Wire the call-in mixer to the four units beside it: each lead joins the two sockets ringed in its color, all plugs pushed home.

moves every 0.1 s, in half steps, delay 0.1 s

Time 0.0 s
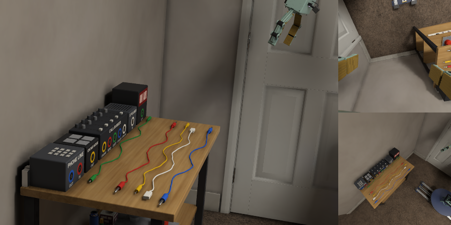C516 R627578817468594510446491417176e694391778

hold
B503500500
B511500500
B522500500
B533500501
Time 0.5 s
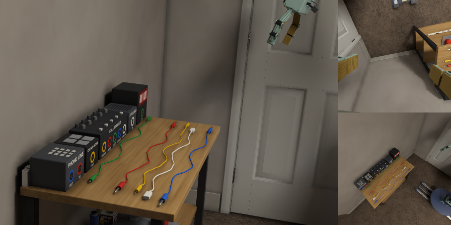C516 R624577817468594511446491416176e692391778

B543499501
B551499501
B557500501
B561500501
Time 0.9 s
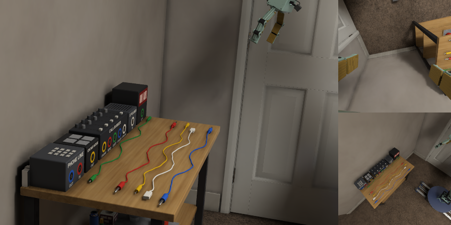C516 R605578822468594510446491416176e676391782

B563499501
B563499501
B561499501
B557499501
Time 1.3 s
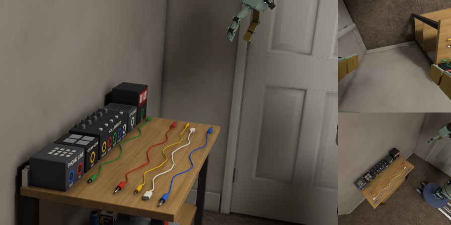C516 R576578828468594510446491416176e643391790

B552499501
B545499501
B536500501
B526500500
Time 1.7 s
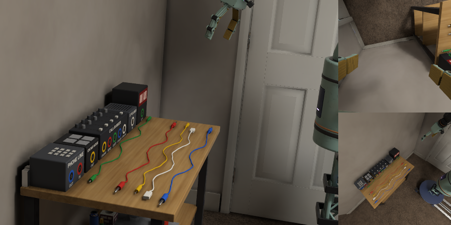C516 R558578832468594510446491416176e627391794

B514499500
hold
hold
hold
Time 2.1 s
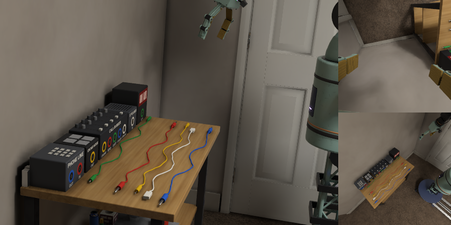C516 R553578833468594510446491416176e620392796

hold
hold
hold
hold
R498500495501496498460
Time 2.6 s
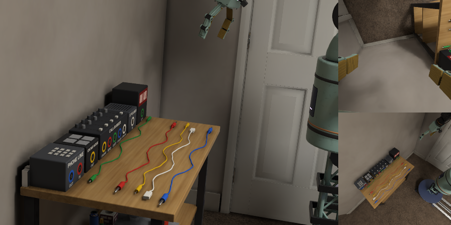C516 R553578834468594510446491416176e620391795

R495502487503490499460
R490502476505484498460
R490504468509478495460
R485504457509472493460
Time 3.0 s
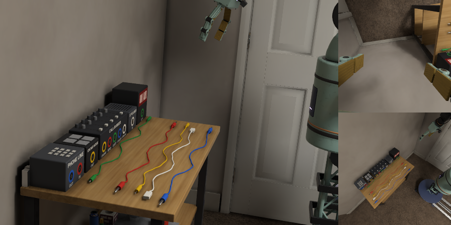C516 R552578831468594510452493412149e619391794

R482506449511466494460
R481506447511464494460
R481506447510464496460
R480506449509464495460
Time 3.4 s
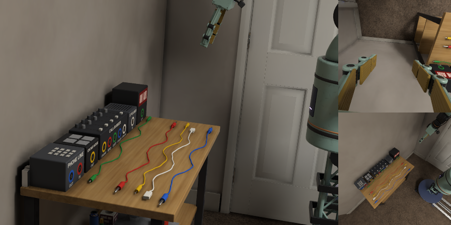C516 R548579821471595511474503403091e615391788

R480506449509464495460
R479506446510464496461
R479506446510464496500
R479506446510464496500
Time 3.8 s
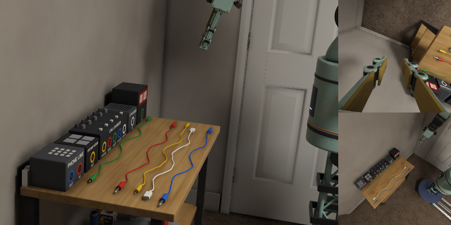C516 R544581809472595511501512401034e611392781

R477508445510464496500
R477506445510464498500
R477506447508462497500
R477506445510462498500
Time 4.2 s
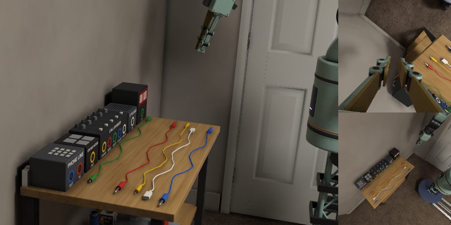C516 R539583798472595513528521406023e606393774

R475506444510464498500
R474506442509464499500
R475506444509464499500
R474506442509464499500
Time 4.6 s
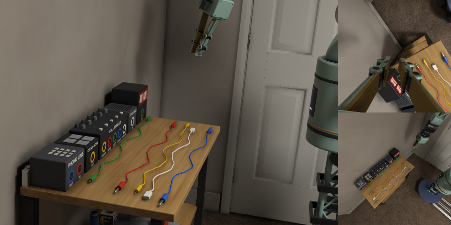C516 R534585784471595513555527421023e600395765

R474506442509462499500
R472506441509462499500
R471506438509464499500
R471508438509464499500
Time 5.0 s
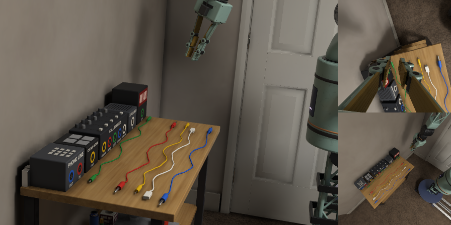C516 R529588772468594512575532442023e595397757

R473508439508464501500
R471508438508462501500
R473508435510462502500
R471510434509462504500
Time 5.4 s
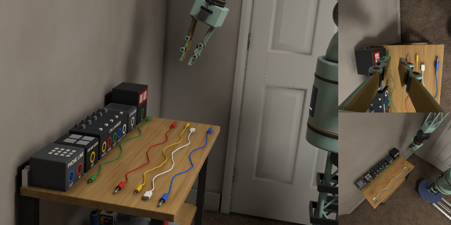C516 R524590759466593511587536467023e591400749

R471510434509464504500
R470510436507464503500
R471512434507462503500
R469512433509462504500
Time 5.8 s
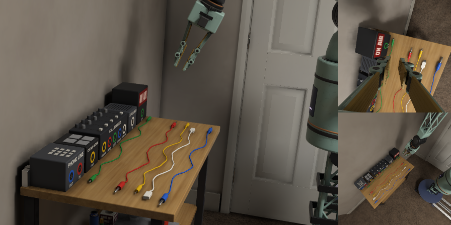C516 R518593745462592508592539495023e586404740

R470512431508464506500
R471514429508464506500
R470516431508462506500
R468516431507462505500
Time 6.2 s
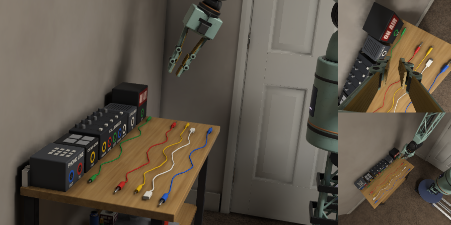C516 R513596732458591505589540520023e583407734

R469516429507462505500
R469516429508462508500
R468518426507462509500
R469518429507464509500
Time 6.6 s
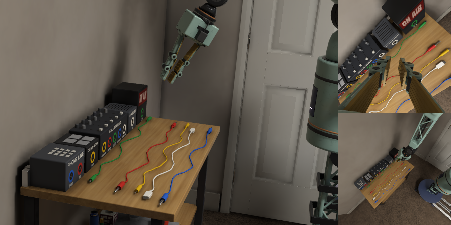C516 R506600717454589499579541546023e578412726

R469520429505464509500
R466520425507462509500
R468520426507462509500
R468520426506464511500
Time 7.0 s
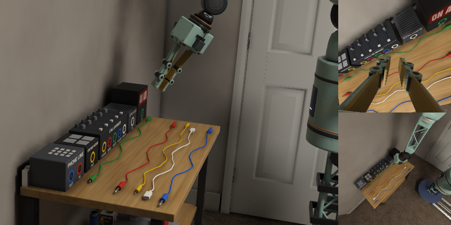C516 R499604701451587492561541568023e573418717

R468522426504464510500
R466522425504462512500
R466524425505462513500
R468524426505464513500
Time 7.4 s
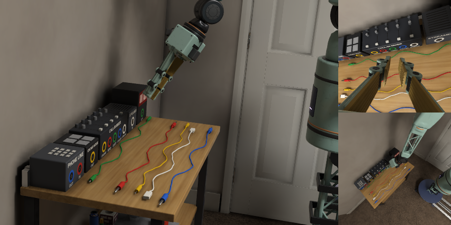C516 R492609685448584483537540584023e568425710

R468524426505464513500
R466522425503464514500
R468524426503464514500
R467526428502464516500
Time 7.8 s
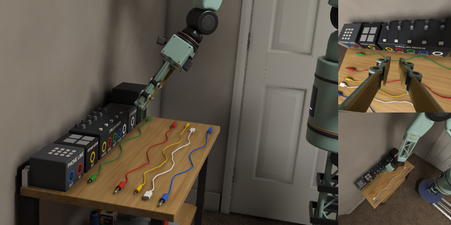C516 R485614669446580474510537592023e563433704

R466526430504464517500
R466526430504464517500
R468526431502464516500
R469526433501464518500
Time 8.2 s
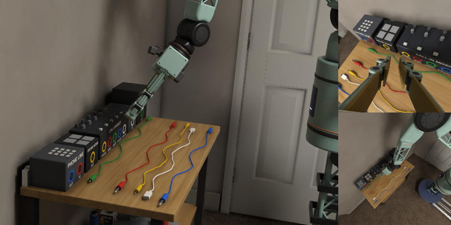C516 R478619653446576463482532593023e558443698

R468526435501466518500
R470526436503466519500
R471526438502466520500
R472526443501466520500
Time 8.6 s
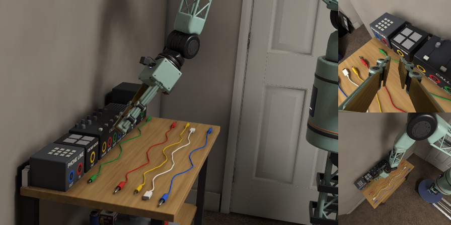C516 R471625638448571452455525586023e552454694

R473528445501466520500
R473526450501466520500
R474524453502466522500
R477524456502468522500
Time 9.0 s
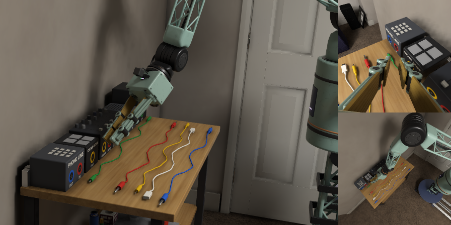C516 R466631626452566441432515572023e546465692

R478526459500470522500
R479528463499476517500
R481530468499482513500
R487524475497490507500
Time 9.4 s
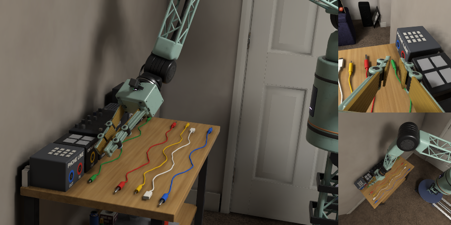C516 R461637615458560432416502554023e540480691

R492518488
R494508498
hold
hold
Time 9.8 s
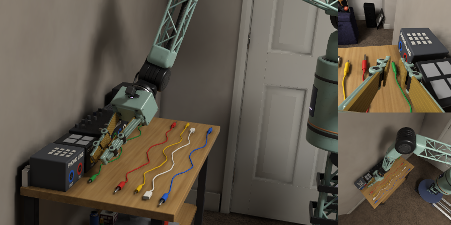C516 R459640612459558430414500551023e539483690

hold
R497506497
R494514493
R489526489
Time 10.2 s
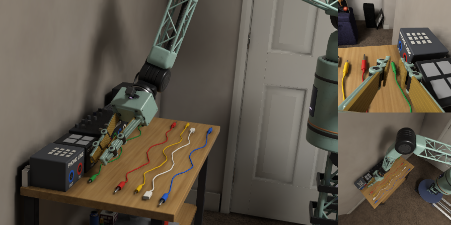C516 R459641612458558430414500551023e539484690

R486534486
R488536486
R491536490
R493526495501500503500
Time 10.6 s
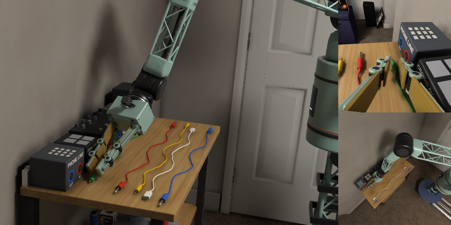C516 R457648609459558430414501551023e537491688

R497518497
hold
hold
hold
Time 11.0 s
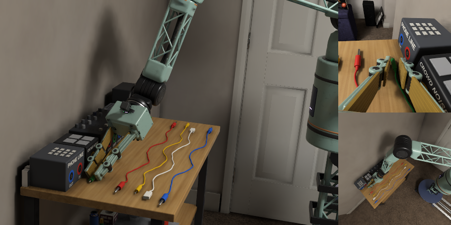C516 R456651609458558430414500551023e536495687

R500500500500500500476
hold
hold
hold
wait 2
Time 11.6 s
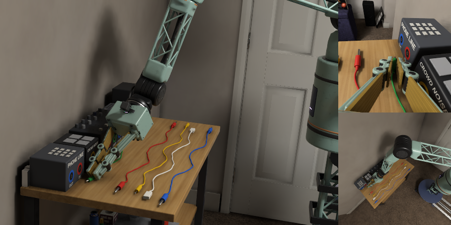C516 R456651609458558430414500551011e536495687

hold
hold
R502490501500502500500
R507478503500506500500
R514460508500514500500
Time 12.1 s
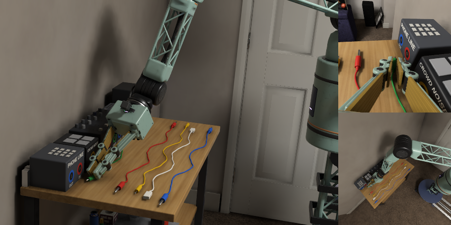C516 R456650609457558430415500552011e537494687

R520446515501520498500
R523436529501528498500
R525438545503532499500
R525448556502536501500
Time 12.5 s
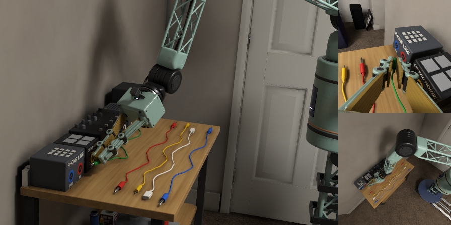C516 R461638614447558438424501565011e542481685

R522460563502538501500
R522470567502540501500
R522478572503540499500
R524486577502540501500
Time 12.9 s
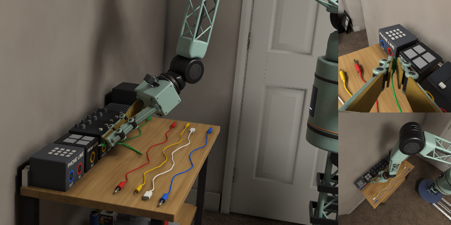C516 R466630627433558454444501583011e549468682

R525494580502540501500
R527502581502540501500
R526508582504540502500
R526514582504540502500
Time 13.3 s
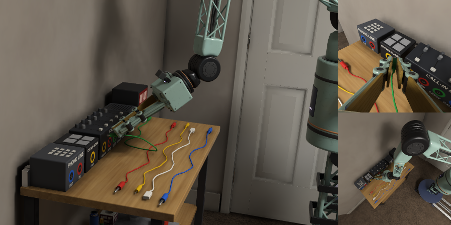C516 R471629644423558472467502595011e554464678

R525520580504542500500
R524526579504542500500
R521532576504542500500
R515536569502540501500
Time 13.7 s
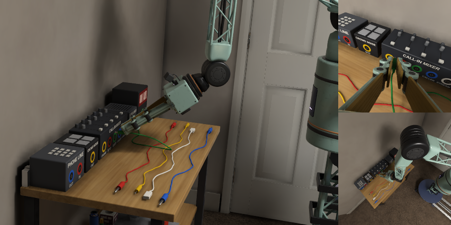C516 R476633661419559494494501600011e556466674

R508538560502538501500
R502538546502532501500
R495536533503526499500
R490526520503518499500
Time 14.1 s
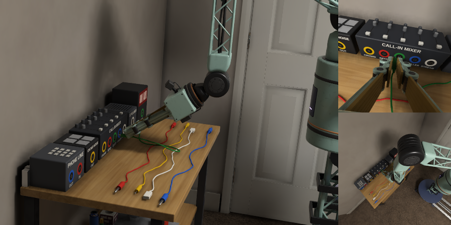C516 R478641673420558514517501598011e555473668

R489518511503510499500
R494508504
R497502501
hold
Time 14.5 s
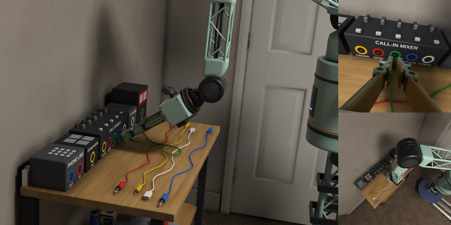C516 R476644675421558520524500597011e554477666

hold
hold
hold
R497502501
R493502501
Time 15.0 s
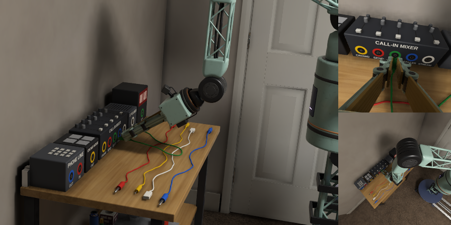C516 R476644675421558519524500597011e554477667

R488500502
R488500504
R488500504
R485500505
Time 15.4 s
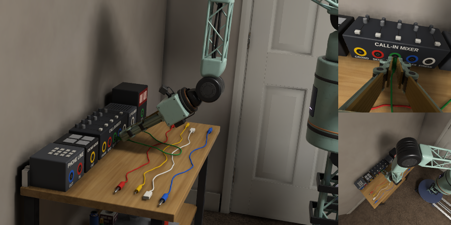C516 R474644676421559520524499597011e553478667

R483500504
R481500505499500502500
R476500505
R474500506
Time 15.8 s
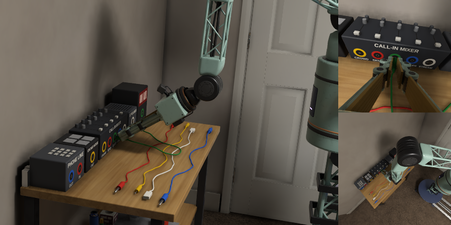C516 R473644676422560519524500597011e553477669

R476500505
R476500505
hold
hold
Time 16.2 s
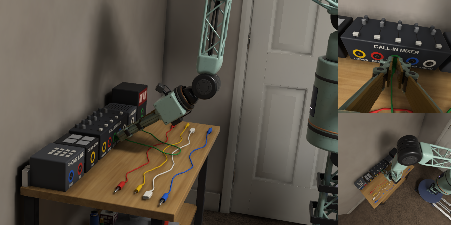C516 R472644676423560519524500597011e552477670

R490502502
R500502500
R503502499
hold
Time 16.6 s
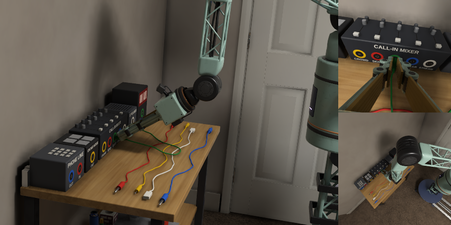C516 R472644676421558519523500597011e552478669

hold
R501500503500500500512
hold
hold
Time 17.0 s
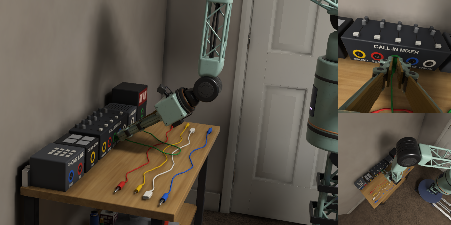C516 R472644676421558519524500597015e552478669

hold
R501496498
R506486496500496500500
R514474488500488500500
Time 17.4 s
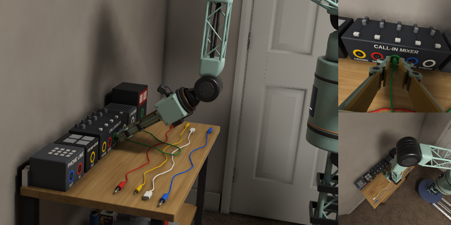C516 R472644676421558519523500597023e553478668

R521462481499480502500
R526456468499474502500
R528458453500468500500
R526460442500464500503
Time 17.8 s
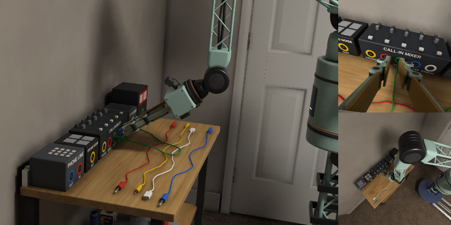C516 R478634669418558504505500600023e556468671

R524466436499462502500
R521472433499460502500
R519480432497460501500
R518482430497460501500
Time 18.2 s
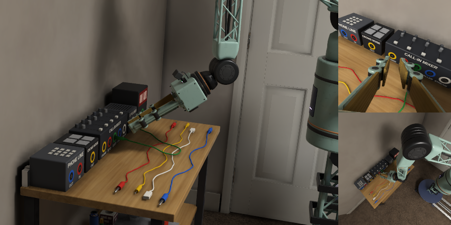C516 R482629657419557486482499598026e557463673

R517486427497460501500
R514488424498458499500
R512492425498458499500
R512496425496458498500
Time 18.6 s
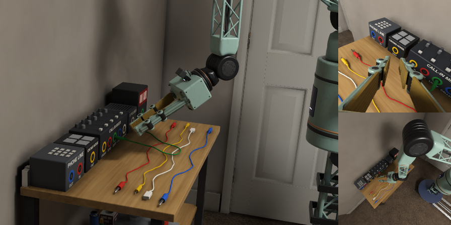C516 R486626641426556464456498590026e557461676

R512502425496458498500
R510506424496458498500
R510510424498458499500
R507516425498458499500
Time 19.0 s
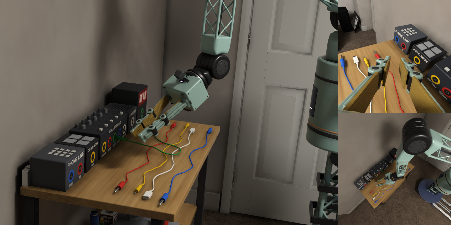C516 R488626625438556445433499574026e555461679

R506522427496460498500
R507528431496460498500
R510538435498458499500
R508542443498462499500
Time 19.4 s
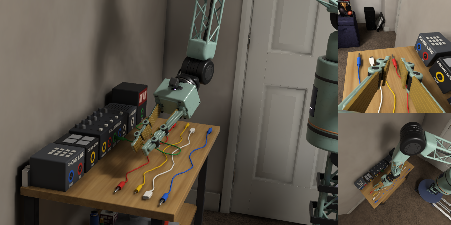C516 R490631610455556430415499553026e551467681

R507544453499466497500
R505540467498474499500
R502532484498482499500
R502520494498490499500
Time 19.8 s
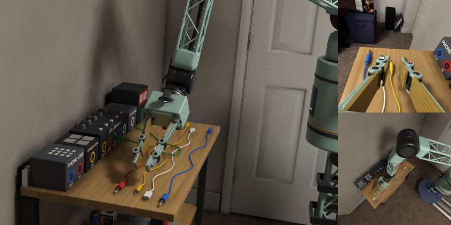C516 R491641601472556422406500533026e545480682

hold
R500502500
hold
hold
R500504496500498500500
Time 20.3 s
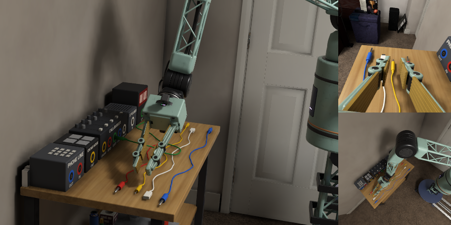C516 R492642601474556421405500531026e544481682

R498510490500496500500
R494522484500494500500
R493532480500494500500
R495536481500494500500
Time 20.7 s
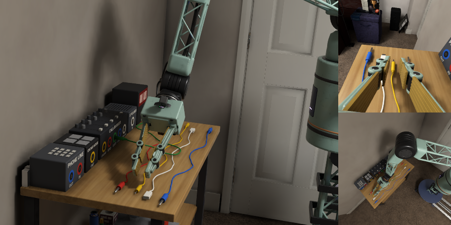C516 R491644599476556421404500529026e543484682

R498532484
R497522492499498502500
R500516496
hold
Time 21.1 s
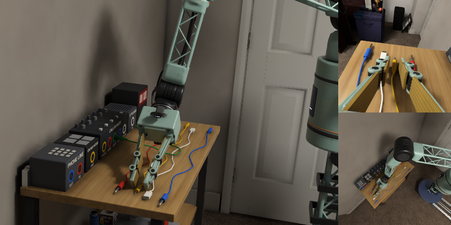C516 R490651595479556420403500525026e541491680

R500502500
hold
R500500500500500500474
hold
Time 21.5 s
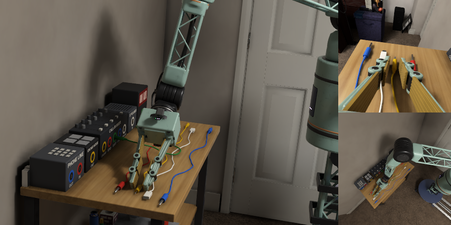C516 R490652595479556420403500525026e541492680

hold
hold
hold
hold
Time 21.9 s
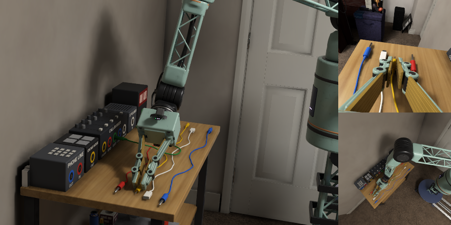C516 R490652595479556420403500525011e541492680

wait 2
R500490500500504500500
R499476502500508500500
R498458506500516500500
R496450509501524498500
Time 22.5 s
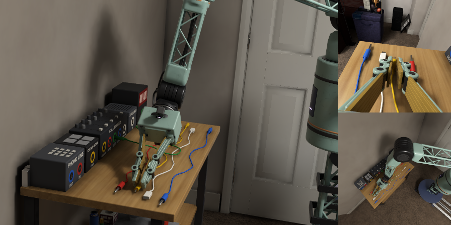C516 R490649595477556420404500528011e542490679

R495452513503532499500
R491458516502538501500
R489466521502540501500
R487474525502540501500
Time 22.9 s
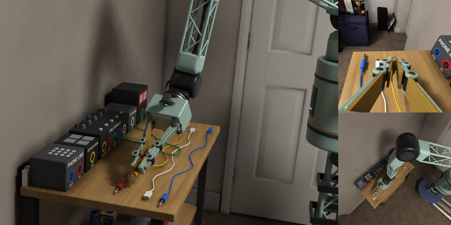C516 R488638599458556428414501551011e551476673

R486480524502542501500
R483488525502542501500
R482492527501542503500
R481494529501542503500
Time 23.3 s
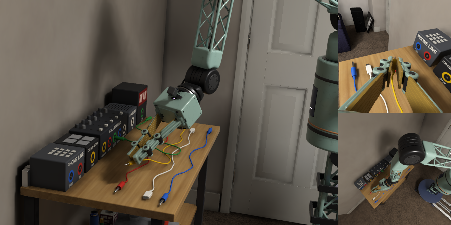C516 R486635603442556441429501570011e556472668

R481498529504542502500
R479502530504544502500
R476504531502544501500
R474508531502544501500
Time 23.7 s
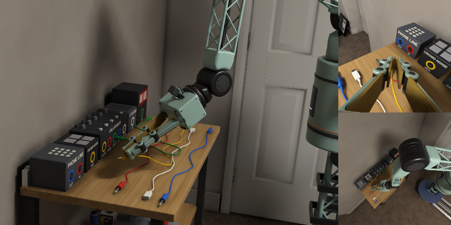C516 R481634610428556459451501587011e562471660

R474510531504544502500
R475512529504542502500
R475514529502542501500
R473518528502542501500
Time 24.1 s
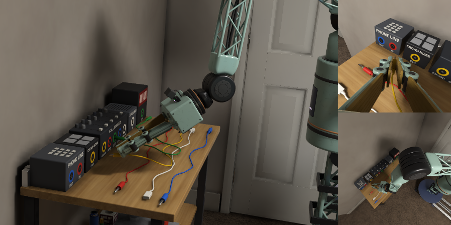C516 R476635617419556482478501598011e567474652

R472522525502542501500
R473522523502542501500
R473524519502536501500
R474524515502528501500
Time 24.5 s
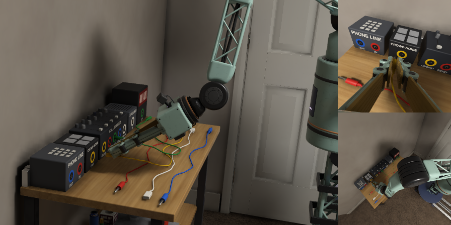C516 R470639622418557506508501600011e569481646

R478520511501520503500
R482516506499512502500
R490508502
hold
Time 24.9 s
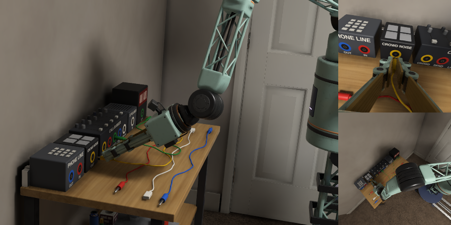C516 R465644625420556520524500597011e568489642

R500500500
hold
hold
R496498500
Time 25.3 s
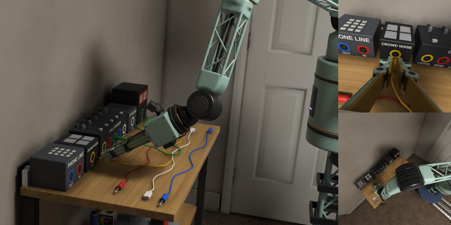C516 R465644625420556520524500597011e568489643

R493498501
R490500502
R488500504
R488500504
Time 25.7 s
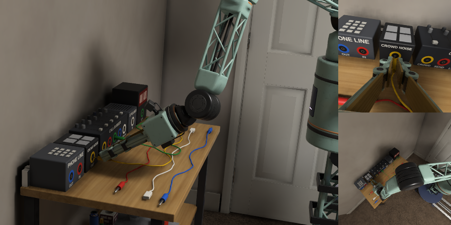C516 R463644625420556520524500597011e568489643

R488500504
R488500502
R486500503
R484500502
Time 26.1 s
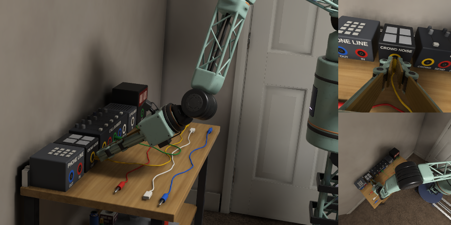C516 R461644626420557520524500597011e566490644

R484500502
R481500503
R479500504
R483500504
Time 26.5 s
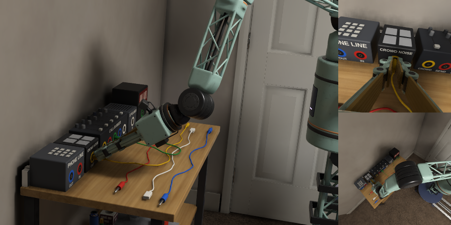C516 R459644626420557520524500597011e565490645

R481498503
hold
hold
R491500501
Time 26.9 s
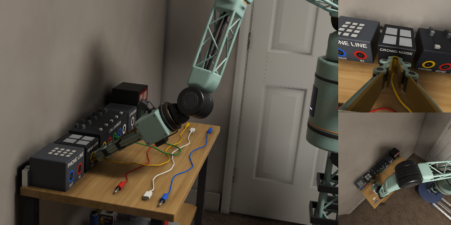C516 R459644626421558520524500597011e565490646

R501500498
R503498499
hold
hold
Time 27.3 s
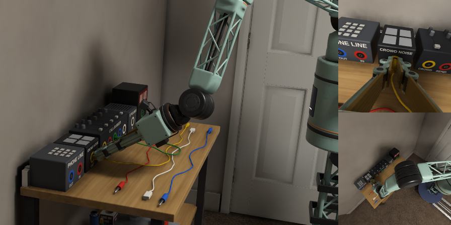C516 R459644626420557519524500597011e565490645

R499498502502500501512
hold
hold
hold
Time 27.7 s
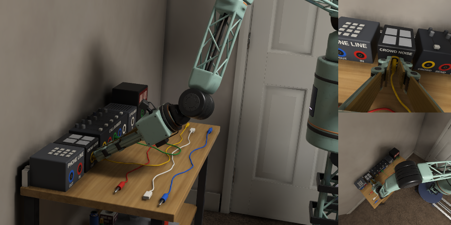C516 R459644627420556519523500597023e565490645

hold
hold
R503496499500502500500
R509486499500506500500
R520472508500512500500
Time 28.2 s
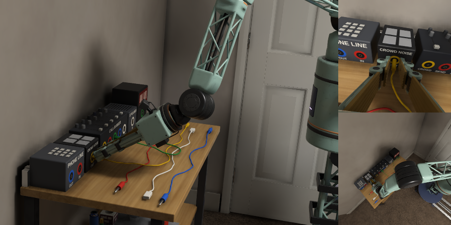C516 R459644626420556520524500597023e566490645

R535460525500522500500
R548456546500530500500
R559456568501536498500
R563462582501540498503
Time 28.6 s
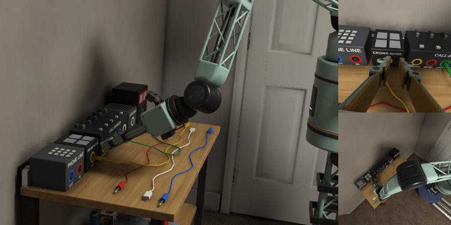C516 R466636631423556530537501593023e570483643

R563468589503540499500
R561474592503540497500
R560478596503540497500
R559482598503540499500
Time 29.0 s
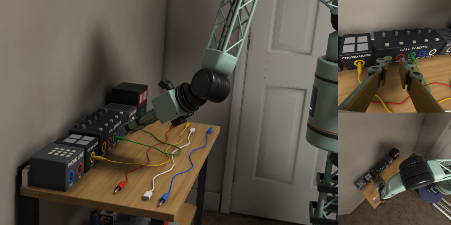C516 R479629649433557548559502581026e573474645

R556488599503538499500
R554490600503538497500
R553492602503538497500
R553498602503536497500
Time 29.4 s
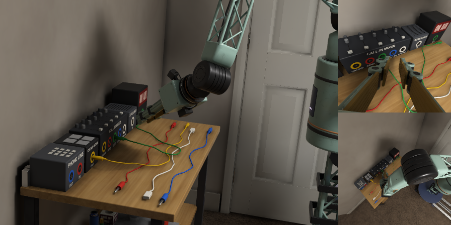C516 R492625672449558564579502561026e571468651

R552500604503536499500
R552502604503536499500
R550504603501536498500
R550508603502536496500
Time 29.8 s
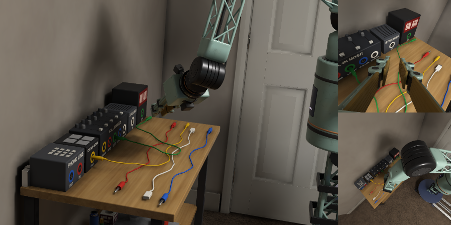C516 R502625691463558573590502544026e567467657

R550512603502536496500
R549518601503536497500
R551520601503536499500
R550528599501536498500
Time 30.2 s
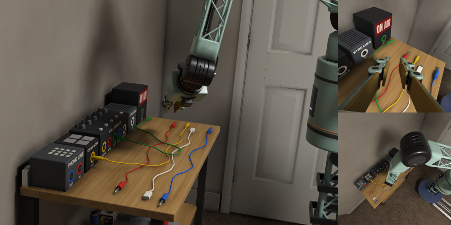C516 R513627713482558580598501521026e559467667

R551536597501536498500
R545542590501536498500
R538546574501532498500
R528540553501526498500
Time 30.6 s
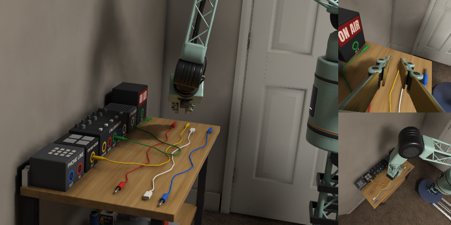C516 R524636735505558582600501493026e547474682

R516532528500518500500
R506518511500508500500
R503508503
R500504500500500500500
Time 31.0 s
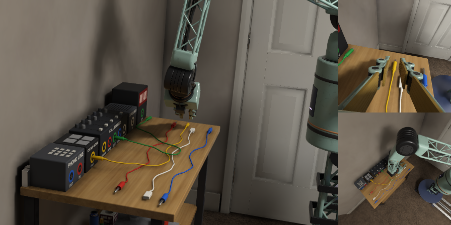C516 R527641740514557581598500482026e543479685

hold
hold
R500504504500502500500
R502510510500504500500
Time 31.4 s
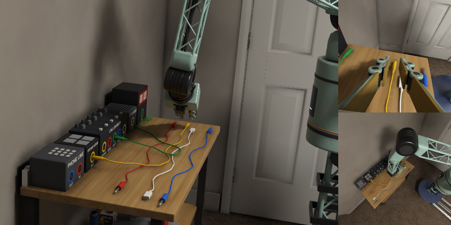C516 R527642740515557581598500482026e543479685

R503522514500506500500
R504530517500506500500
R504534517500506500500
R503532514
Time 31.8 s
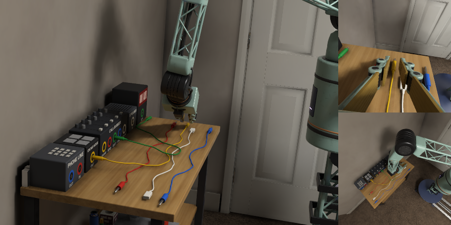C516 R528647743518557580598500478026e540484687

R502524510498502499500
R500516504
hold
R500502500499500502500
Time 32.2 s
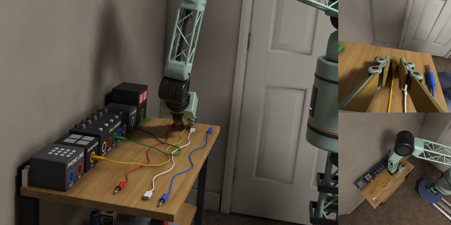C516 R528652745520557580597499476026e538488689

R500502500499500502474
hold
hold
hold
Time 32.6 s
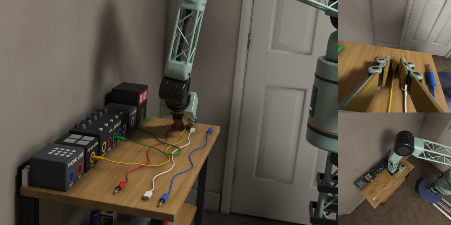C516 R528652745520558579597500476017e538488689

hold
hold
hold
hold
R501490498500498500500
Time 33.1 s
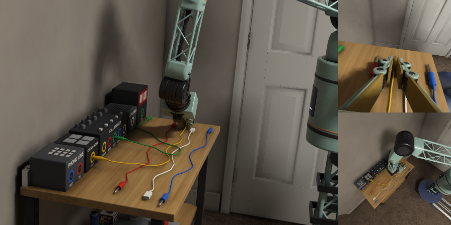C516 R528652745519557579597500476010e538488689

R500476496500494500500
R495456485500486500500
R487442473500478500500
R480436455501470498500
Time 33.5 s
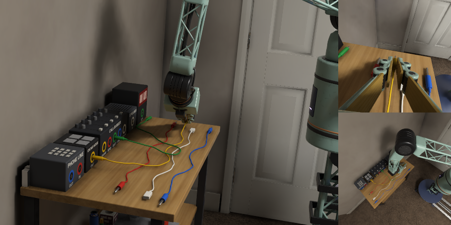C516 R527645743513558580599500484010e540483687

R472438441503466499500
R466446430504464502500
R464454425502464501500
R459462420502462501500
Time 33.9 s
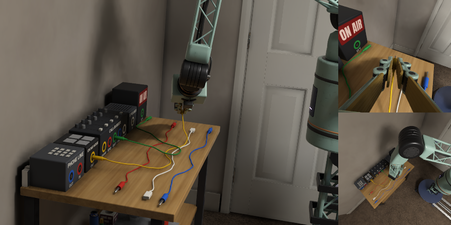C516 R521633730493558581600500509010e551470677

R458470418502462501500
R456478413500462500500
R453484409500464500500
R449490408499464502500
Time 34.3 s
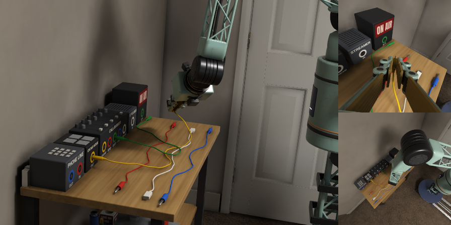C516 R512627712471557577594499535010e561465666

R448496405499462502500
R448502405499460502500
R448508405497462501500
R448512407497462501500
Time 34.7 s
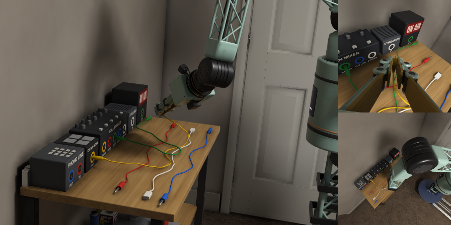C516 R501626692453557567581499558010e567465658

R447516409497462501500
R444520410497462501500
R444524410497460501500
R445530414497460501500
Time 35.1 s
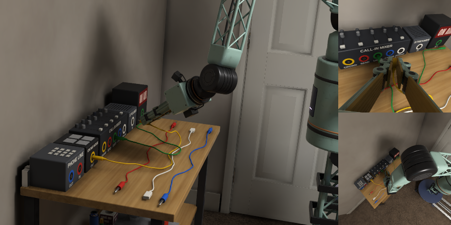C516 R490629672437557553564498577010e570468652

R447536419495460502500
R447540428495460502500
R450542438496460500500
R456542456497464501500
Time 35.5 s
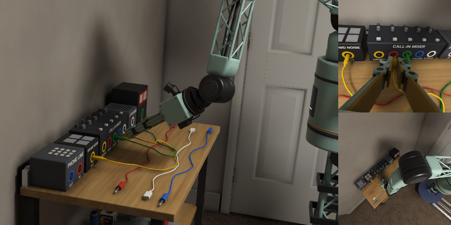C516 R479637655425557535541499591010e569475649

R462538471497472501500
R474528485496482498500
R482520497496488498500
R490508502
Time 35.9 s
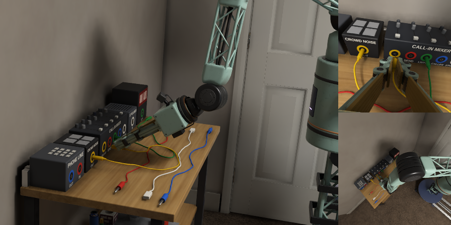C516 R471644649421557521525499597010e563482652

hold
R499500502
hold
hold
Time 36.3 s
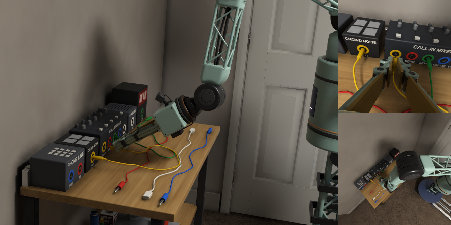C516 R471644649420557519524500597010e562482653

R497500501
R493500501
R490502504
R488502504
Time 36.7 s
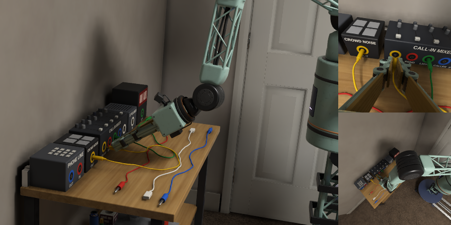C516 R469644650421557520524500597010e561482654

R488500504
R488498504
R487500505
R485500505
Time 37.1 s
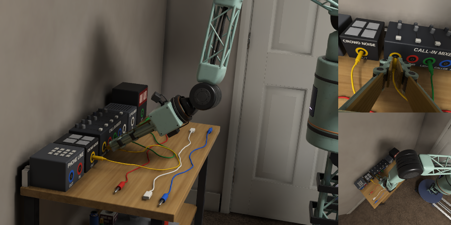C516 R468644650421558519524500597010e561482655

R482500506
R482500506
R478500506
R476500505
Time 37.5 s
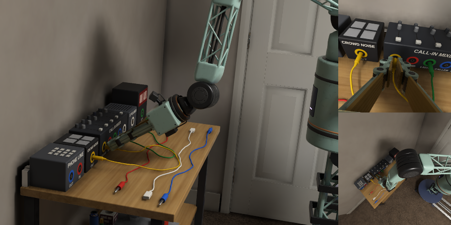C516 R466644650421558519524500597010e560482655

R478500506
R478500506
hold
hold
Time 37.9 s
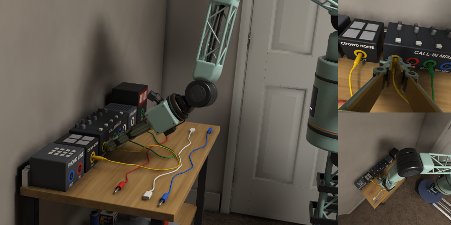C516 R465644651422559519523500597010e559482657

R490500502
R500500500
R502502501
hold
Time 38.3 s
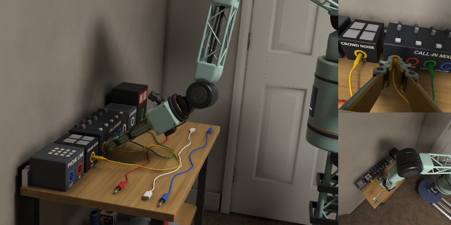C516 R465644651420558518523501597010e559482656

hold
R498500504500502500512
hold
hold
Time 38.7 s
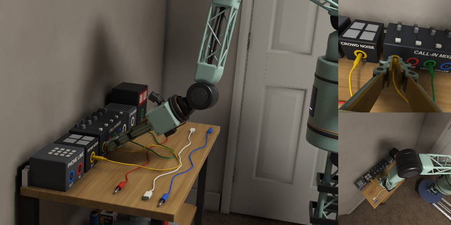C516 R465644651420558519524500597010e560483656

hold
hold
hold
R503494497502498501500
R508486497500496500500
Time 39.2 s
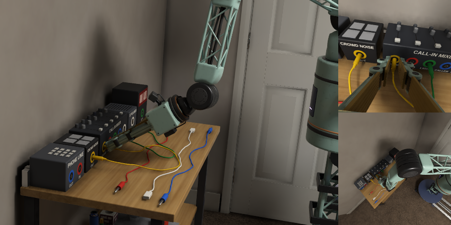C516 R465644651420557519524500597023e560483656

R515472489500488500500
R523458481500480500500
R527454470500470500500
R528458459499464502500
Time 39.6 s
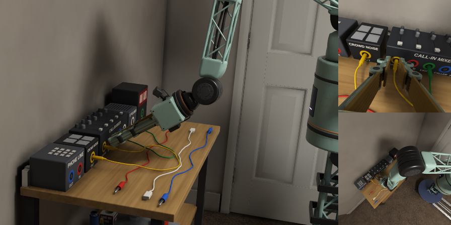C516 R470637648418557511513500599022e562474658

R524468453499462502511
R522474446499460502500
R518480445499460502500
R515484443499458502500
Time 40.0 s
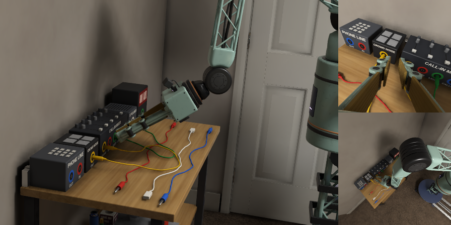C516 R474631639417556491489500599028e563468661

R511488442498458499500
R508492443498458499500
R507498440498458499500
R506504440496456498500
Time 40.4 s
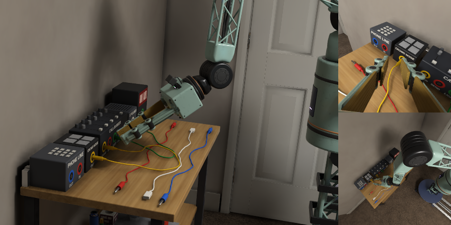C516 R477628627423555469462499592034e561465666

R505508441496456498500
R504512443496456498500
R504520443498456499500
R504528448498456499500
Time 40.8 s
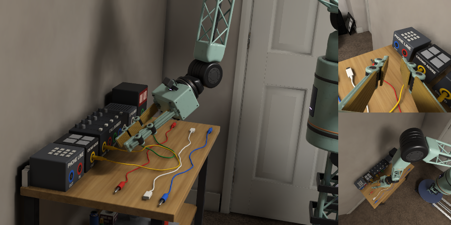C516 R478630614435555448437499578034e555468672

R505538452496458498500
R503544460496462498500
R504540474498470499500
R504534486498480499500
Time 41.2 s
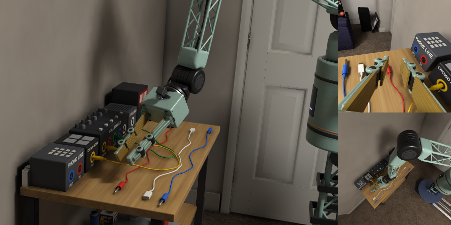C516 R479637604452555432418499558033e548476677

R502520496498488499500
R500510500
R498502499
hold
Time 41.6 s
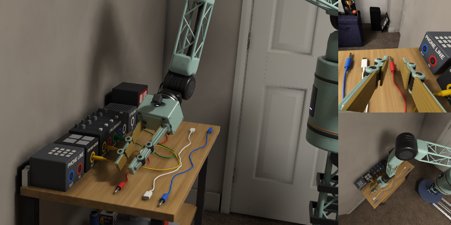C516 R480642602459555428413500549033e545482679

hold
hold
R499504497
R497512492
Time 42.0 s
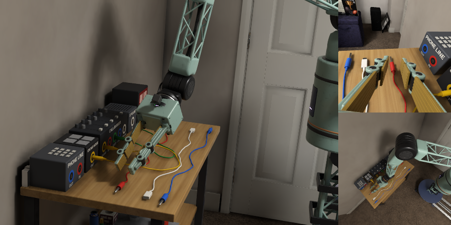C516 R480642602459555427413500549034e545482679

R492524488
R491532485
R493534486
R494530489
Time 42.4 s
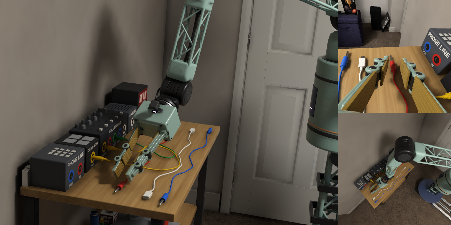C516 R478648599459555427413500549033e543489677

R499524493500500500500
R500516496
hold
R500502500
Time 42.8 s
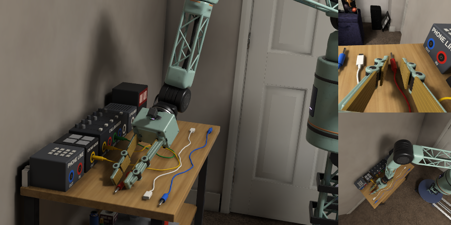C516 R477652598459555427413500549033e543492676

hold
R500502500500500500490
R500502500500500500490
R500502500500500500490
R500500500500500500490
R500500500500500500490
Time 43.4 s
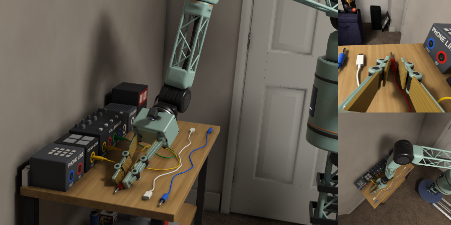C516 R477652598459555427413500549023e543492676

R500500500500500500490
R500500500500500500485
hold
hold
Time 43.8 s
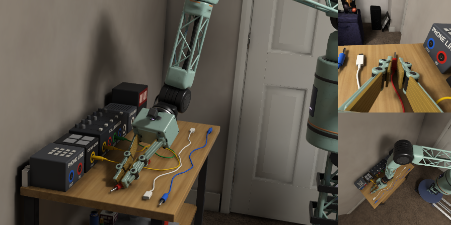C516 R477652598459555427413500549013e543492676

hold
R500488500500502500500
R500476500500508500500
R500460500500516500500
R497450497502526501500
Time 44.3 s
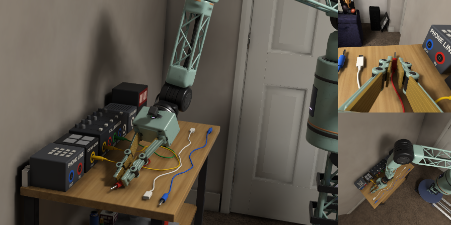C516 R478649598458555428414500551013e544490676

R496456498503534499500
R496466498502540501500
R494478500502542501500
R494486500501544503500
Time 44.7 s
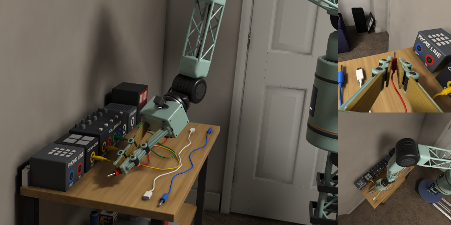C516 R477640598444555438427501568013e552480668

R491492501502544501500
R489496500504544502500
R488498502504544502500
R488500502503544503500
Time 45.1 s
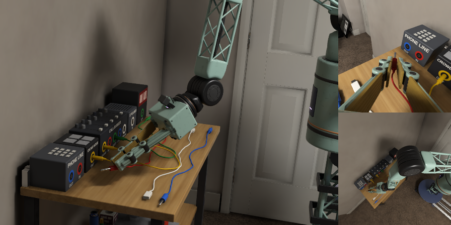C516 R475638598429555457449502586013e562478656

R487504501503544503500
R485506500502544501500
R485508500502544501500
R484508502502544501500
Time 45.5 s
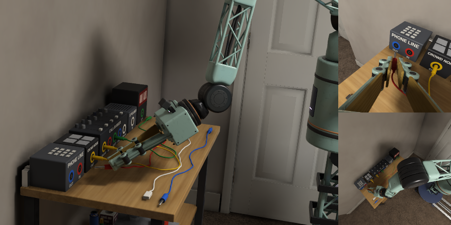C516 R472639598419555480477501597013e570481644

R482512501502544501500
R480514502502542501500
R478516502501536503500
R477516503501530503500
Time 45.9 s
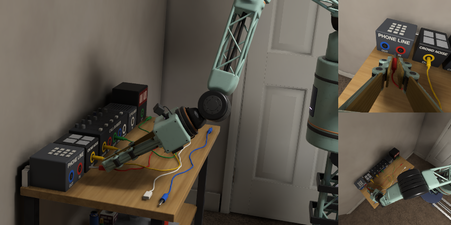C516 R467641599418556509510500599013e576493634

R477516503501520503500
R481514503499512502500
hold
hold
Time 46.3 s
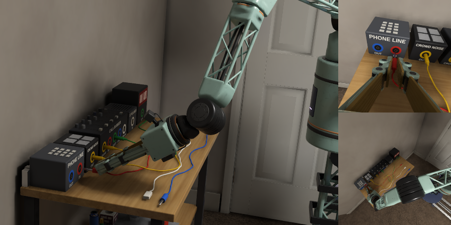C516 R463644600419555520524500597013e575499632

R500498500
hold
hold
R500500500
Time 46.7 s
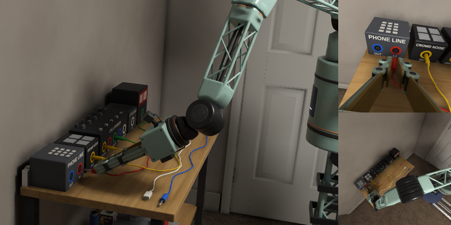C516 R463644600419555520524501597013e575500632

R497500501
R495500502
R490500502
R488500504
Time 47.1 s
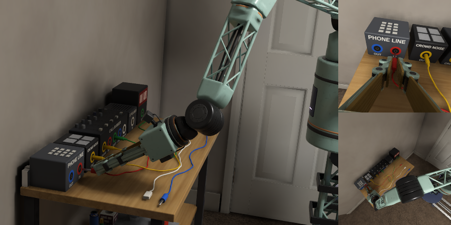C516 R462644600419555520524500597013e574500632

R485500505
R483500504
R483500504
R483500504
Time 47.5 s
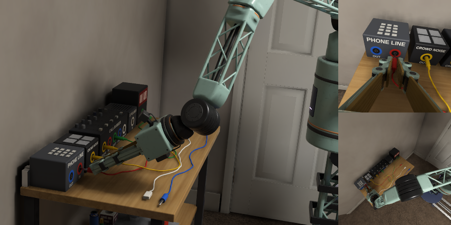C516 R459644601419555520524500597013e573501634

R483500504
R481500503
R481500503
R481500505
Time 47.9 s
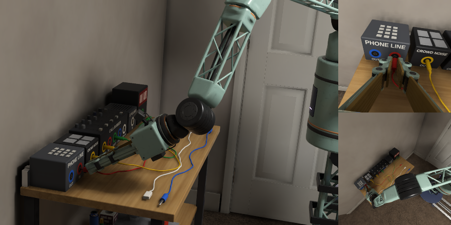C516 R456644601419555520524500597013e572502635

R476500505
R476500505
R481500505
R481500505
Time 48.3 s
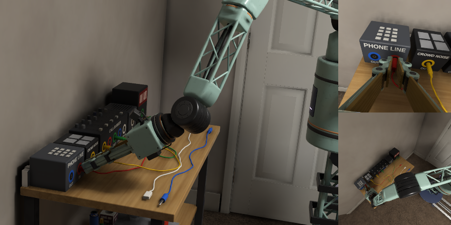C516 R453644602420556520524500597013e570502636

R481500505
hold
hold
R493500501
R500500500
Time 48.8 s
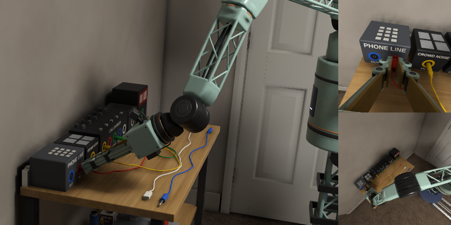C516 R453644602420556520524500597013e570502636

R502500501
hold
hold
R500500500500500500500
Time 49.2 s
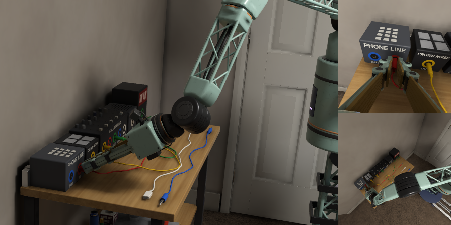C516 R453644602419555519523501597013e570502636

hold
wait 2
R500500500500500500512
hold
hold
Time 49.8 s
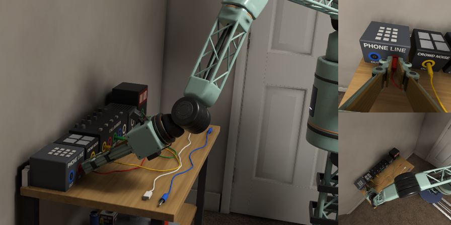C516 R453644602419555519523501597013e570502636

hold
R503496499
R510486502500504500500
R520474510502510501500
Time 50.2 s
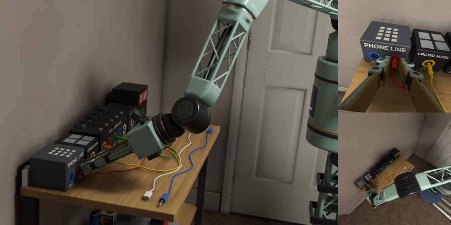C516 R454644602419555519523501597025e570502636

R532462528503518499500
R544456551501526498500
R552454573501530498500
R554460589501532498508
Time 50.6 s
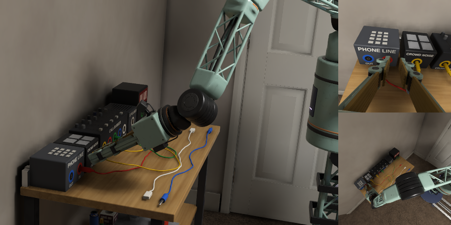C516 R460637608422555528534501594025e574495635

R552468599502534496500
R550474603502534496500
R548478604502534496500
R549482607502534496500
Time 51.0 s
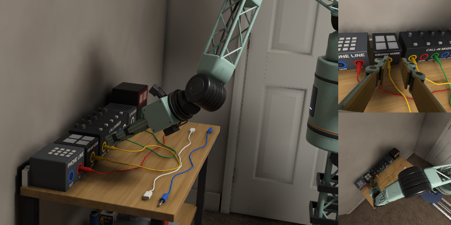C516 R471629627429557542552502585033e575483638

R546484608503532497500
R545488610503532497500
R544492609503532497500
R542494608503530497500
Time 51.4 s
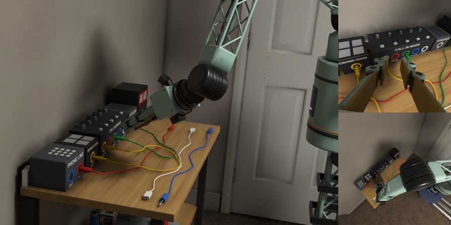C516 R481626649440558555568502573033e574475644

R542496608503530499500
R541498610501530498500
R541500610502528496500
R541502610503528497500
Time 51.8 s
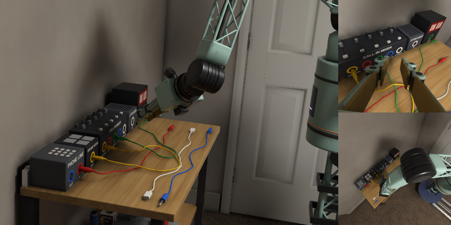C516 R490625672451558565581502559033e570470651

R541506610503530499500
R540510612503530499500
R538512611501528498500
R539516609501528498500
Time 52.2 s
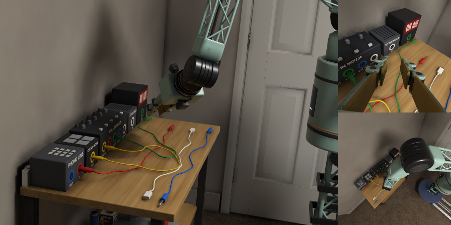C516 R499626695464558573590501543033e564467660

R542520608503530499500
R541526606503530497500
R539534605502530496500
R537540598501530498500
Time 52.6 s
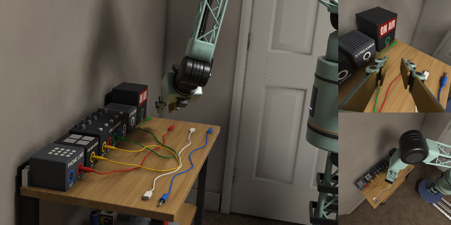C516 R508631721482558579597500522033e553470674

R533544583500528500500
R526540563501522498500
R516532539501516498500
R508522518500510500500
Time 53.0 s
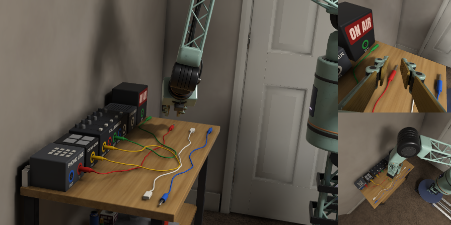C516 R514639736495558581600500506033e546476681

R505510504
hold
hold
hold
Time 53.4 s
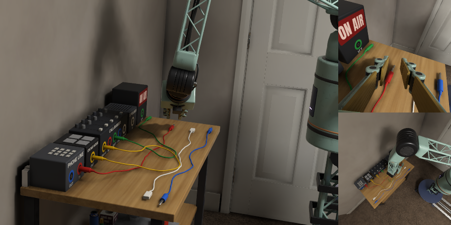C516 R515642738499558581600500501033e544479683

hold
hold
R499500502
hold
R499500502
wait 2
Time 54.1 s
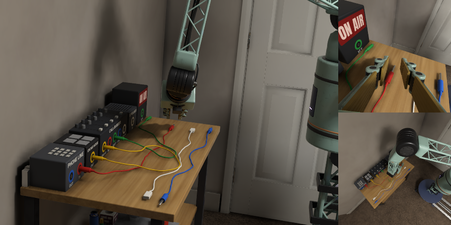C516 R515642738499558581600500502033e544478683

R498500495
R496500490
R491502479500502500500
R489508474
R489524478500502500500
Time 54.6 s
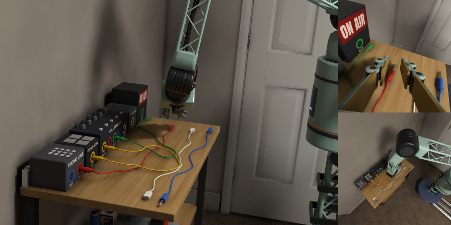C516 R514642736499558581600500501033e544479682

R492538488
R495540496
R500532500500500500500
R499520502
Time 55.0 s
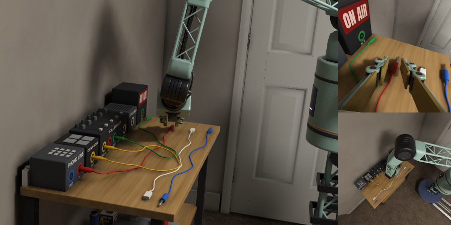C516 R513648733501558582600500499033e543487680

R499512502
R500506500
hold
hold
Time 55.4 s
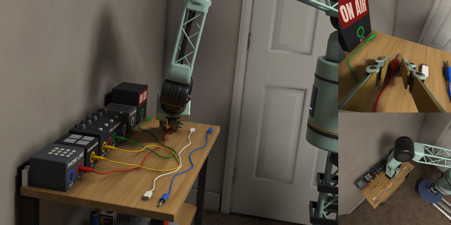C516 R513651733500558582600500499033e542489679

R500502500500500500467
hold
hold
hold
hold
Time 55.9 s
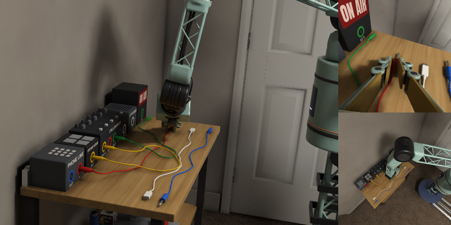C516 R512652733500558582600500499014e542490679

hold
hold
hold
R501490498500498500500
R500476496500494500500
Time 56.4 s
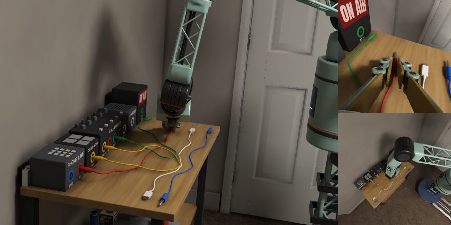C516 R513652733500558582600500500013e542490679

R496454488500486500500
R493438475500478500500
R487432458500472500500
R482434443500466500500
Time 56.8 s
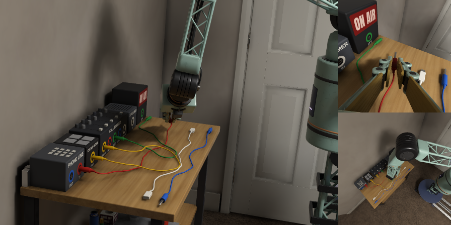C516 R511641729489558581599500513013e547480677

R477446434503464499500
R475456429503464499500
R473468424502464501500
R470474421501462503500
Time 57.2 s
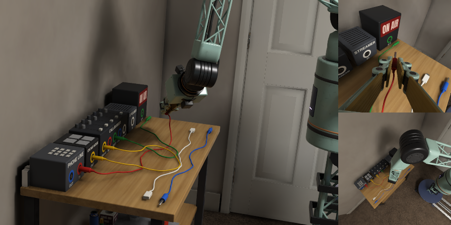C516 R507630715469558575592499538013e557468669

R467484417499460502500
R466494415500462500500
R464502414500462500500
R461508410497460501500
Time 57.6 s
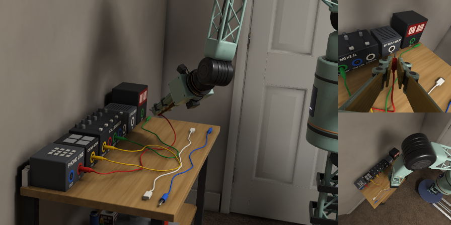C516 R499627697450558564578499562013e565464662

R461514412497460501500
R461522412497460501500
R460530414497460501500
R459534422497460501500
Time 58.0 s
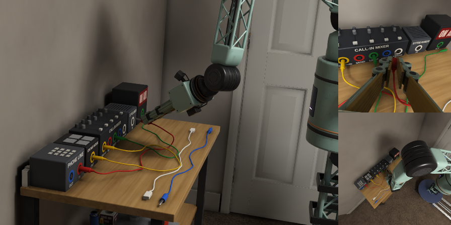C516 R490631676432557546556499583013e568468654

R459540431497458501500
R462544441496460500500
R464544457496466500500
R468540472496472498500
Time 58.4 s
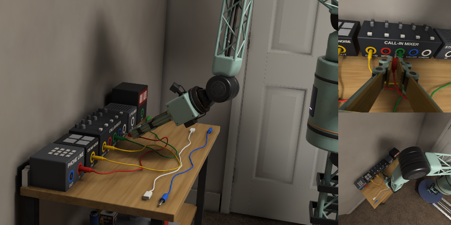C516 R483639664423557529535499594013e566474653

R475530487498480499500
R481518499
R490510502498496499500
R497506503498498499500
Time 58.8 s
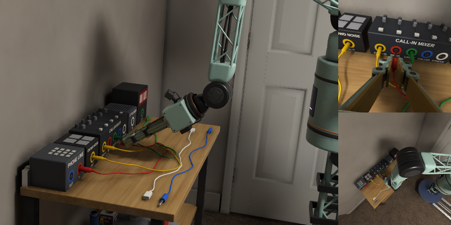C516 R478644661421558520524500597013e561479656

hold
hold
hold
hold
R497500503
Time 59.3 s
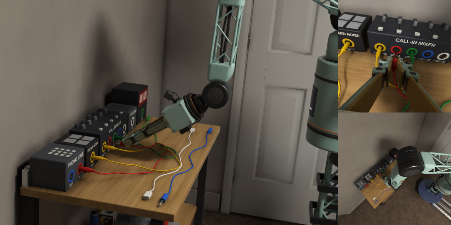C516 R478645661421558519524500597013e560479657

R492500503
R488500504
R485500505
R485498505
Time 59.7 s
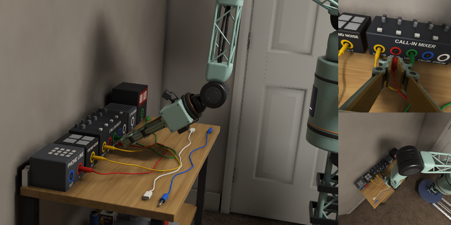C516 R476645662421558519524500597013e559479658

R483498504
R483500504
R483500504
R483500504
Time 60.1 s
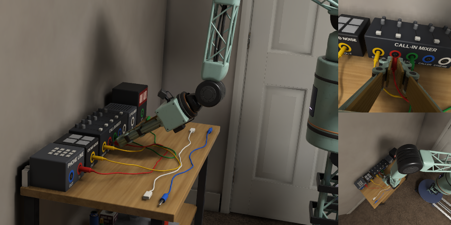C516 R472645663421558519524500597013e558480660

R481500505
R481500505
R479500504
R474500506
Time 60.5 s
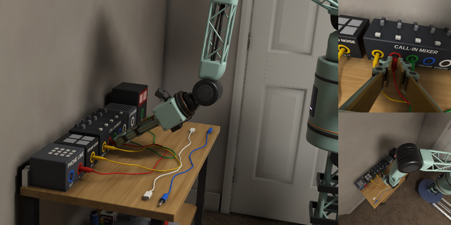C516 R471645663421559519524500597013e557480661

R472500506
R476502505
R481502505
R481500505
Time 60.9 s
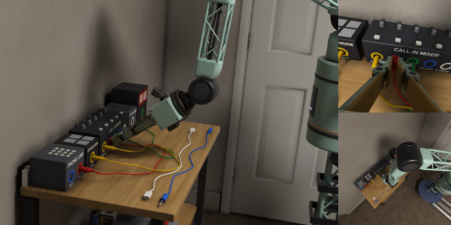C516 R468645664422559519524500597013e556479663

hold
hold
R493502501
R500502500
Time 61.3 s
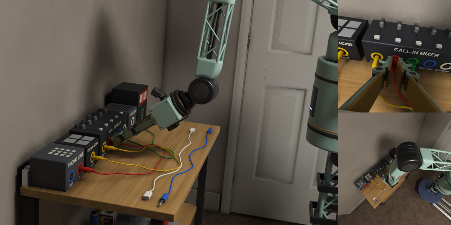C516 R468644664422560519524500597013e556479663

R502502501
R502500501
hold
hold
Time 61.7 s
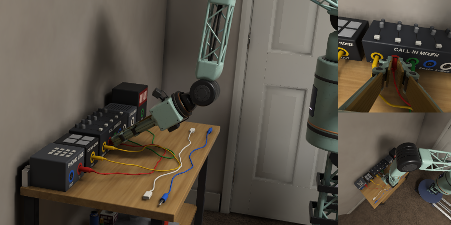C516 R468645664421558519524500597013e556480662

R501500503500500500513
hold
hold
hold
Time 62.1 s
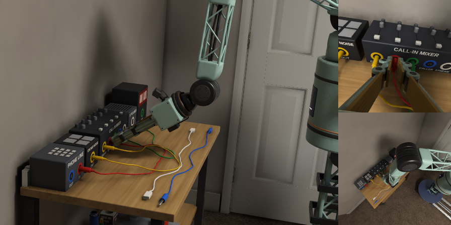C516 R468645664421558519523500597020e556480662

hold
hold
R503496499500502500500
R507486499500506500500
R521472502500512500500
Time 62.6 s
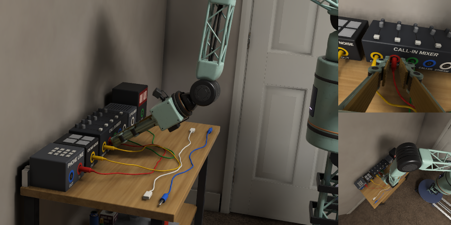C516 R469644664421558519524500597026e556480662

R538460512500518500500
R557452524503526499500
R573450539503534499500
R583456550501540498507
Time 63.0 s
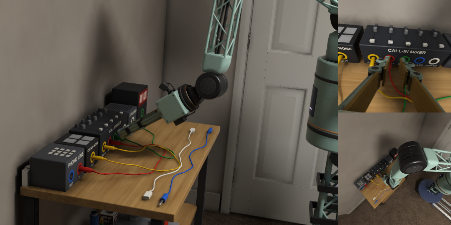C516 R476636666424558528535501594026e562472659

R586464559501542498500
R586470564503542499500
R586476568503542499500
R584482569503542497500
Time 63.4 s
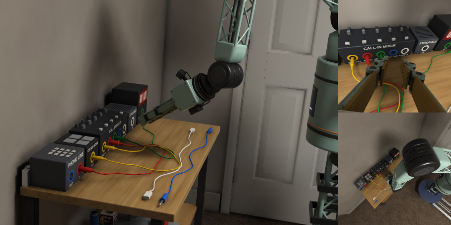C516 R496628679435559549561502579033e571462655

R583486571503542497500
R582492573503542497500
R583496576503540499500
R583502578503540497500
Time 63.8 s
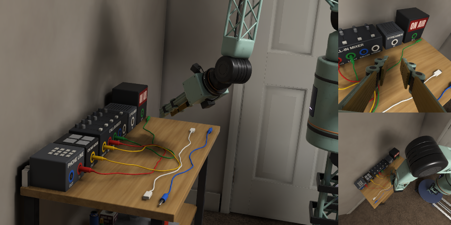C516 R512625692449559562578502562033e573459656

R583508578503540497500
R581514577503542497500
R579520576503542499500
R578530573502542496500
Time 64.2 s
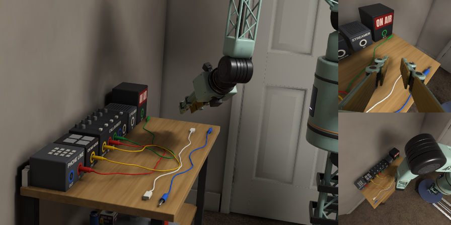C516 R529626708468559574592501539033e571460658

R577540571502542496500
R567546562501538498500
R557550552501534498500
R541546537501528498500
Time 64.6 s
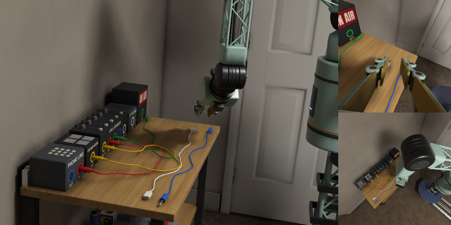C516 R545634723489559580599501513033e563466662

R522534520501520498500
R510520508499510497500
hold
hold
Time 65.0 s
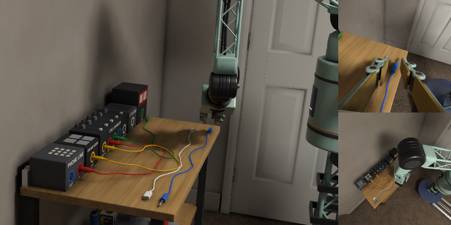C516 R551642728501558581600500499033e557474664

R500500500
hold
R499504502
R500508504
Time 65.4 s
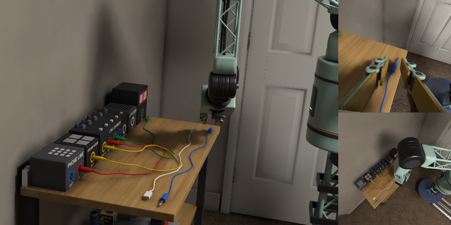C516 R551642728501559581600500499033e557474665

R500516511
R502526516500498500500
R501534518500496500500
R501534513
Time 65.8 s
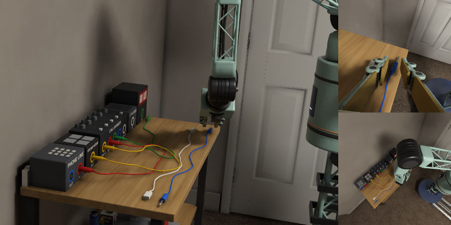C516 R551646731501559581600500499033e555477665

R501528509
R500518504
R501510503
hold
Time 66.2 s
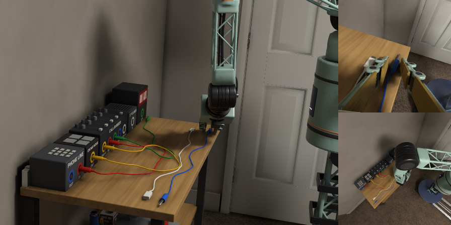C516 R551651732500558581600500500033e553483665

R500502500
hold
R500502500500500500490
R500502500500500500490
R500502500500500500490
R500502500500500500471
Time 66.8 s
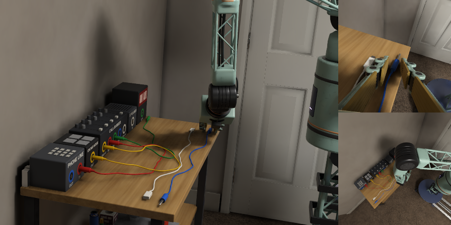C516 R551651732500558581600500500029e552484665

hold
hold
hold
R500500500
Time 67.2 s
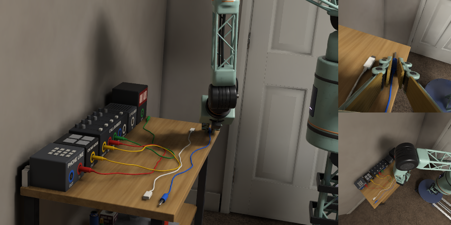C516 R551652732500558581600500500013e552484665

hold
hold
R500490500500498500500
R499476497500494500500
R490454492500486500500
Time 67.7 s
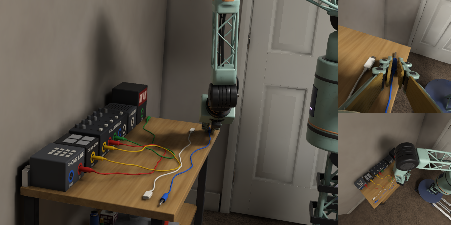C516 R551650732499559581600500501013e553483665

R481438483500478500500
R470432473500470500500
R459434463502466501500
R449444457504464502500
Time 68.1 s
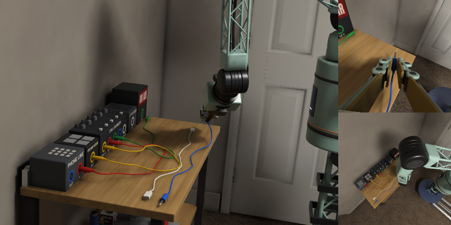C516 R545636727482560578597500523013e562467663

R443454455504462502500
R438466451502462501500
R435476447501462503500
R432486446501460503500
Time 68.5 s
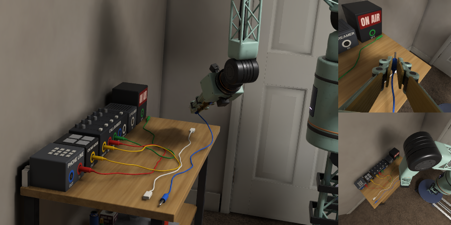C516 R534628718464559572589499545013e568461661

R426494443501460503500
R424502443499460502500
R422510442499460502500
R420516441497458501500
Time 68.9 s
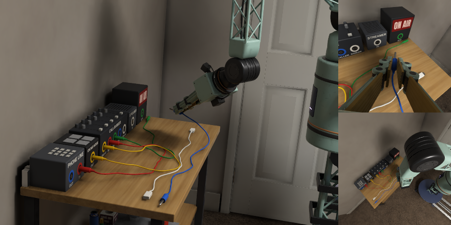C516 R518627706446559561574499567013e569459660

R420522441497458501500
R421530446497460501500
R421536450497458503500
R425542456497458503500
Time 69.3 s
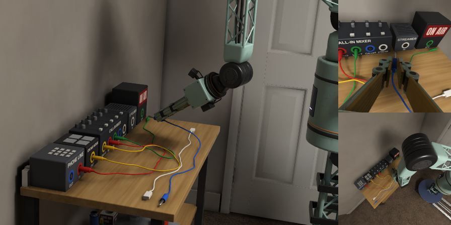C516 R499633693430559541550498587013e564465662

R431548463497460501500
R442546474497466501500
R454542485496472500500
R468530493496480500500
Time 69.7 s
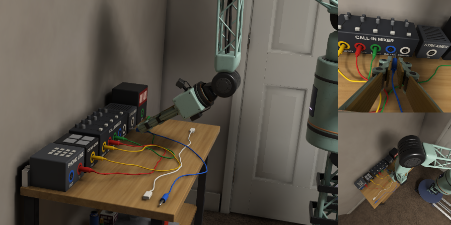C516 R487642686422558524529499596013e555474668

R478520500
R488510502498496499500
R495504502500498500500
hold
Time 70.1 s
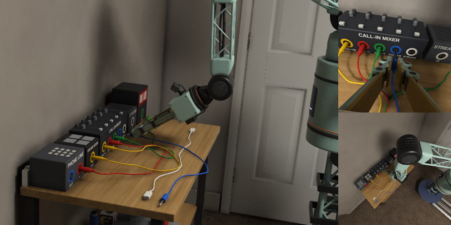C516 R484645686422559519524500597013e552477671

R500500500
hold
R497500501
R493500501
R488500504
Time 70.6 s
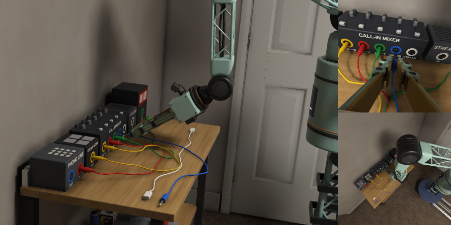C516 R483645687421559519524500597013e551477671

R485500505
R485500505
R485500505
R483500504
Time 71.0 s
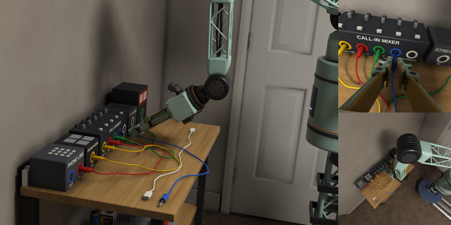C516 R481645687421559520524500597013e550477673

R483500504
R483500504
R483500504
R483500504
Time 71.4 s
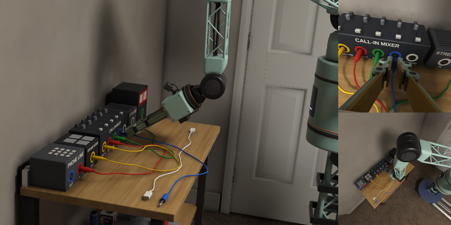C516 R477645688422559519524500597013e549477675

R481500505
R474500505
R474500506
R479500504
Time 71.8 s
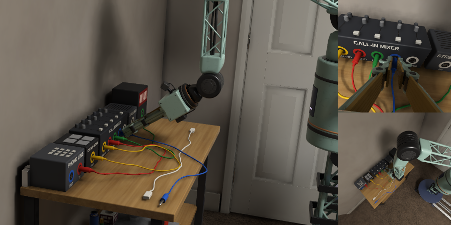C516 R475645689422559519524500597013e548477676

R483500504
R481500503
hold
hold
R493500501
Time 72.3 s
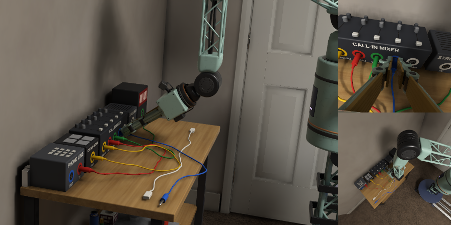C516 R474644689422560519524500597013e548476677

R500500500
R503500499
hold
hold
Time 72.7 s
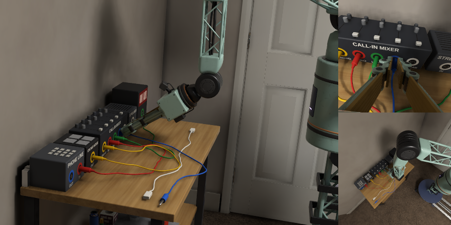C516 R474645689421559519524500597013e548477677

R501500503500500500513
hold
hold
hold
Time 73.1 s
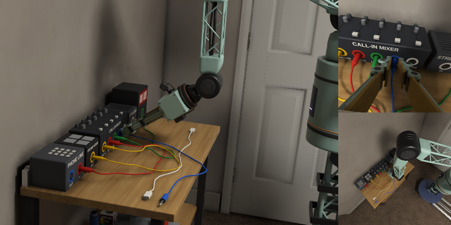C516 R474645689421559519524500597026e548477677

R503494499500502500500
R507486499500504500500
R522472500500512500500
R536456506500522500500
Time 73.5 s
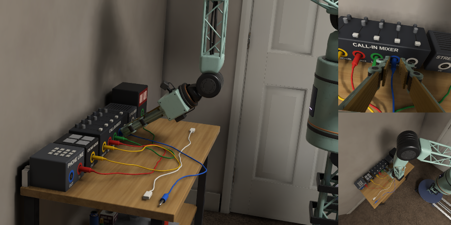C516 R475643689422559520525500597026e549476676

R553450513501530498500
R564452524501536498500
R569460533501540498510
R571466538503542499500
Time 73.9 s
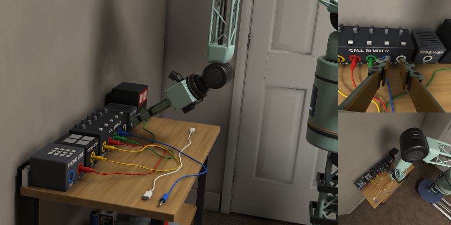C516 R485634692427559533542501591026e557466670

R571474542503542497500
R570480546503542499500
R568486550503542499500
R568492550503542497500
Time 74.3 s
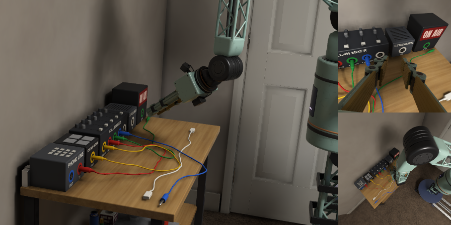C516 R502627702441560554568502573036e565459666

R565498551503544497500
R565502553501544498500
R564510555501542498500
R562516554503542499500
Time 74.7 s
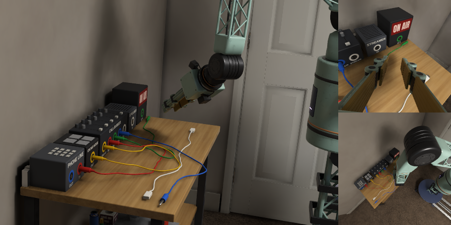C516 R514626711457560567585501553036e565459665

R561526551503542497500
R560536549502542496500
R553544544501540498500
R544550535501536498500
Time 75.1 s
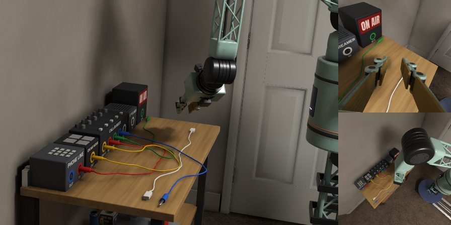C516 R527631722478560577596501527036e561464667

R531546524501528498500
R518536514499518497500
R508522506498510499500
hold
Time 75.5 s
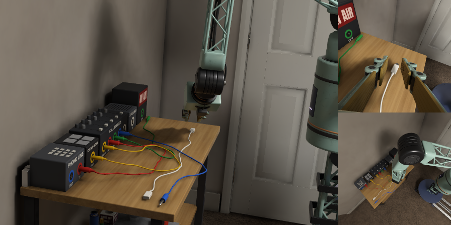C516 R533640727494559580600500507036e554473670

hold
hold
R501506503
R500512504500502500500
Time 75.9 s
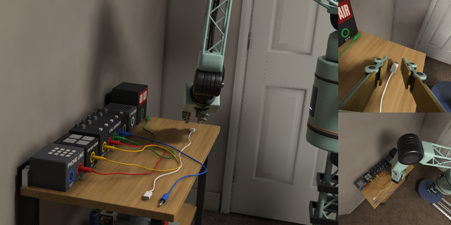C516 R534641728495560580600500505036e553474670

R498524510500504500500
R497532512500504500500
R497534512
R499532508500502500500
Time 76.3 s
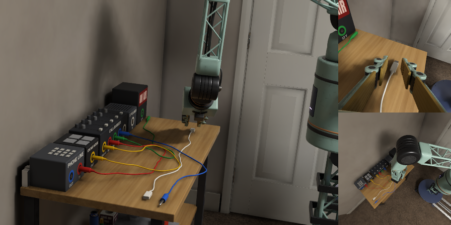C516 R534646730497560580600500503036e551479671

R500524506
R498514504
R502506501
hold
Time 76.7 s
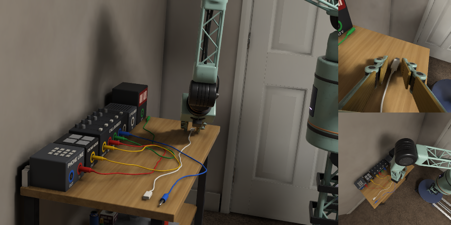C516 R533651731498559580600500502036e548484671

hold
R500502500498500499464
hold
hold
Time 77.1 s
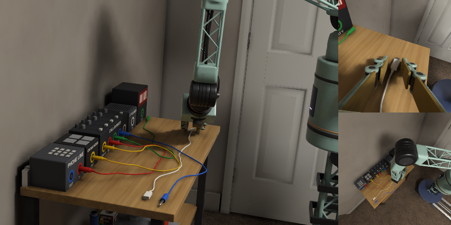C516 R533651731498560580600500502036e548484671

hold
hold
hold
hold
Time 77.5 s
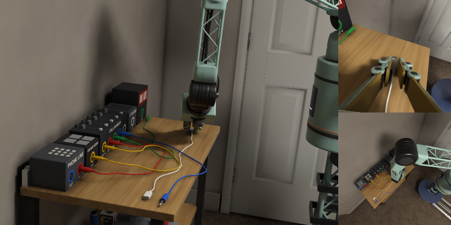C516 R533651731498560580600500502017e548484671

hold
R500490500500498500500
R500478500500494500500
R494458498500486500500
R486446496500478500500
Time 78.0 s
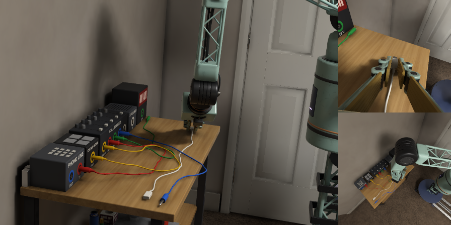C516 R533649731497560580600500504016e549482671

R481444494502472501500
R474450494502466501500
R469460491502464501500
R464470492502464501500
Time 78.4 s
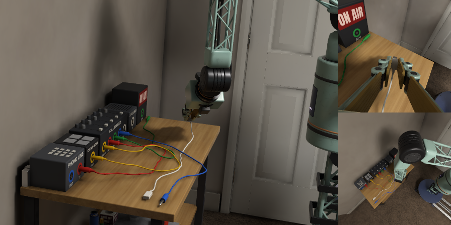C516 R529638730481561577597500524016e555469671

R460480492502464501500
R458484491502462501500
R456490492502462501500
R454496492501462503500
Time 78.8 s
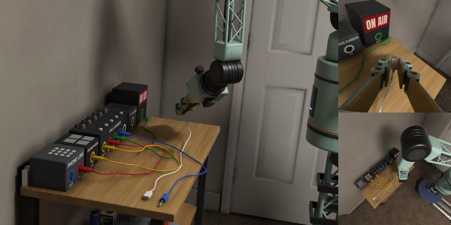C516 R521633728461560570587499549016e558464672

R451502493499462502500
R449506492499462502500
R449510492499462502500
R445512492499462502500
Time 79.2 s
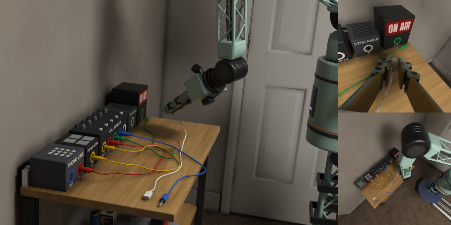C516 R509633726442560555568499573016e553465678

R447516493499460502500
R448520496499460502500
R449524498497460501500
R451528499497462501500
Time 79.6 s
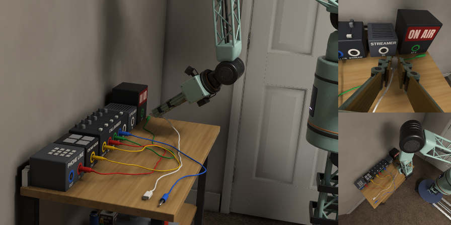C516 R500636725430560540549499587016e548468686

R456528501497468501500
R464526503497474501500
R474520506497482501500
R480514507499490502500
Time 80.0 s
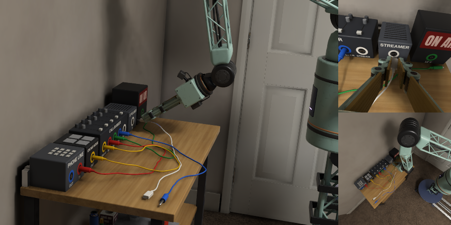C516 R490642724423560523529499596016e539474699

R488508504500496500500
hold
hold
hold
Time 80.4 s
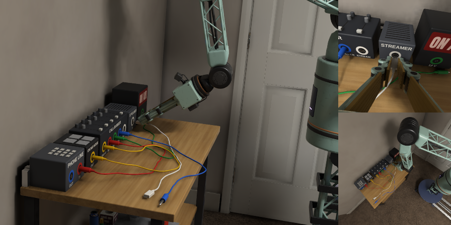C516 R488644725422560519524500597016e537477703

hold
R497500501
R493500501
R488500502
R488500504
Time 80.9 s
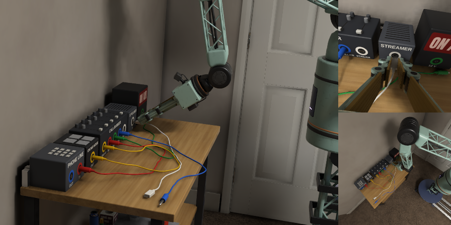C516 R487644725422560520524500597016e537476704

R488500504
R485500505
R483500504
R481500505
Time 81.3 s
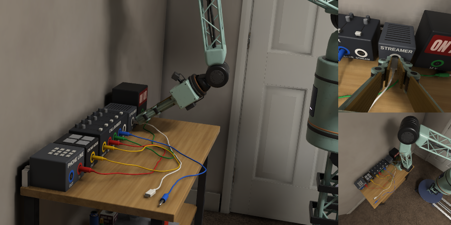C516 R485644725423560519524500597016e537476705

R481500505
R478500506
R476502505500500504500
R474502506
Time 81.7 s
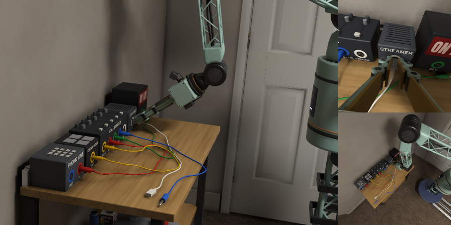C516 R484644726424562519524500597016e537474706

hold
hold
R488500502
R500500500
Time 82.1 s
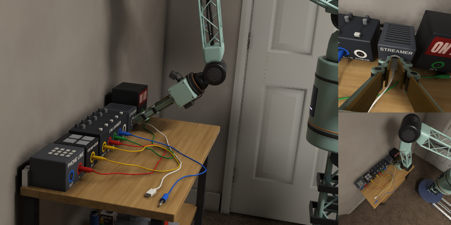C516 R484644726424562519523500597016e537474707

R503500499
hold
hold
R499500502500500500512
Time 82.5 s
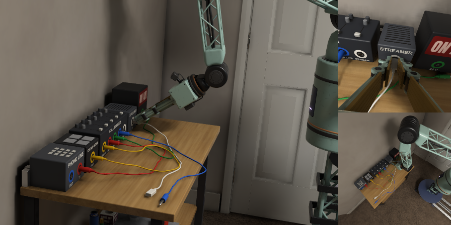C516 R484644726422560519524500597016e536476706

hold
hold
hold
R503498499500502500500
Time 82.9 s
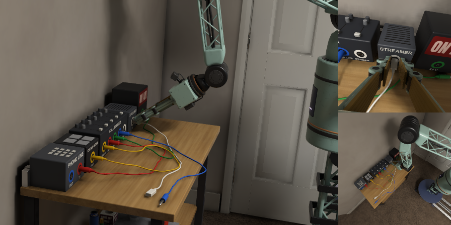C516 R484644726422560519523500597029e536476706

R507490499500504500500
R511480500500508500500
R516466502500516500500
R523460507501524498500
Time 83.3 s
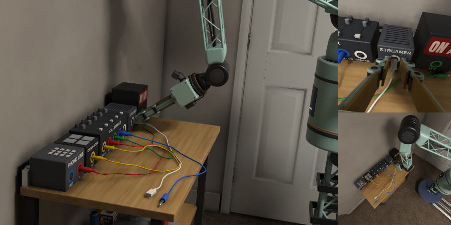C516 R486641726423560522528501596029e539472702

R524460514501534498500
R521466522503540499492
R517474527503540499500
R517480531503542499500
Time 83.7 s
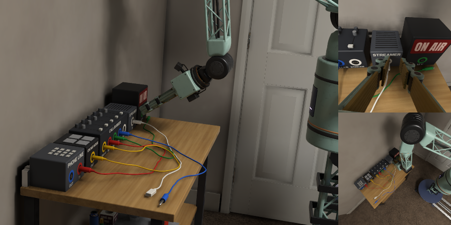C516 R490634729429560536546501589029e545465696

R511486535500542500500
R508490534501542498500
R505492539503542499500
R504496538503540499500
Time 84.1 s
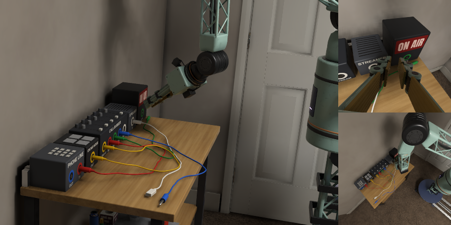C516 R493630736442561555569501572021e548461693

R500502541500540500500
R499504543500540500500
R500510541500540500500
R501514539503540499500
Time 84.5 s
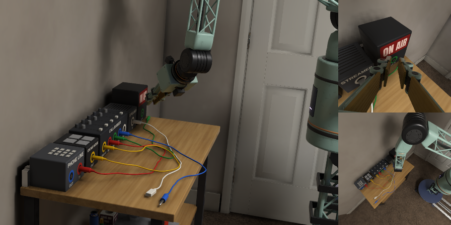C516 R493630745461561569587500549021e546463695

R501522539503538499500
R501528535500538500500
R501532529499534502500
R503536525500528500500
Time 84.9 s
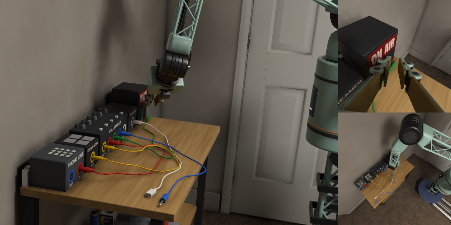C516 R493635753485561578598500519021e539473700

R502532516502518501500
R501524507502510501500
R500512500499504502500
hold
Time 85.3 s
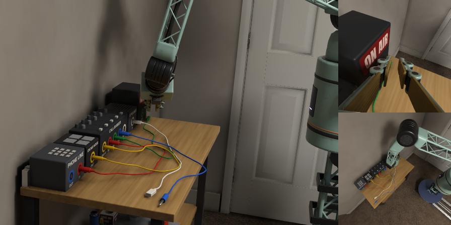C516 R494641756495560580600500506021e536479702

R502500501
hold
hold
R498500504501500503500
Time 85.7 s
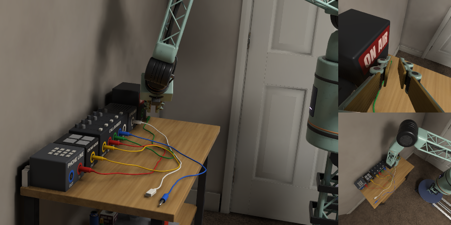C516 R494642756495561579600500506021e536479702

R498502506500500506500
R496506509499500513500
R495510513498500521500
R493516517500500526500
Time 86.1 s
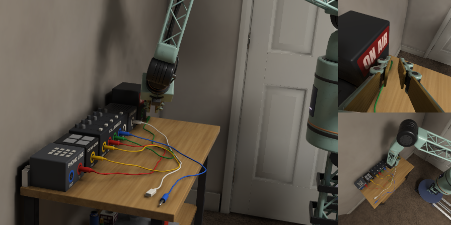C516 R493642758491560579600507505021e536479703

R492522518499500528500
R494528515499498523500
R496528509498498516500
R498524504499500508500
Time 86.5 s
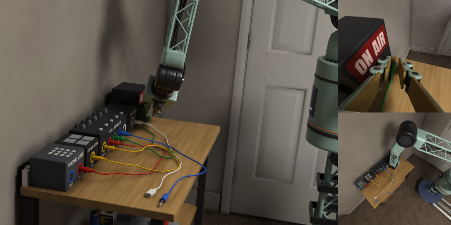C516 R492647761482559579597524505021e534483703

R500516500
R503508499501500492500
R503504497501498481500
R505504498500500474500
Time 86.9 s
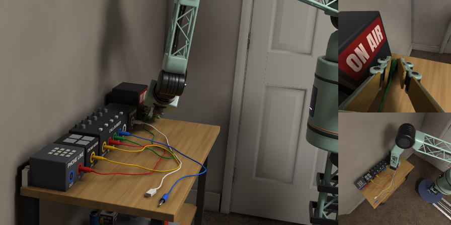C516 R492650761482558579597523505021e533486703

R506504496500500474500
R506502496502500475500
R503502497501500477500
R501504498500500485500
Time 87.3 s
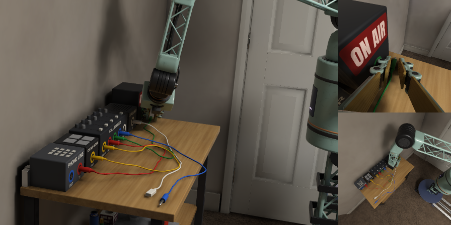C516 R493651761491560580600506506021e533487704

hold
hold
R500500500499500502479
hold
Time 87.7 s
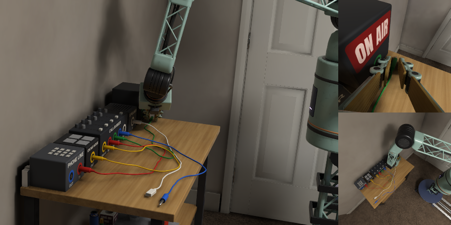C516 R493651760496561579600500506021e532488704

R500500500500500500500
hold
hold
hold
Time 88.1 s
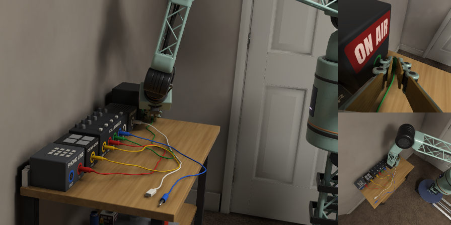C516 R493651761496561579600500506011e532488704

hold
hold
R504488500500498500500
R509476499500494500500
R512460496500484500500
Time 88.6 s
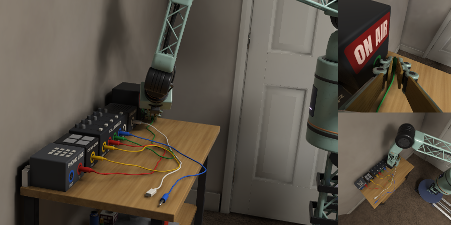C516 R494649760494561579600500508011e533485704

R516452494500476500500
R516454494502470501500
R510466496503466499500
R506478496503464499500
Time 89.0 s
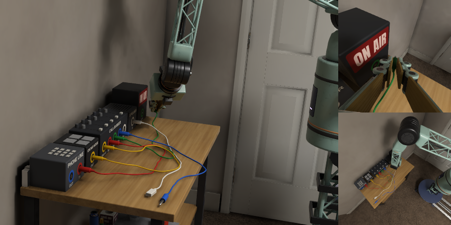C516 R497641759478561577596501527011e538475702

R504486495501464498500
R504492495501462498500
R506496496501462498500
R507500494500462500500
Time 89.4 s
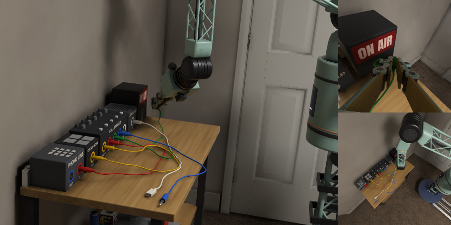C516 R498638758459560568585499553011e540469703

R507500494500462500500
R507504494500462500500
R505506493500462500500
R504508495499460502500
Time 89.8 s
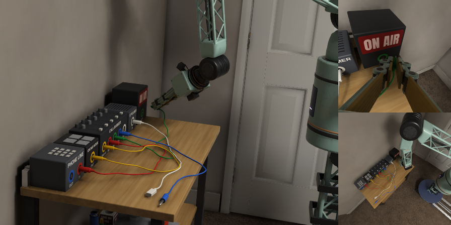C516 R499638757441560554567499574011e539469707

R502510496497460501500
R499512497497460501500
R494512500500460500500
R490514502500464500500
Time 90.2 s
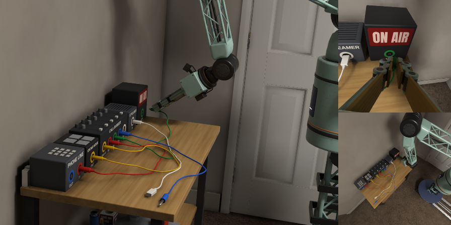C516 R500640756429561536544499590011e534473718

R485516505497468501500
R482516506497478501500
R482512508497486501500
R488506504
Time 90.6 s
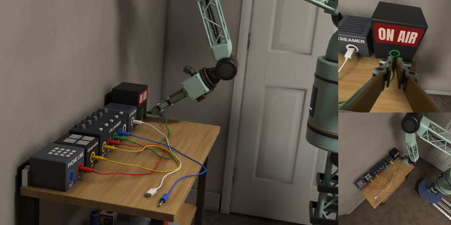C516 R497643756423561521526500597011e529478734

hold
hold
hold
R497500501
R493500501
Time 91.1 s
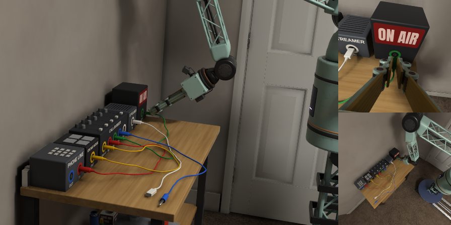C516 R496644757423561519524500597011e529479737

R488500502500498500500
R488500502
R488500504
R485500505
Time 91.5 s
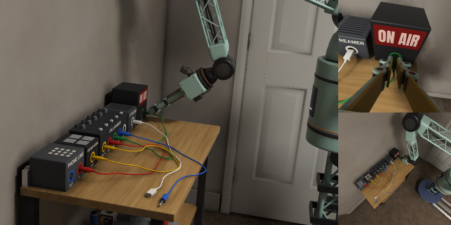C516 R494644757423561518523500597011e529478739

R483500504
R482500506
R478500506
R475500507
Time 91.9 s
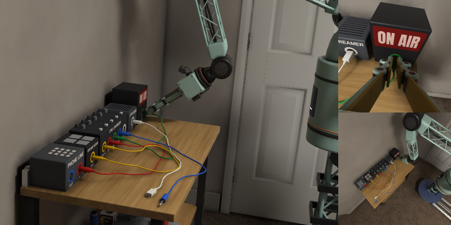C516 R492644757423562518523500597011e529477740

R478500506
R476500505
hold
hold
R490500504
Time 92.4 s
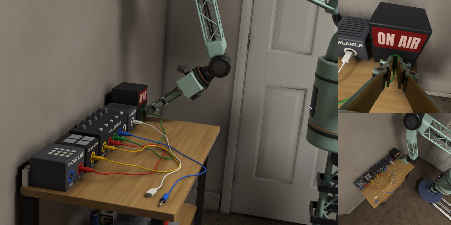C516 R492644757424563518523500597011e530476740

R500500500
R502500501
hold
hold
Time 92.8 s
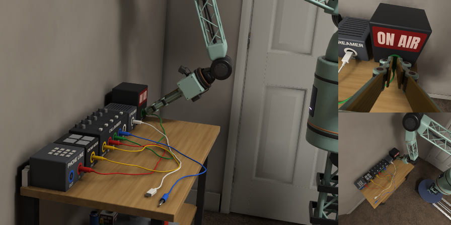C516 R492644757423560519523500597011e529478740

R499500502500500500512
hold
hold
hold
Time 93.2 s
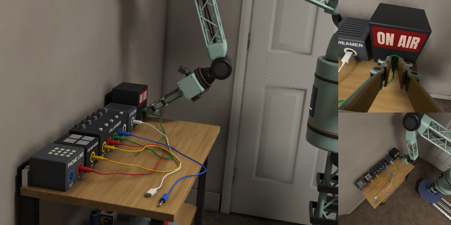C516 R492644757423561518523500597023e529478740

R503494497
R507486494500498500500
R512474481500492500500
R518464462500486500500
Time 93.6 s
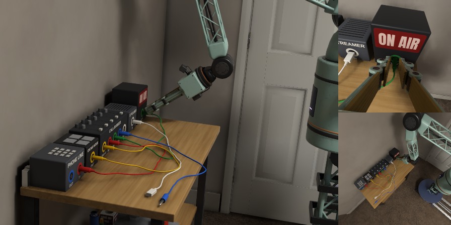C516 R493642756422561518522500598023e529477739

R522460437500482500500
R520460415499480502500
R517466401499478502513
R514470398499476502500
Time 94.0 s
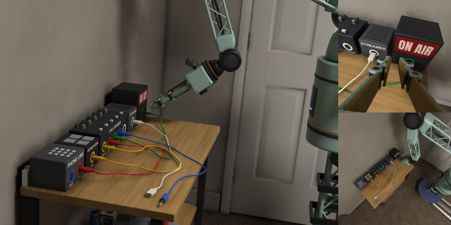C516 R497633742420560507509500600023e533470733

R512476397499476502500
R511480394499478502500
R510482392500478500500
R508486393498478499500
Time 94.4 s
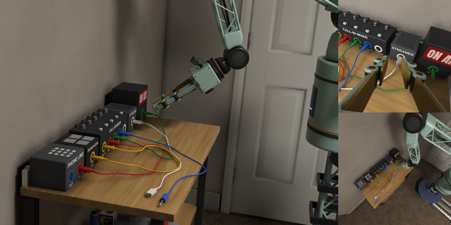C516 R500629719420560495494499600036e538464718

R506486392497478501500
R504490391497480501500
R503492393498480499500
R503492393498480499500
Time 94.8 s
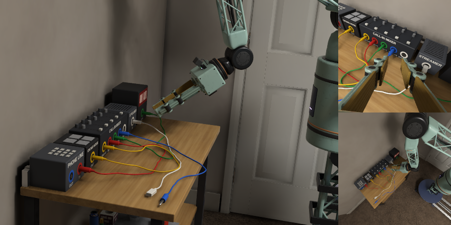C516 R502626696421559484480500598036e544461703

R505494394500480500500
R504496391500478500500
R503498393498480499500
R501498392498480499500
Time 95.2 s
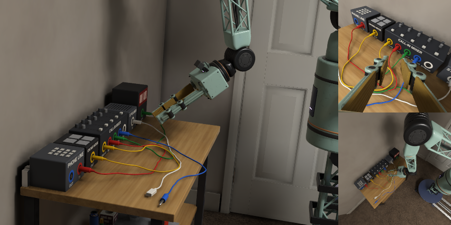C516 R502625673424559474466499594036e551458690

R502502390498480499500
R501504394498480499500
R501506394498480499500
R501506392498478499500
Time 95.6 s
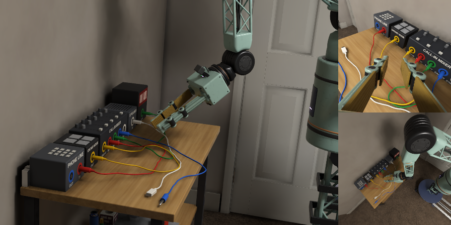C516 R503626647429559463453499588036e559458676

R501510392498478499500
R501514394498480499500
R500518396498480499500
R502522395498478499500
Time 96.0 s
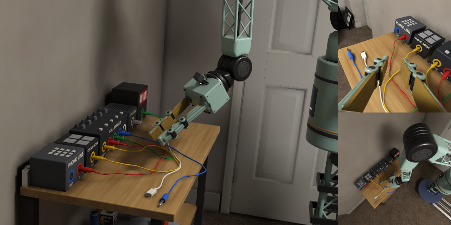C516 R503628627434559454443499582036e562460669

R502528397498478499500
R503532399498478499500
R503536410499478497500
R504540424499478497500
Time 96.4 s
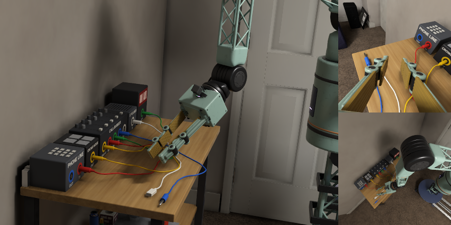C516 R503635602442560444430499571036e564468659

R501536444498482499500
R501530470498488499500
R500518489
hold
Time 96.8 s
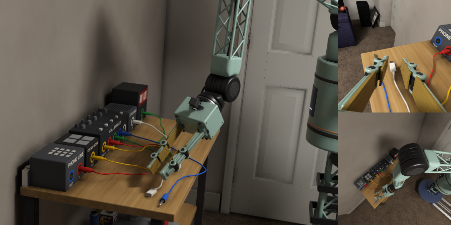C516 R504641594447560439424500565036e563474657

R499502502498498499500
hold
hold
R496506498
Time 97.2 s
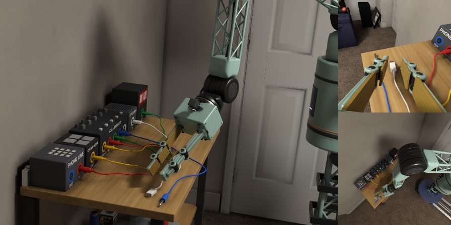C516 R504641594448559438424500564036e562475658

R493512495
R490524492
R489532489
R489534489500498500500
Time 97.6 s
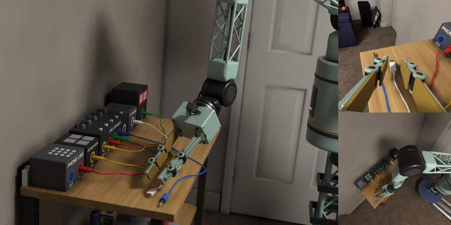C516 R502645593448559438423500564036e561477657

R493532491
R495522496
R499514497
R500508500
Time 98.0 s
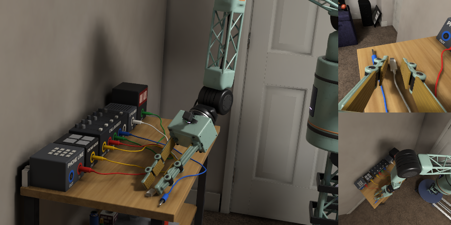C516 R500651591449559438423500564036e559485656

hold
hold
R500502500500500500464
hold
hold
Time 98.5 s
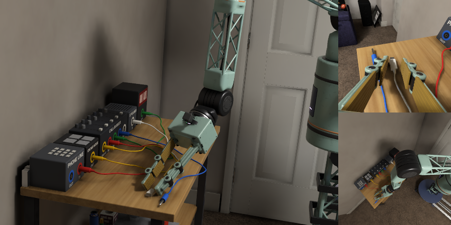C516 R501651591449559438423500564036e559485655

hold
hold
hold
hold
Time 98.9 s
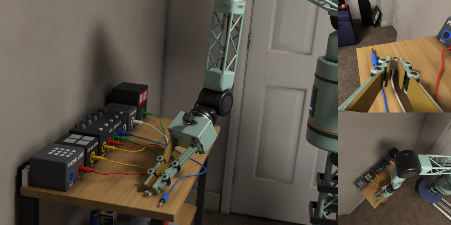C516 R500652591449559438423500564016e559485655

hold
R500490500500502500500
R500476504500506500500
R499454517500512500500
R497438533502518501500
R494430556502524501500
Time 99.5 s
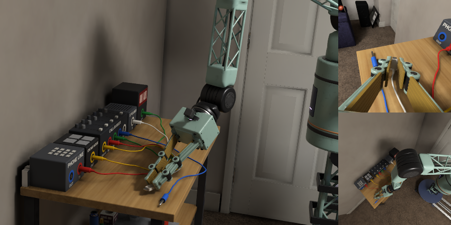C516 R501647593446559440426501567016e561480655

R492432577502530501500
R490442591500532500500
R490452598502534501500
R487462605502534501500
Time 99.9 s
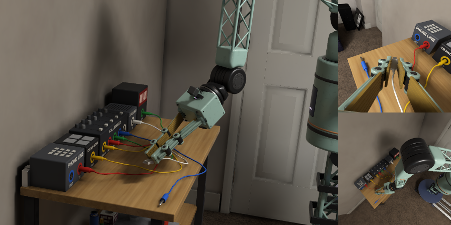C516 R499633608436559451439501579016e566466659

R486472607502534501500
R485482609502532501500
R485490610504532502500
R486496613504530502500
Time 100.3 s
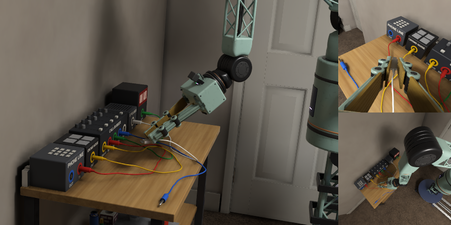C516 R497626630427559465458502591016e566458665

R484502612502530501500
R485508610501530503500
R482512612504530502500
R483516610504530502500
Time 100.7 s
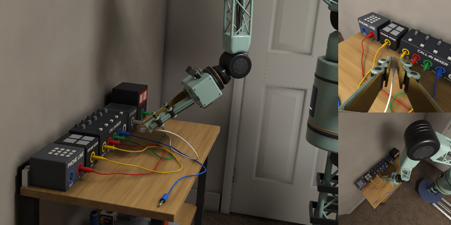C516 R494626654422560480477502597016e562458671

R483522610502530501500
R482528607502530501500
R480534606504530502500
R478540601504532502500
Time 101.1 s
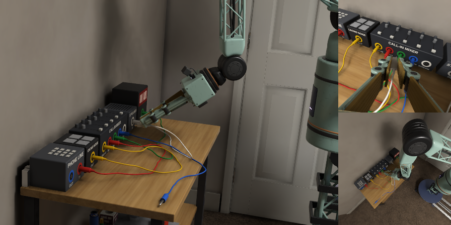C516 R490630677420559496496501600016e555462678

R476546594502532501500
R475546576502528501500
R477540555503524499500
R480528533503516499500
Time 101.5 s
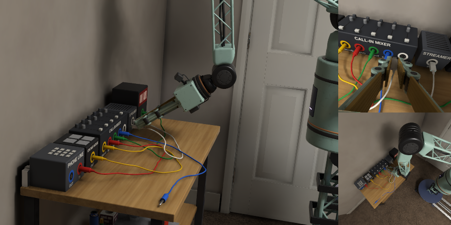C516 R485639696420559512516501599016e548471683

R485518515
R491510505500504500500
R497504501
hold
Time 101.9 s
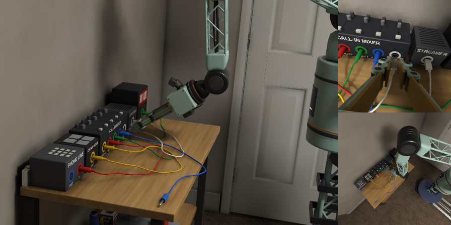C516 R482644700422559519524500597016e545475683

hold
R496500500
R493500501
R490500502
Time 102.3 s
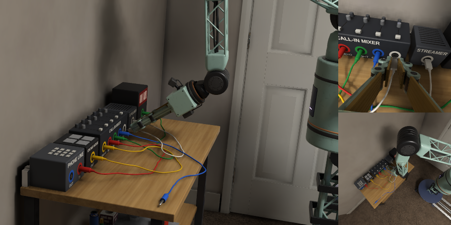C516 R481644701422559519524500597016e545476683

R488498502
R488500504
R488500504
R486500503
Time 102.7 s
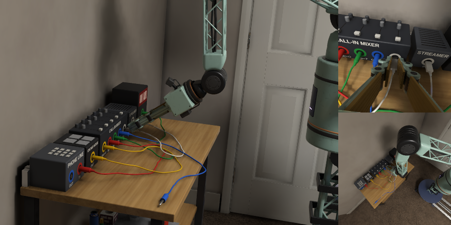C516 R479644701422560519524500597016e545475684

R481500503
R479500504
R478500506
R481500505
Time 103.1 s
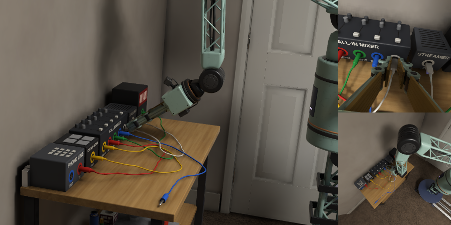C516 R478644701423560519524500597016e545475686

R481500505
hold
hold
R490500502
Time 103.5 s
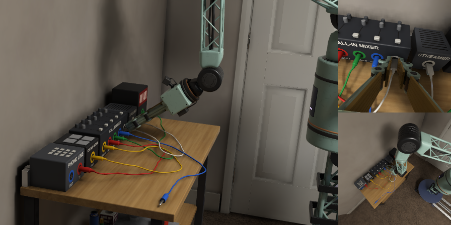C516 R478644701423561519524500597016e545474686

R500500500
R502500501
hold
hold
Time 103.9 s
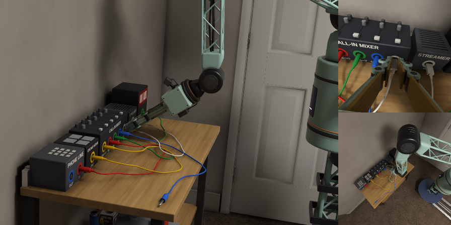C516 R478644701422560518523501597016e544475686

R500500500500500500500
hold
hold
hold
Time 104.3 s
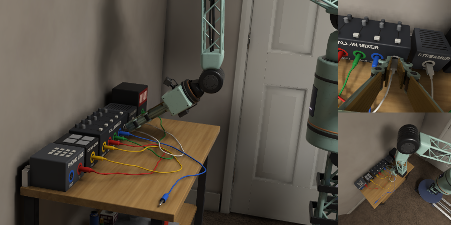C516 R478644701422560518523501597016e544475686

R500500500500500500512
hold
hold
hold
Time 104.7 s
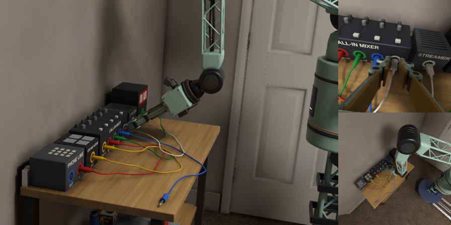C516 R478644701422560519524501597029e544475686

R503496499
R508488497502496501500
R515476489502492501500
R525462471501484503500
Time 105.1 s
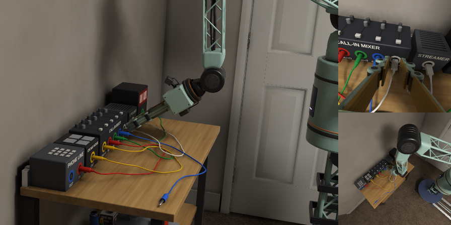C516 R479641700421559517521500598029e545473686

R532454448501476503500
R537454427500472504500
R538460409498468504504
R538468399498466504500
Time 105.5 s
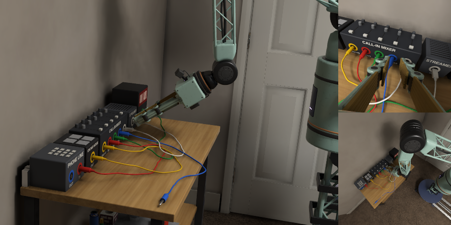C516 R486633688418558504504500600029e549467683

R534472397498466504500
R534480393498466504500
R530482391498466504500
R528486390497466501500
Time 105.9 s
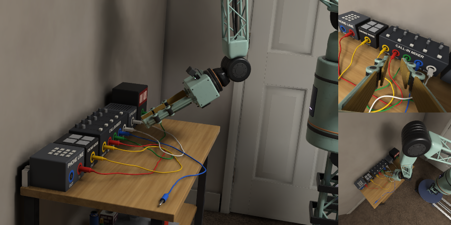C516 R494627664418555483479499598033e557462674

R528490390497466501500
R526494390497466501500
R524496389497466501500
R523500388498466499500
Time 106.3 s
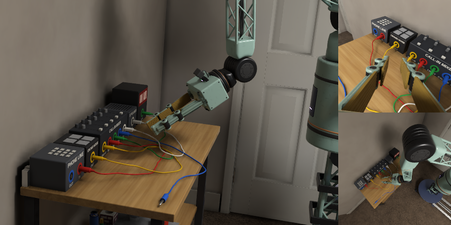C516 R499625643423555467460499592033e561461670

R524504389498466499500
R523510388496466498500
R522514390496466498500
R521518392498466499500
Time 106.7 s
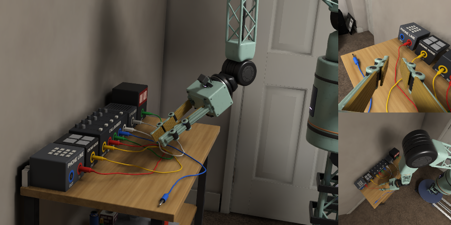C516 R505627617433554449439499579033e565463663

R523526393498464499500
R524536395499464497500
R520544404497464497500
R518546421496468498500
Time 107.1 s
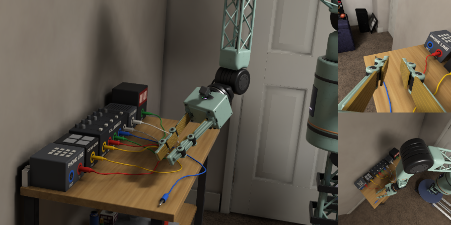C516 R509633597445555437424499565033e565468659

R515546443498474499500
R510534465498480499500
R504522484498488499500
R500512496
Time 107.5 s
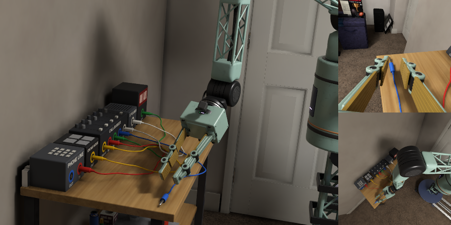C516 R512641587456554429415499552033e562477656

hold
R497500501501498498500
hold
R500500500
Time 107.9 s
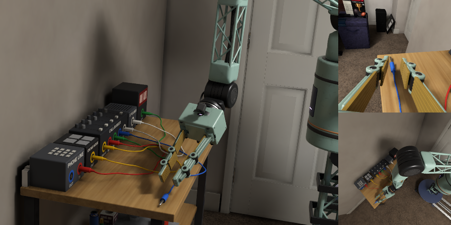C516 R511642586457555428414500551033e560478657

R501504498
R498508495
R495514491500502500500
R493526486
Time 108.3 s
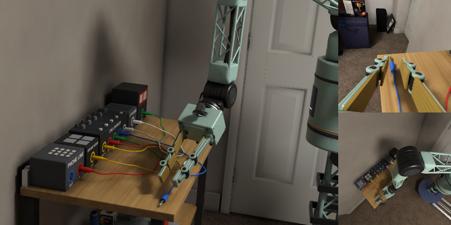C516 R511643586458555428414500551033e560479657

R491532485500504500500
R490534487
R495530491
R497520497
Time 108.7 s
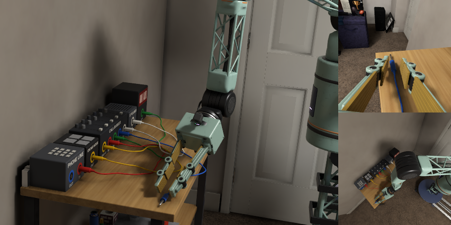C516 R510649583456555429415500552033e560485654

R499512497
hold
hold
hold
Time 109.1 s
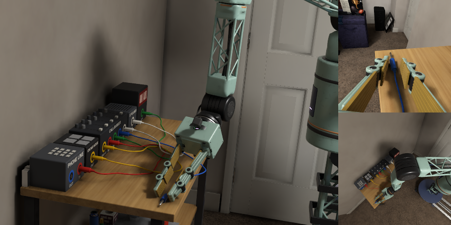C516 R509652582456555429415500552033e559488653

R500502500500500500467
hold
hold
hold
hold
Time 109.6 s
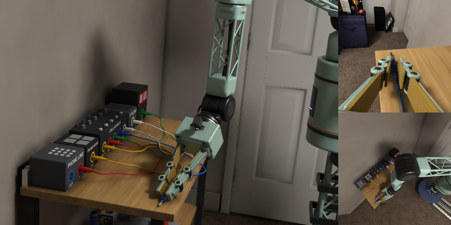C516 R509652582456554429415500552014e559489653

hold
hold
hold
R500488500500504500500
R498474499500508500500
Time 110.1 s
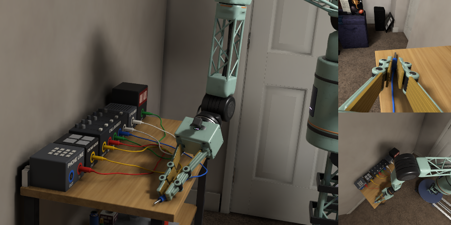C516 R509652582456555429415500553013e559489653

R494454500500516500500
R485440500500524500500
R472440499502532501500
R463448500502540501500
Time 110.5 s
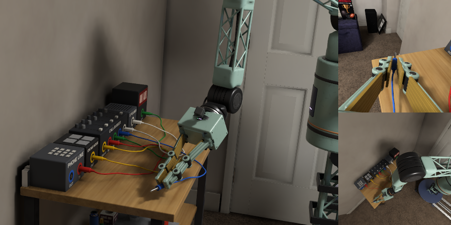C516 R507642583448554434422501563013e564481651

R459460500502542501500
R454468501503544503500
R450480501503544503500
R448488500501544503500
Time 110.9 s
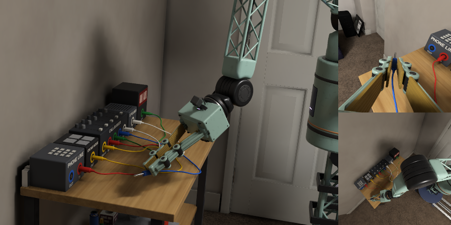C516 R498634583432555451442501582013e574473645

R445492503501544503500
R441498502501544503500
R438506503504544502500
R438510503501542503500
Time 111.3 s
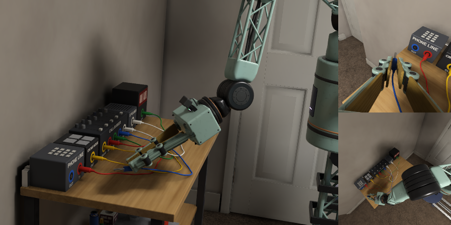C516 R485633583421555474469501595013e580475638

R438516503501542503500
R436522504501542503500
R438526503501540503500
R443530502499538502500
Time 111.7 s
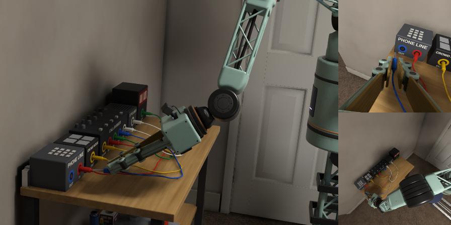C516 R472637584417555500499500600013e581487632

R449532503499532502500
R457530504500526504500
R468524504500516504500
R479518504
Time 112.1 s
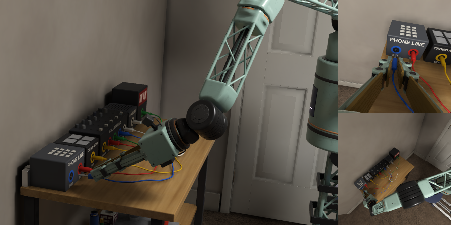C516 R461644585419555520523499597013e579507627

R488508504499502502500
hold
hold
hold
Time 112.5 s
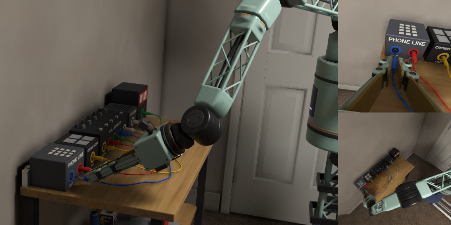C516 R459645585419554520524500597013e578509627

hold
hold
R498498499
hold
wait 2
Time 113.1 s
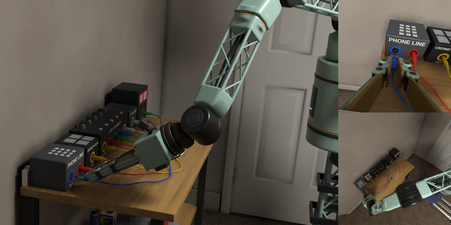C516 R459645585419554520524500597013e578509627

R496500500
R493500501
R488500502
R486498503
R483500504
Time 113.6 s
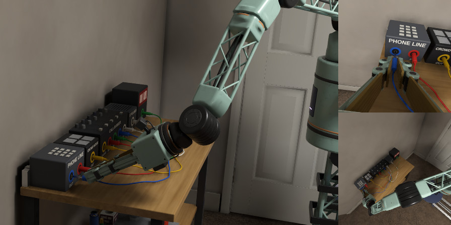C516 R458644585419554521524500597013e577510628

R485500505
R483500504499498502500
R483498504
R483500504
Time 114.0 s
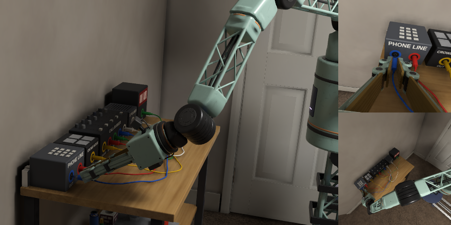C516 R454645586418554520524500597013e575511629

R481498503
R481500505
R479500504
R474500505
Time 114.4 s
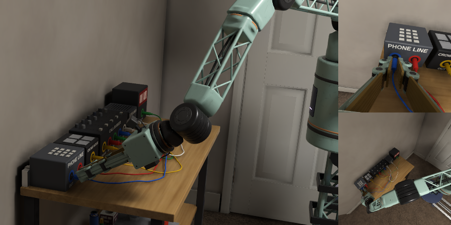C516 R452644587419555520524500597013e574512630

R474500506
R476500505
R481500505
hold
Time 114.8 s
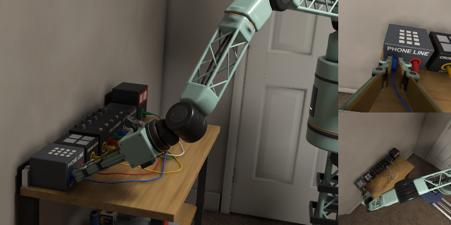C516 R450645587419555520524500597013e573513631

hold
R493500501
R501500498
R503498499
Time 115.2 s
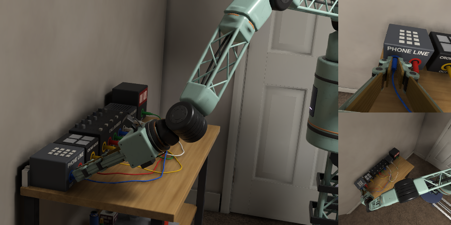C516 R450645588419555519523500597013e573512631

hold
hold
R500500500500500500500 B500500500
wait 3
R500500500500500500512
hold
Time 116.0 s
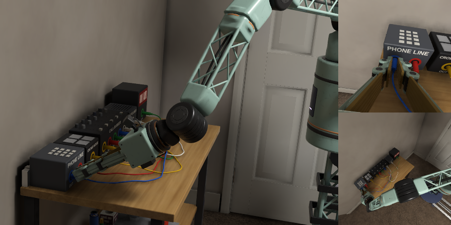C516 R450645588419555519523500597013e573512631

hold
R500500500
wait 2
R502496501
R507488503
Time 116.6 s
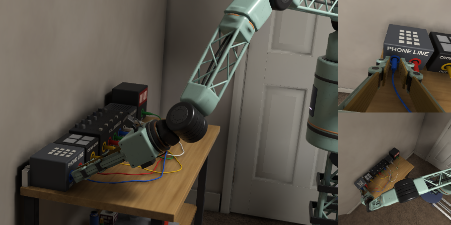C516 R450645588419555519523500597025e573512631

R517476511502502501500
R531464524502504501500
R547456539500504500535
R560450555501506498500
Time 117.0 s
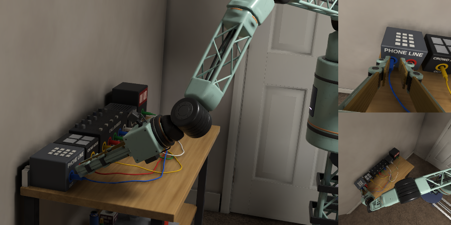C516 R453640590418554520524500597025e574505631

R566450564501508498500
R569452570501510498500
R568452571503510499500
R567454573503510497500
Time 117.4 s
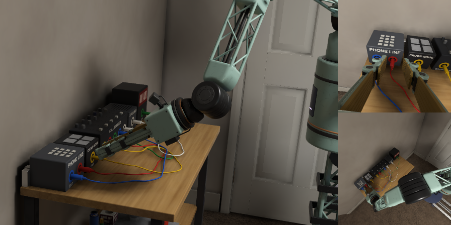C516 R467630602418554521526502597051e579486634

R569456574503512497500
R568456576
R567458573503512497500
R566458575503512497500
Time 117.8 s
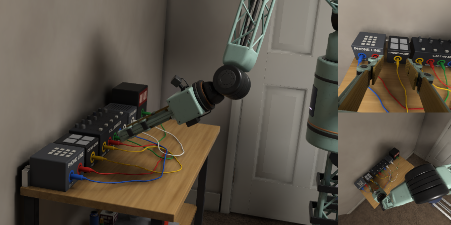C516 R482620617419554523529502596060e584468638

R568458576504512500500
R568458576504512500500
R566462571
R558466565503510499500
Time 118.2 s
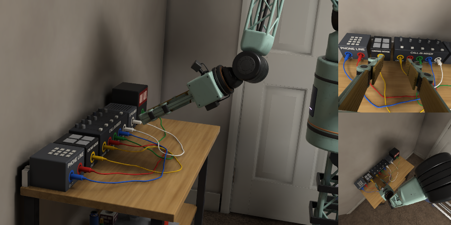C516 R497611633420554527533501594060e590455642

R545472553503510499500
R529482536
R515490521
R507498509503506499500
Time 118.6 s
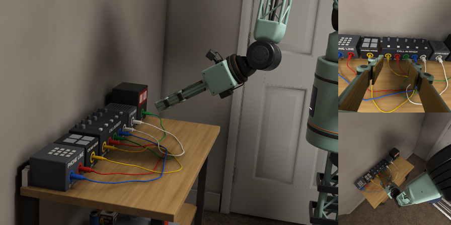C516 R507605644422554530536501593060e595445646

hold
hold
hold
hold
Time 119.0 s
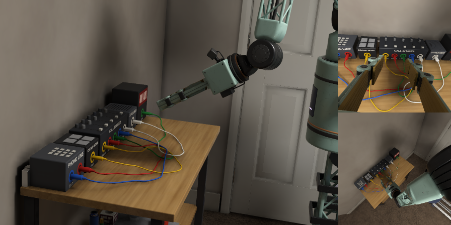C516 R508604645422554532538500592060e595446645

hold
R502500501
R503500499
hold
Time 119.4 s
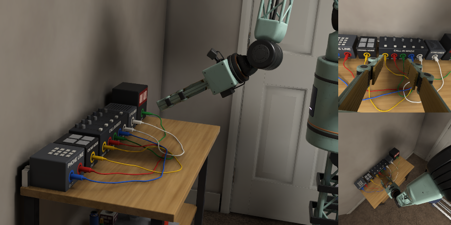C516 R508604645423554532539500592060e595446645

hold
hold
hold
hold
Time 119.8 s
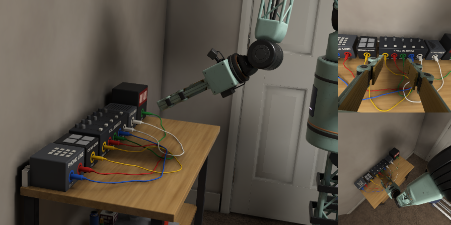C516 R508604645423554532539500592060e595446645

hold
hold
hold
hold
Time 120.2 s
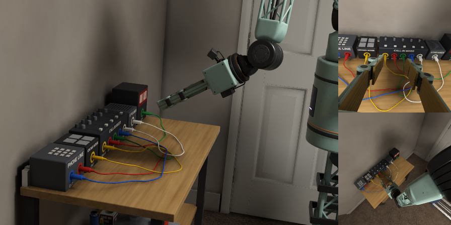C516 R508604645423554532538500592060e595446645

done
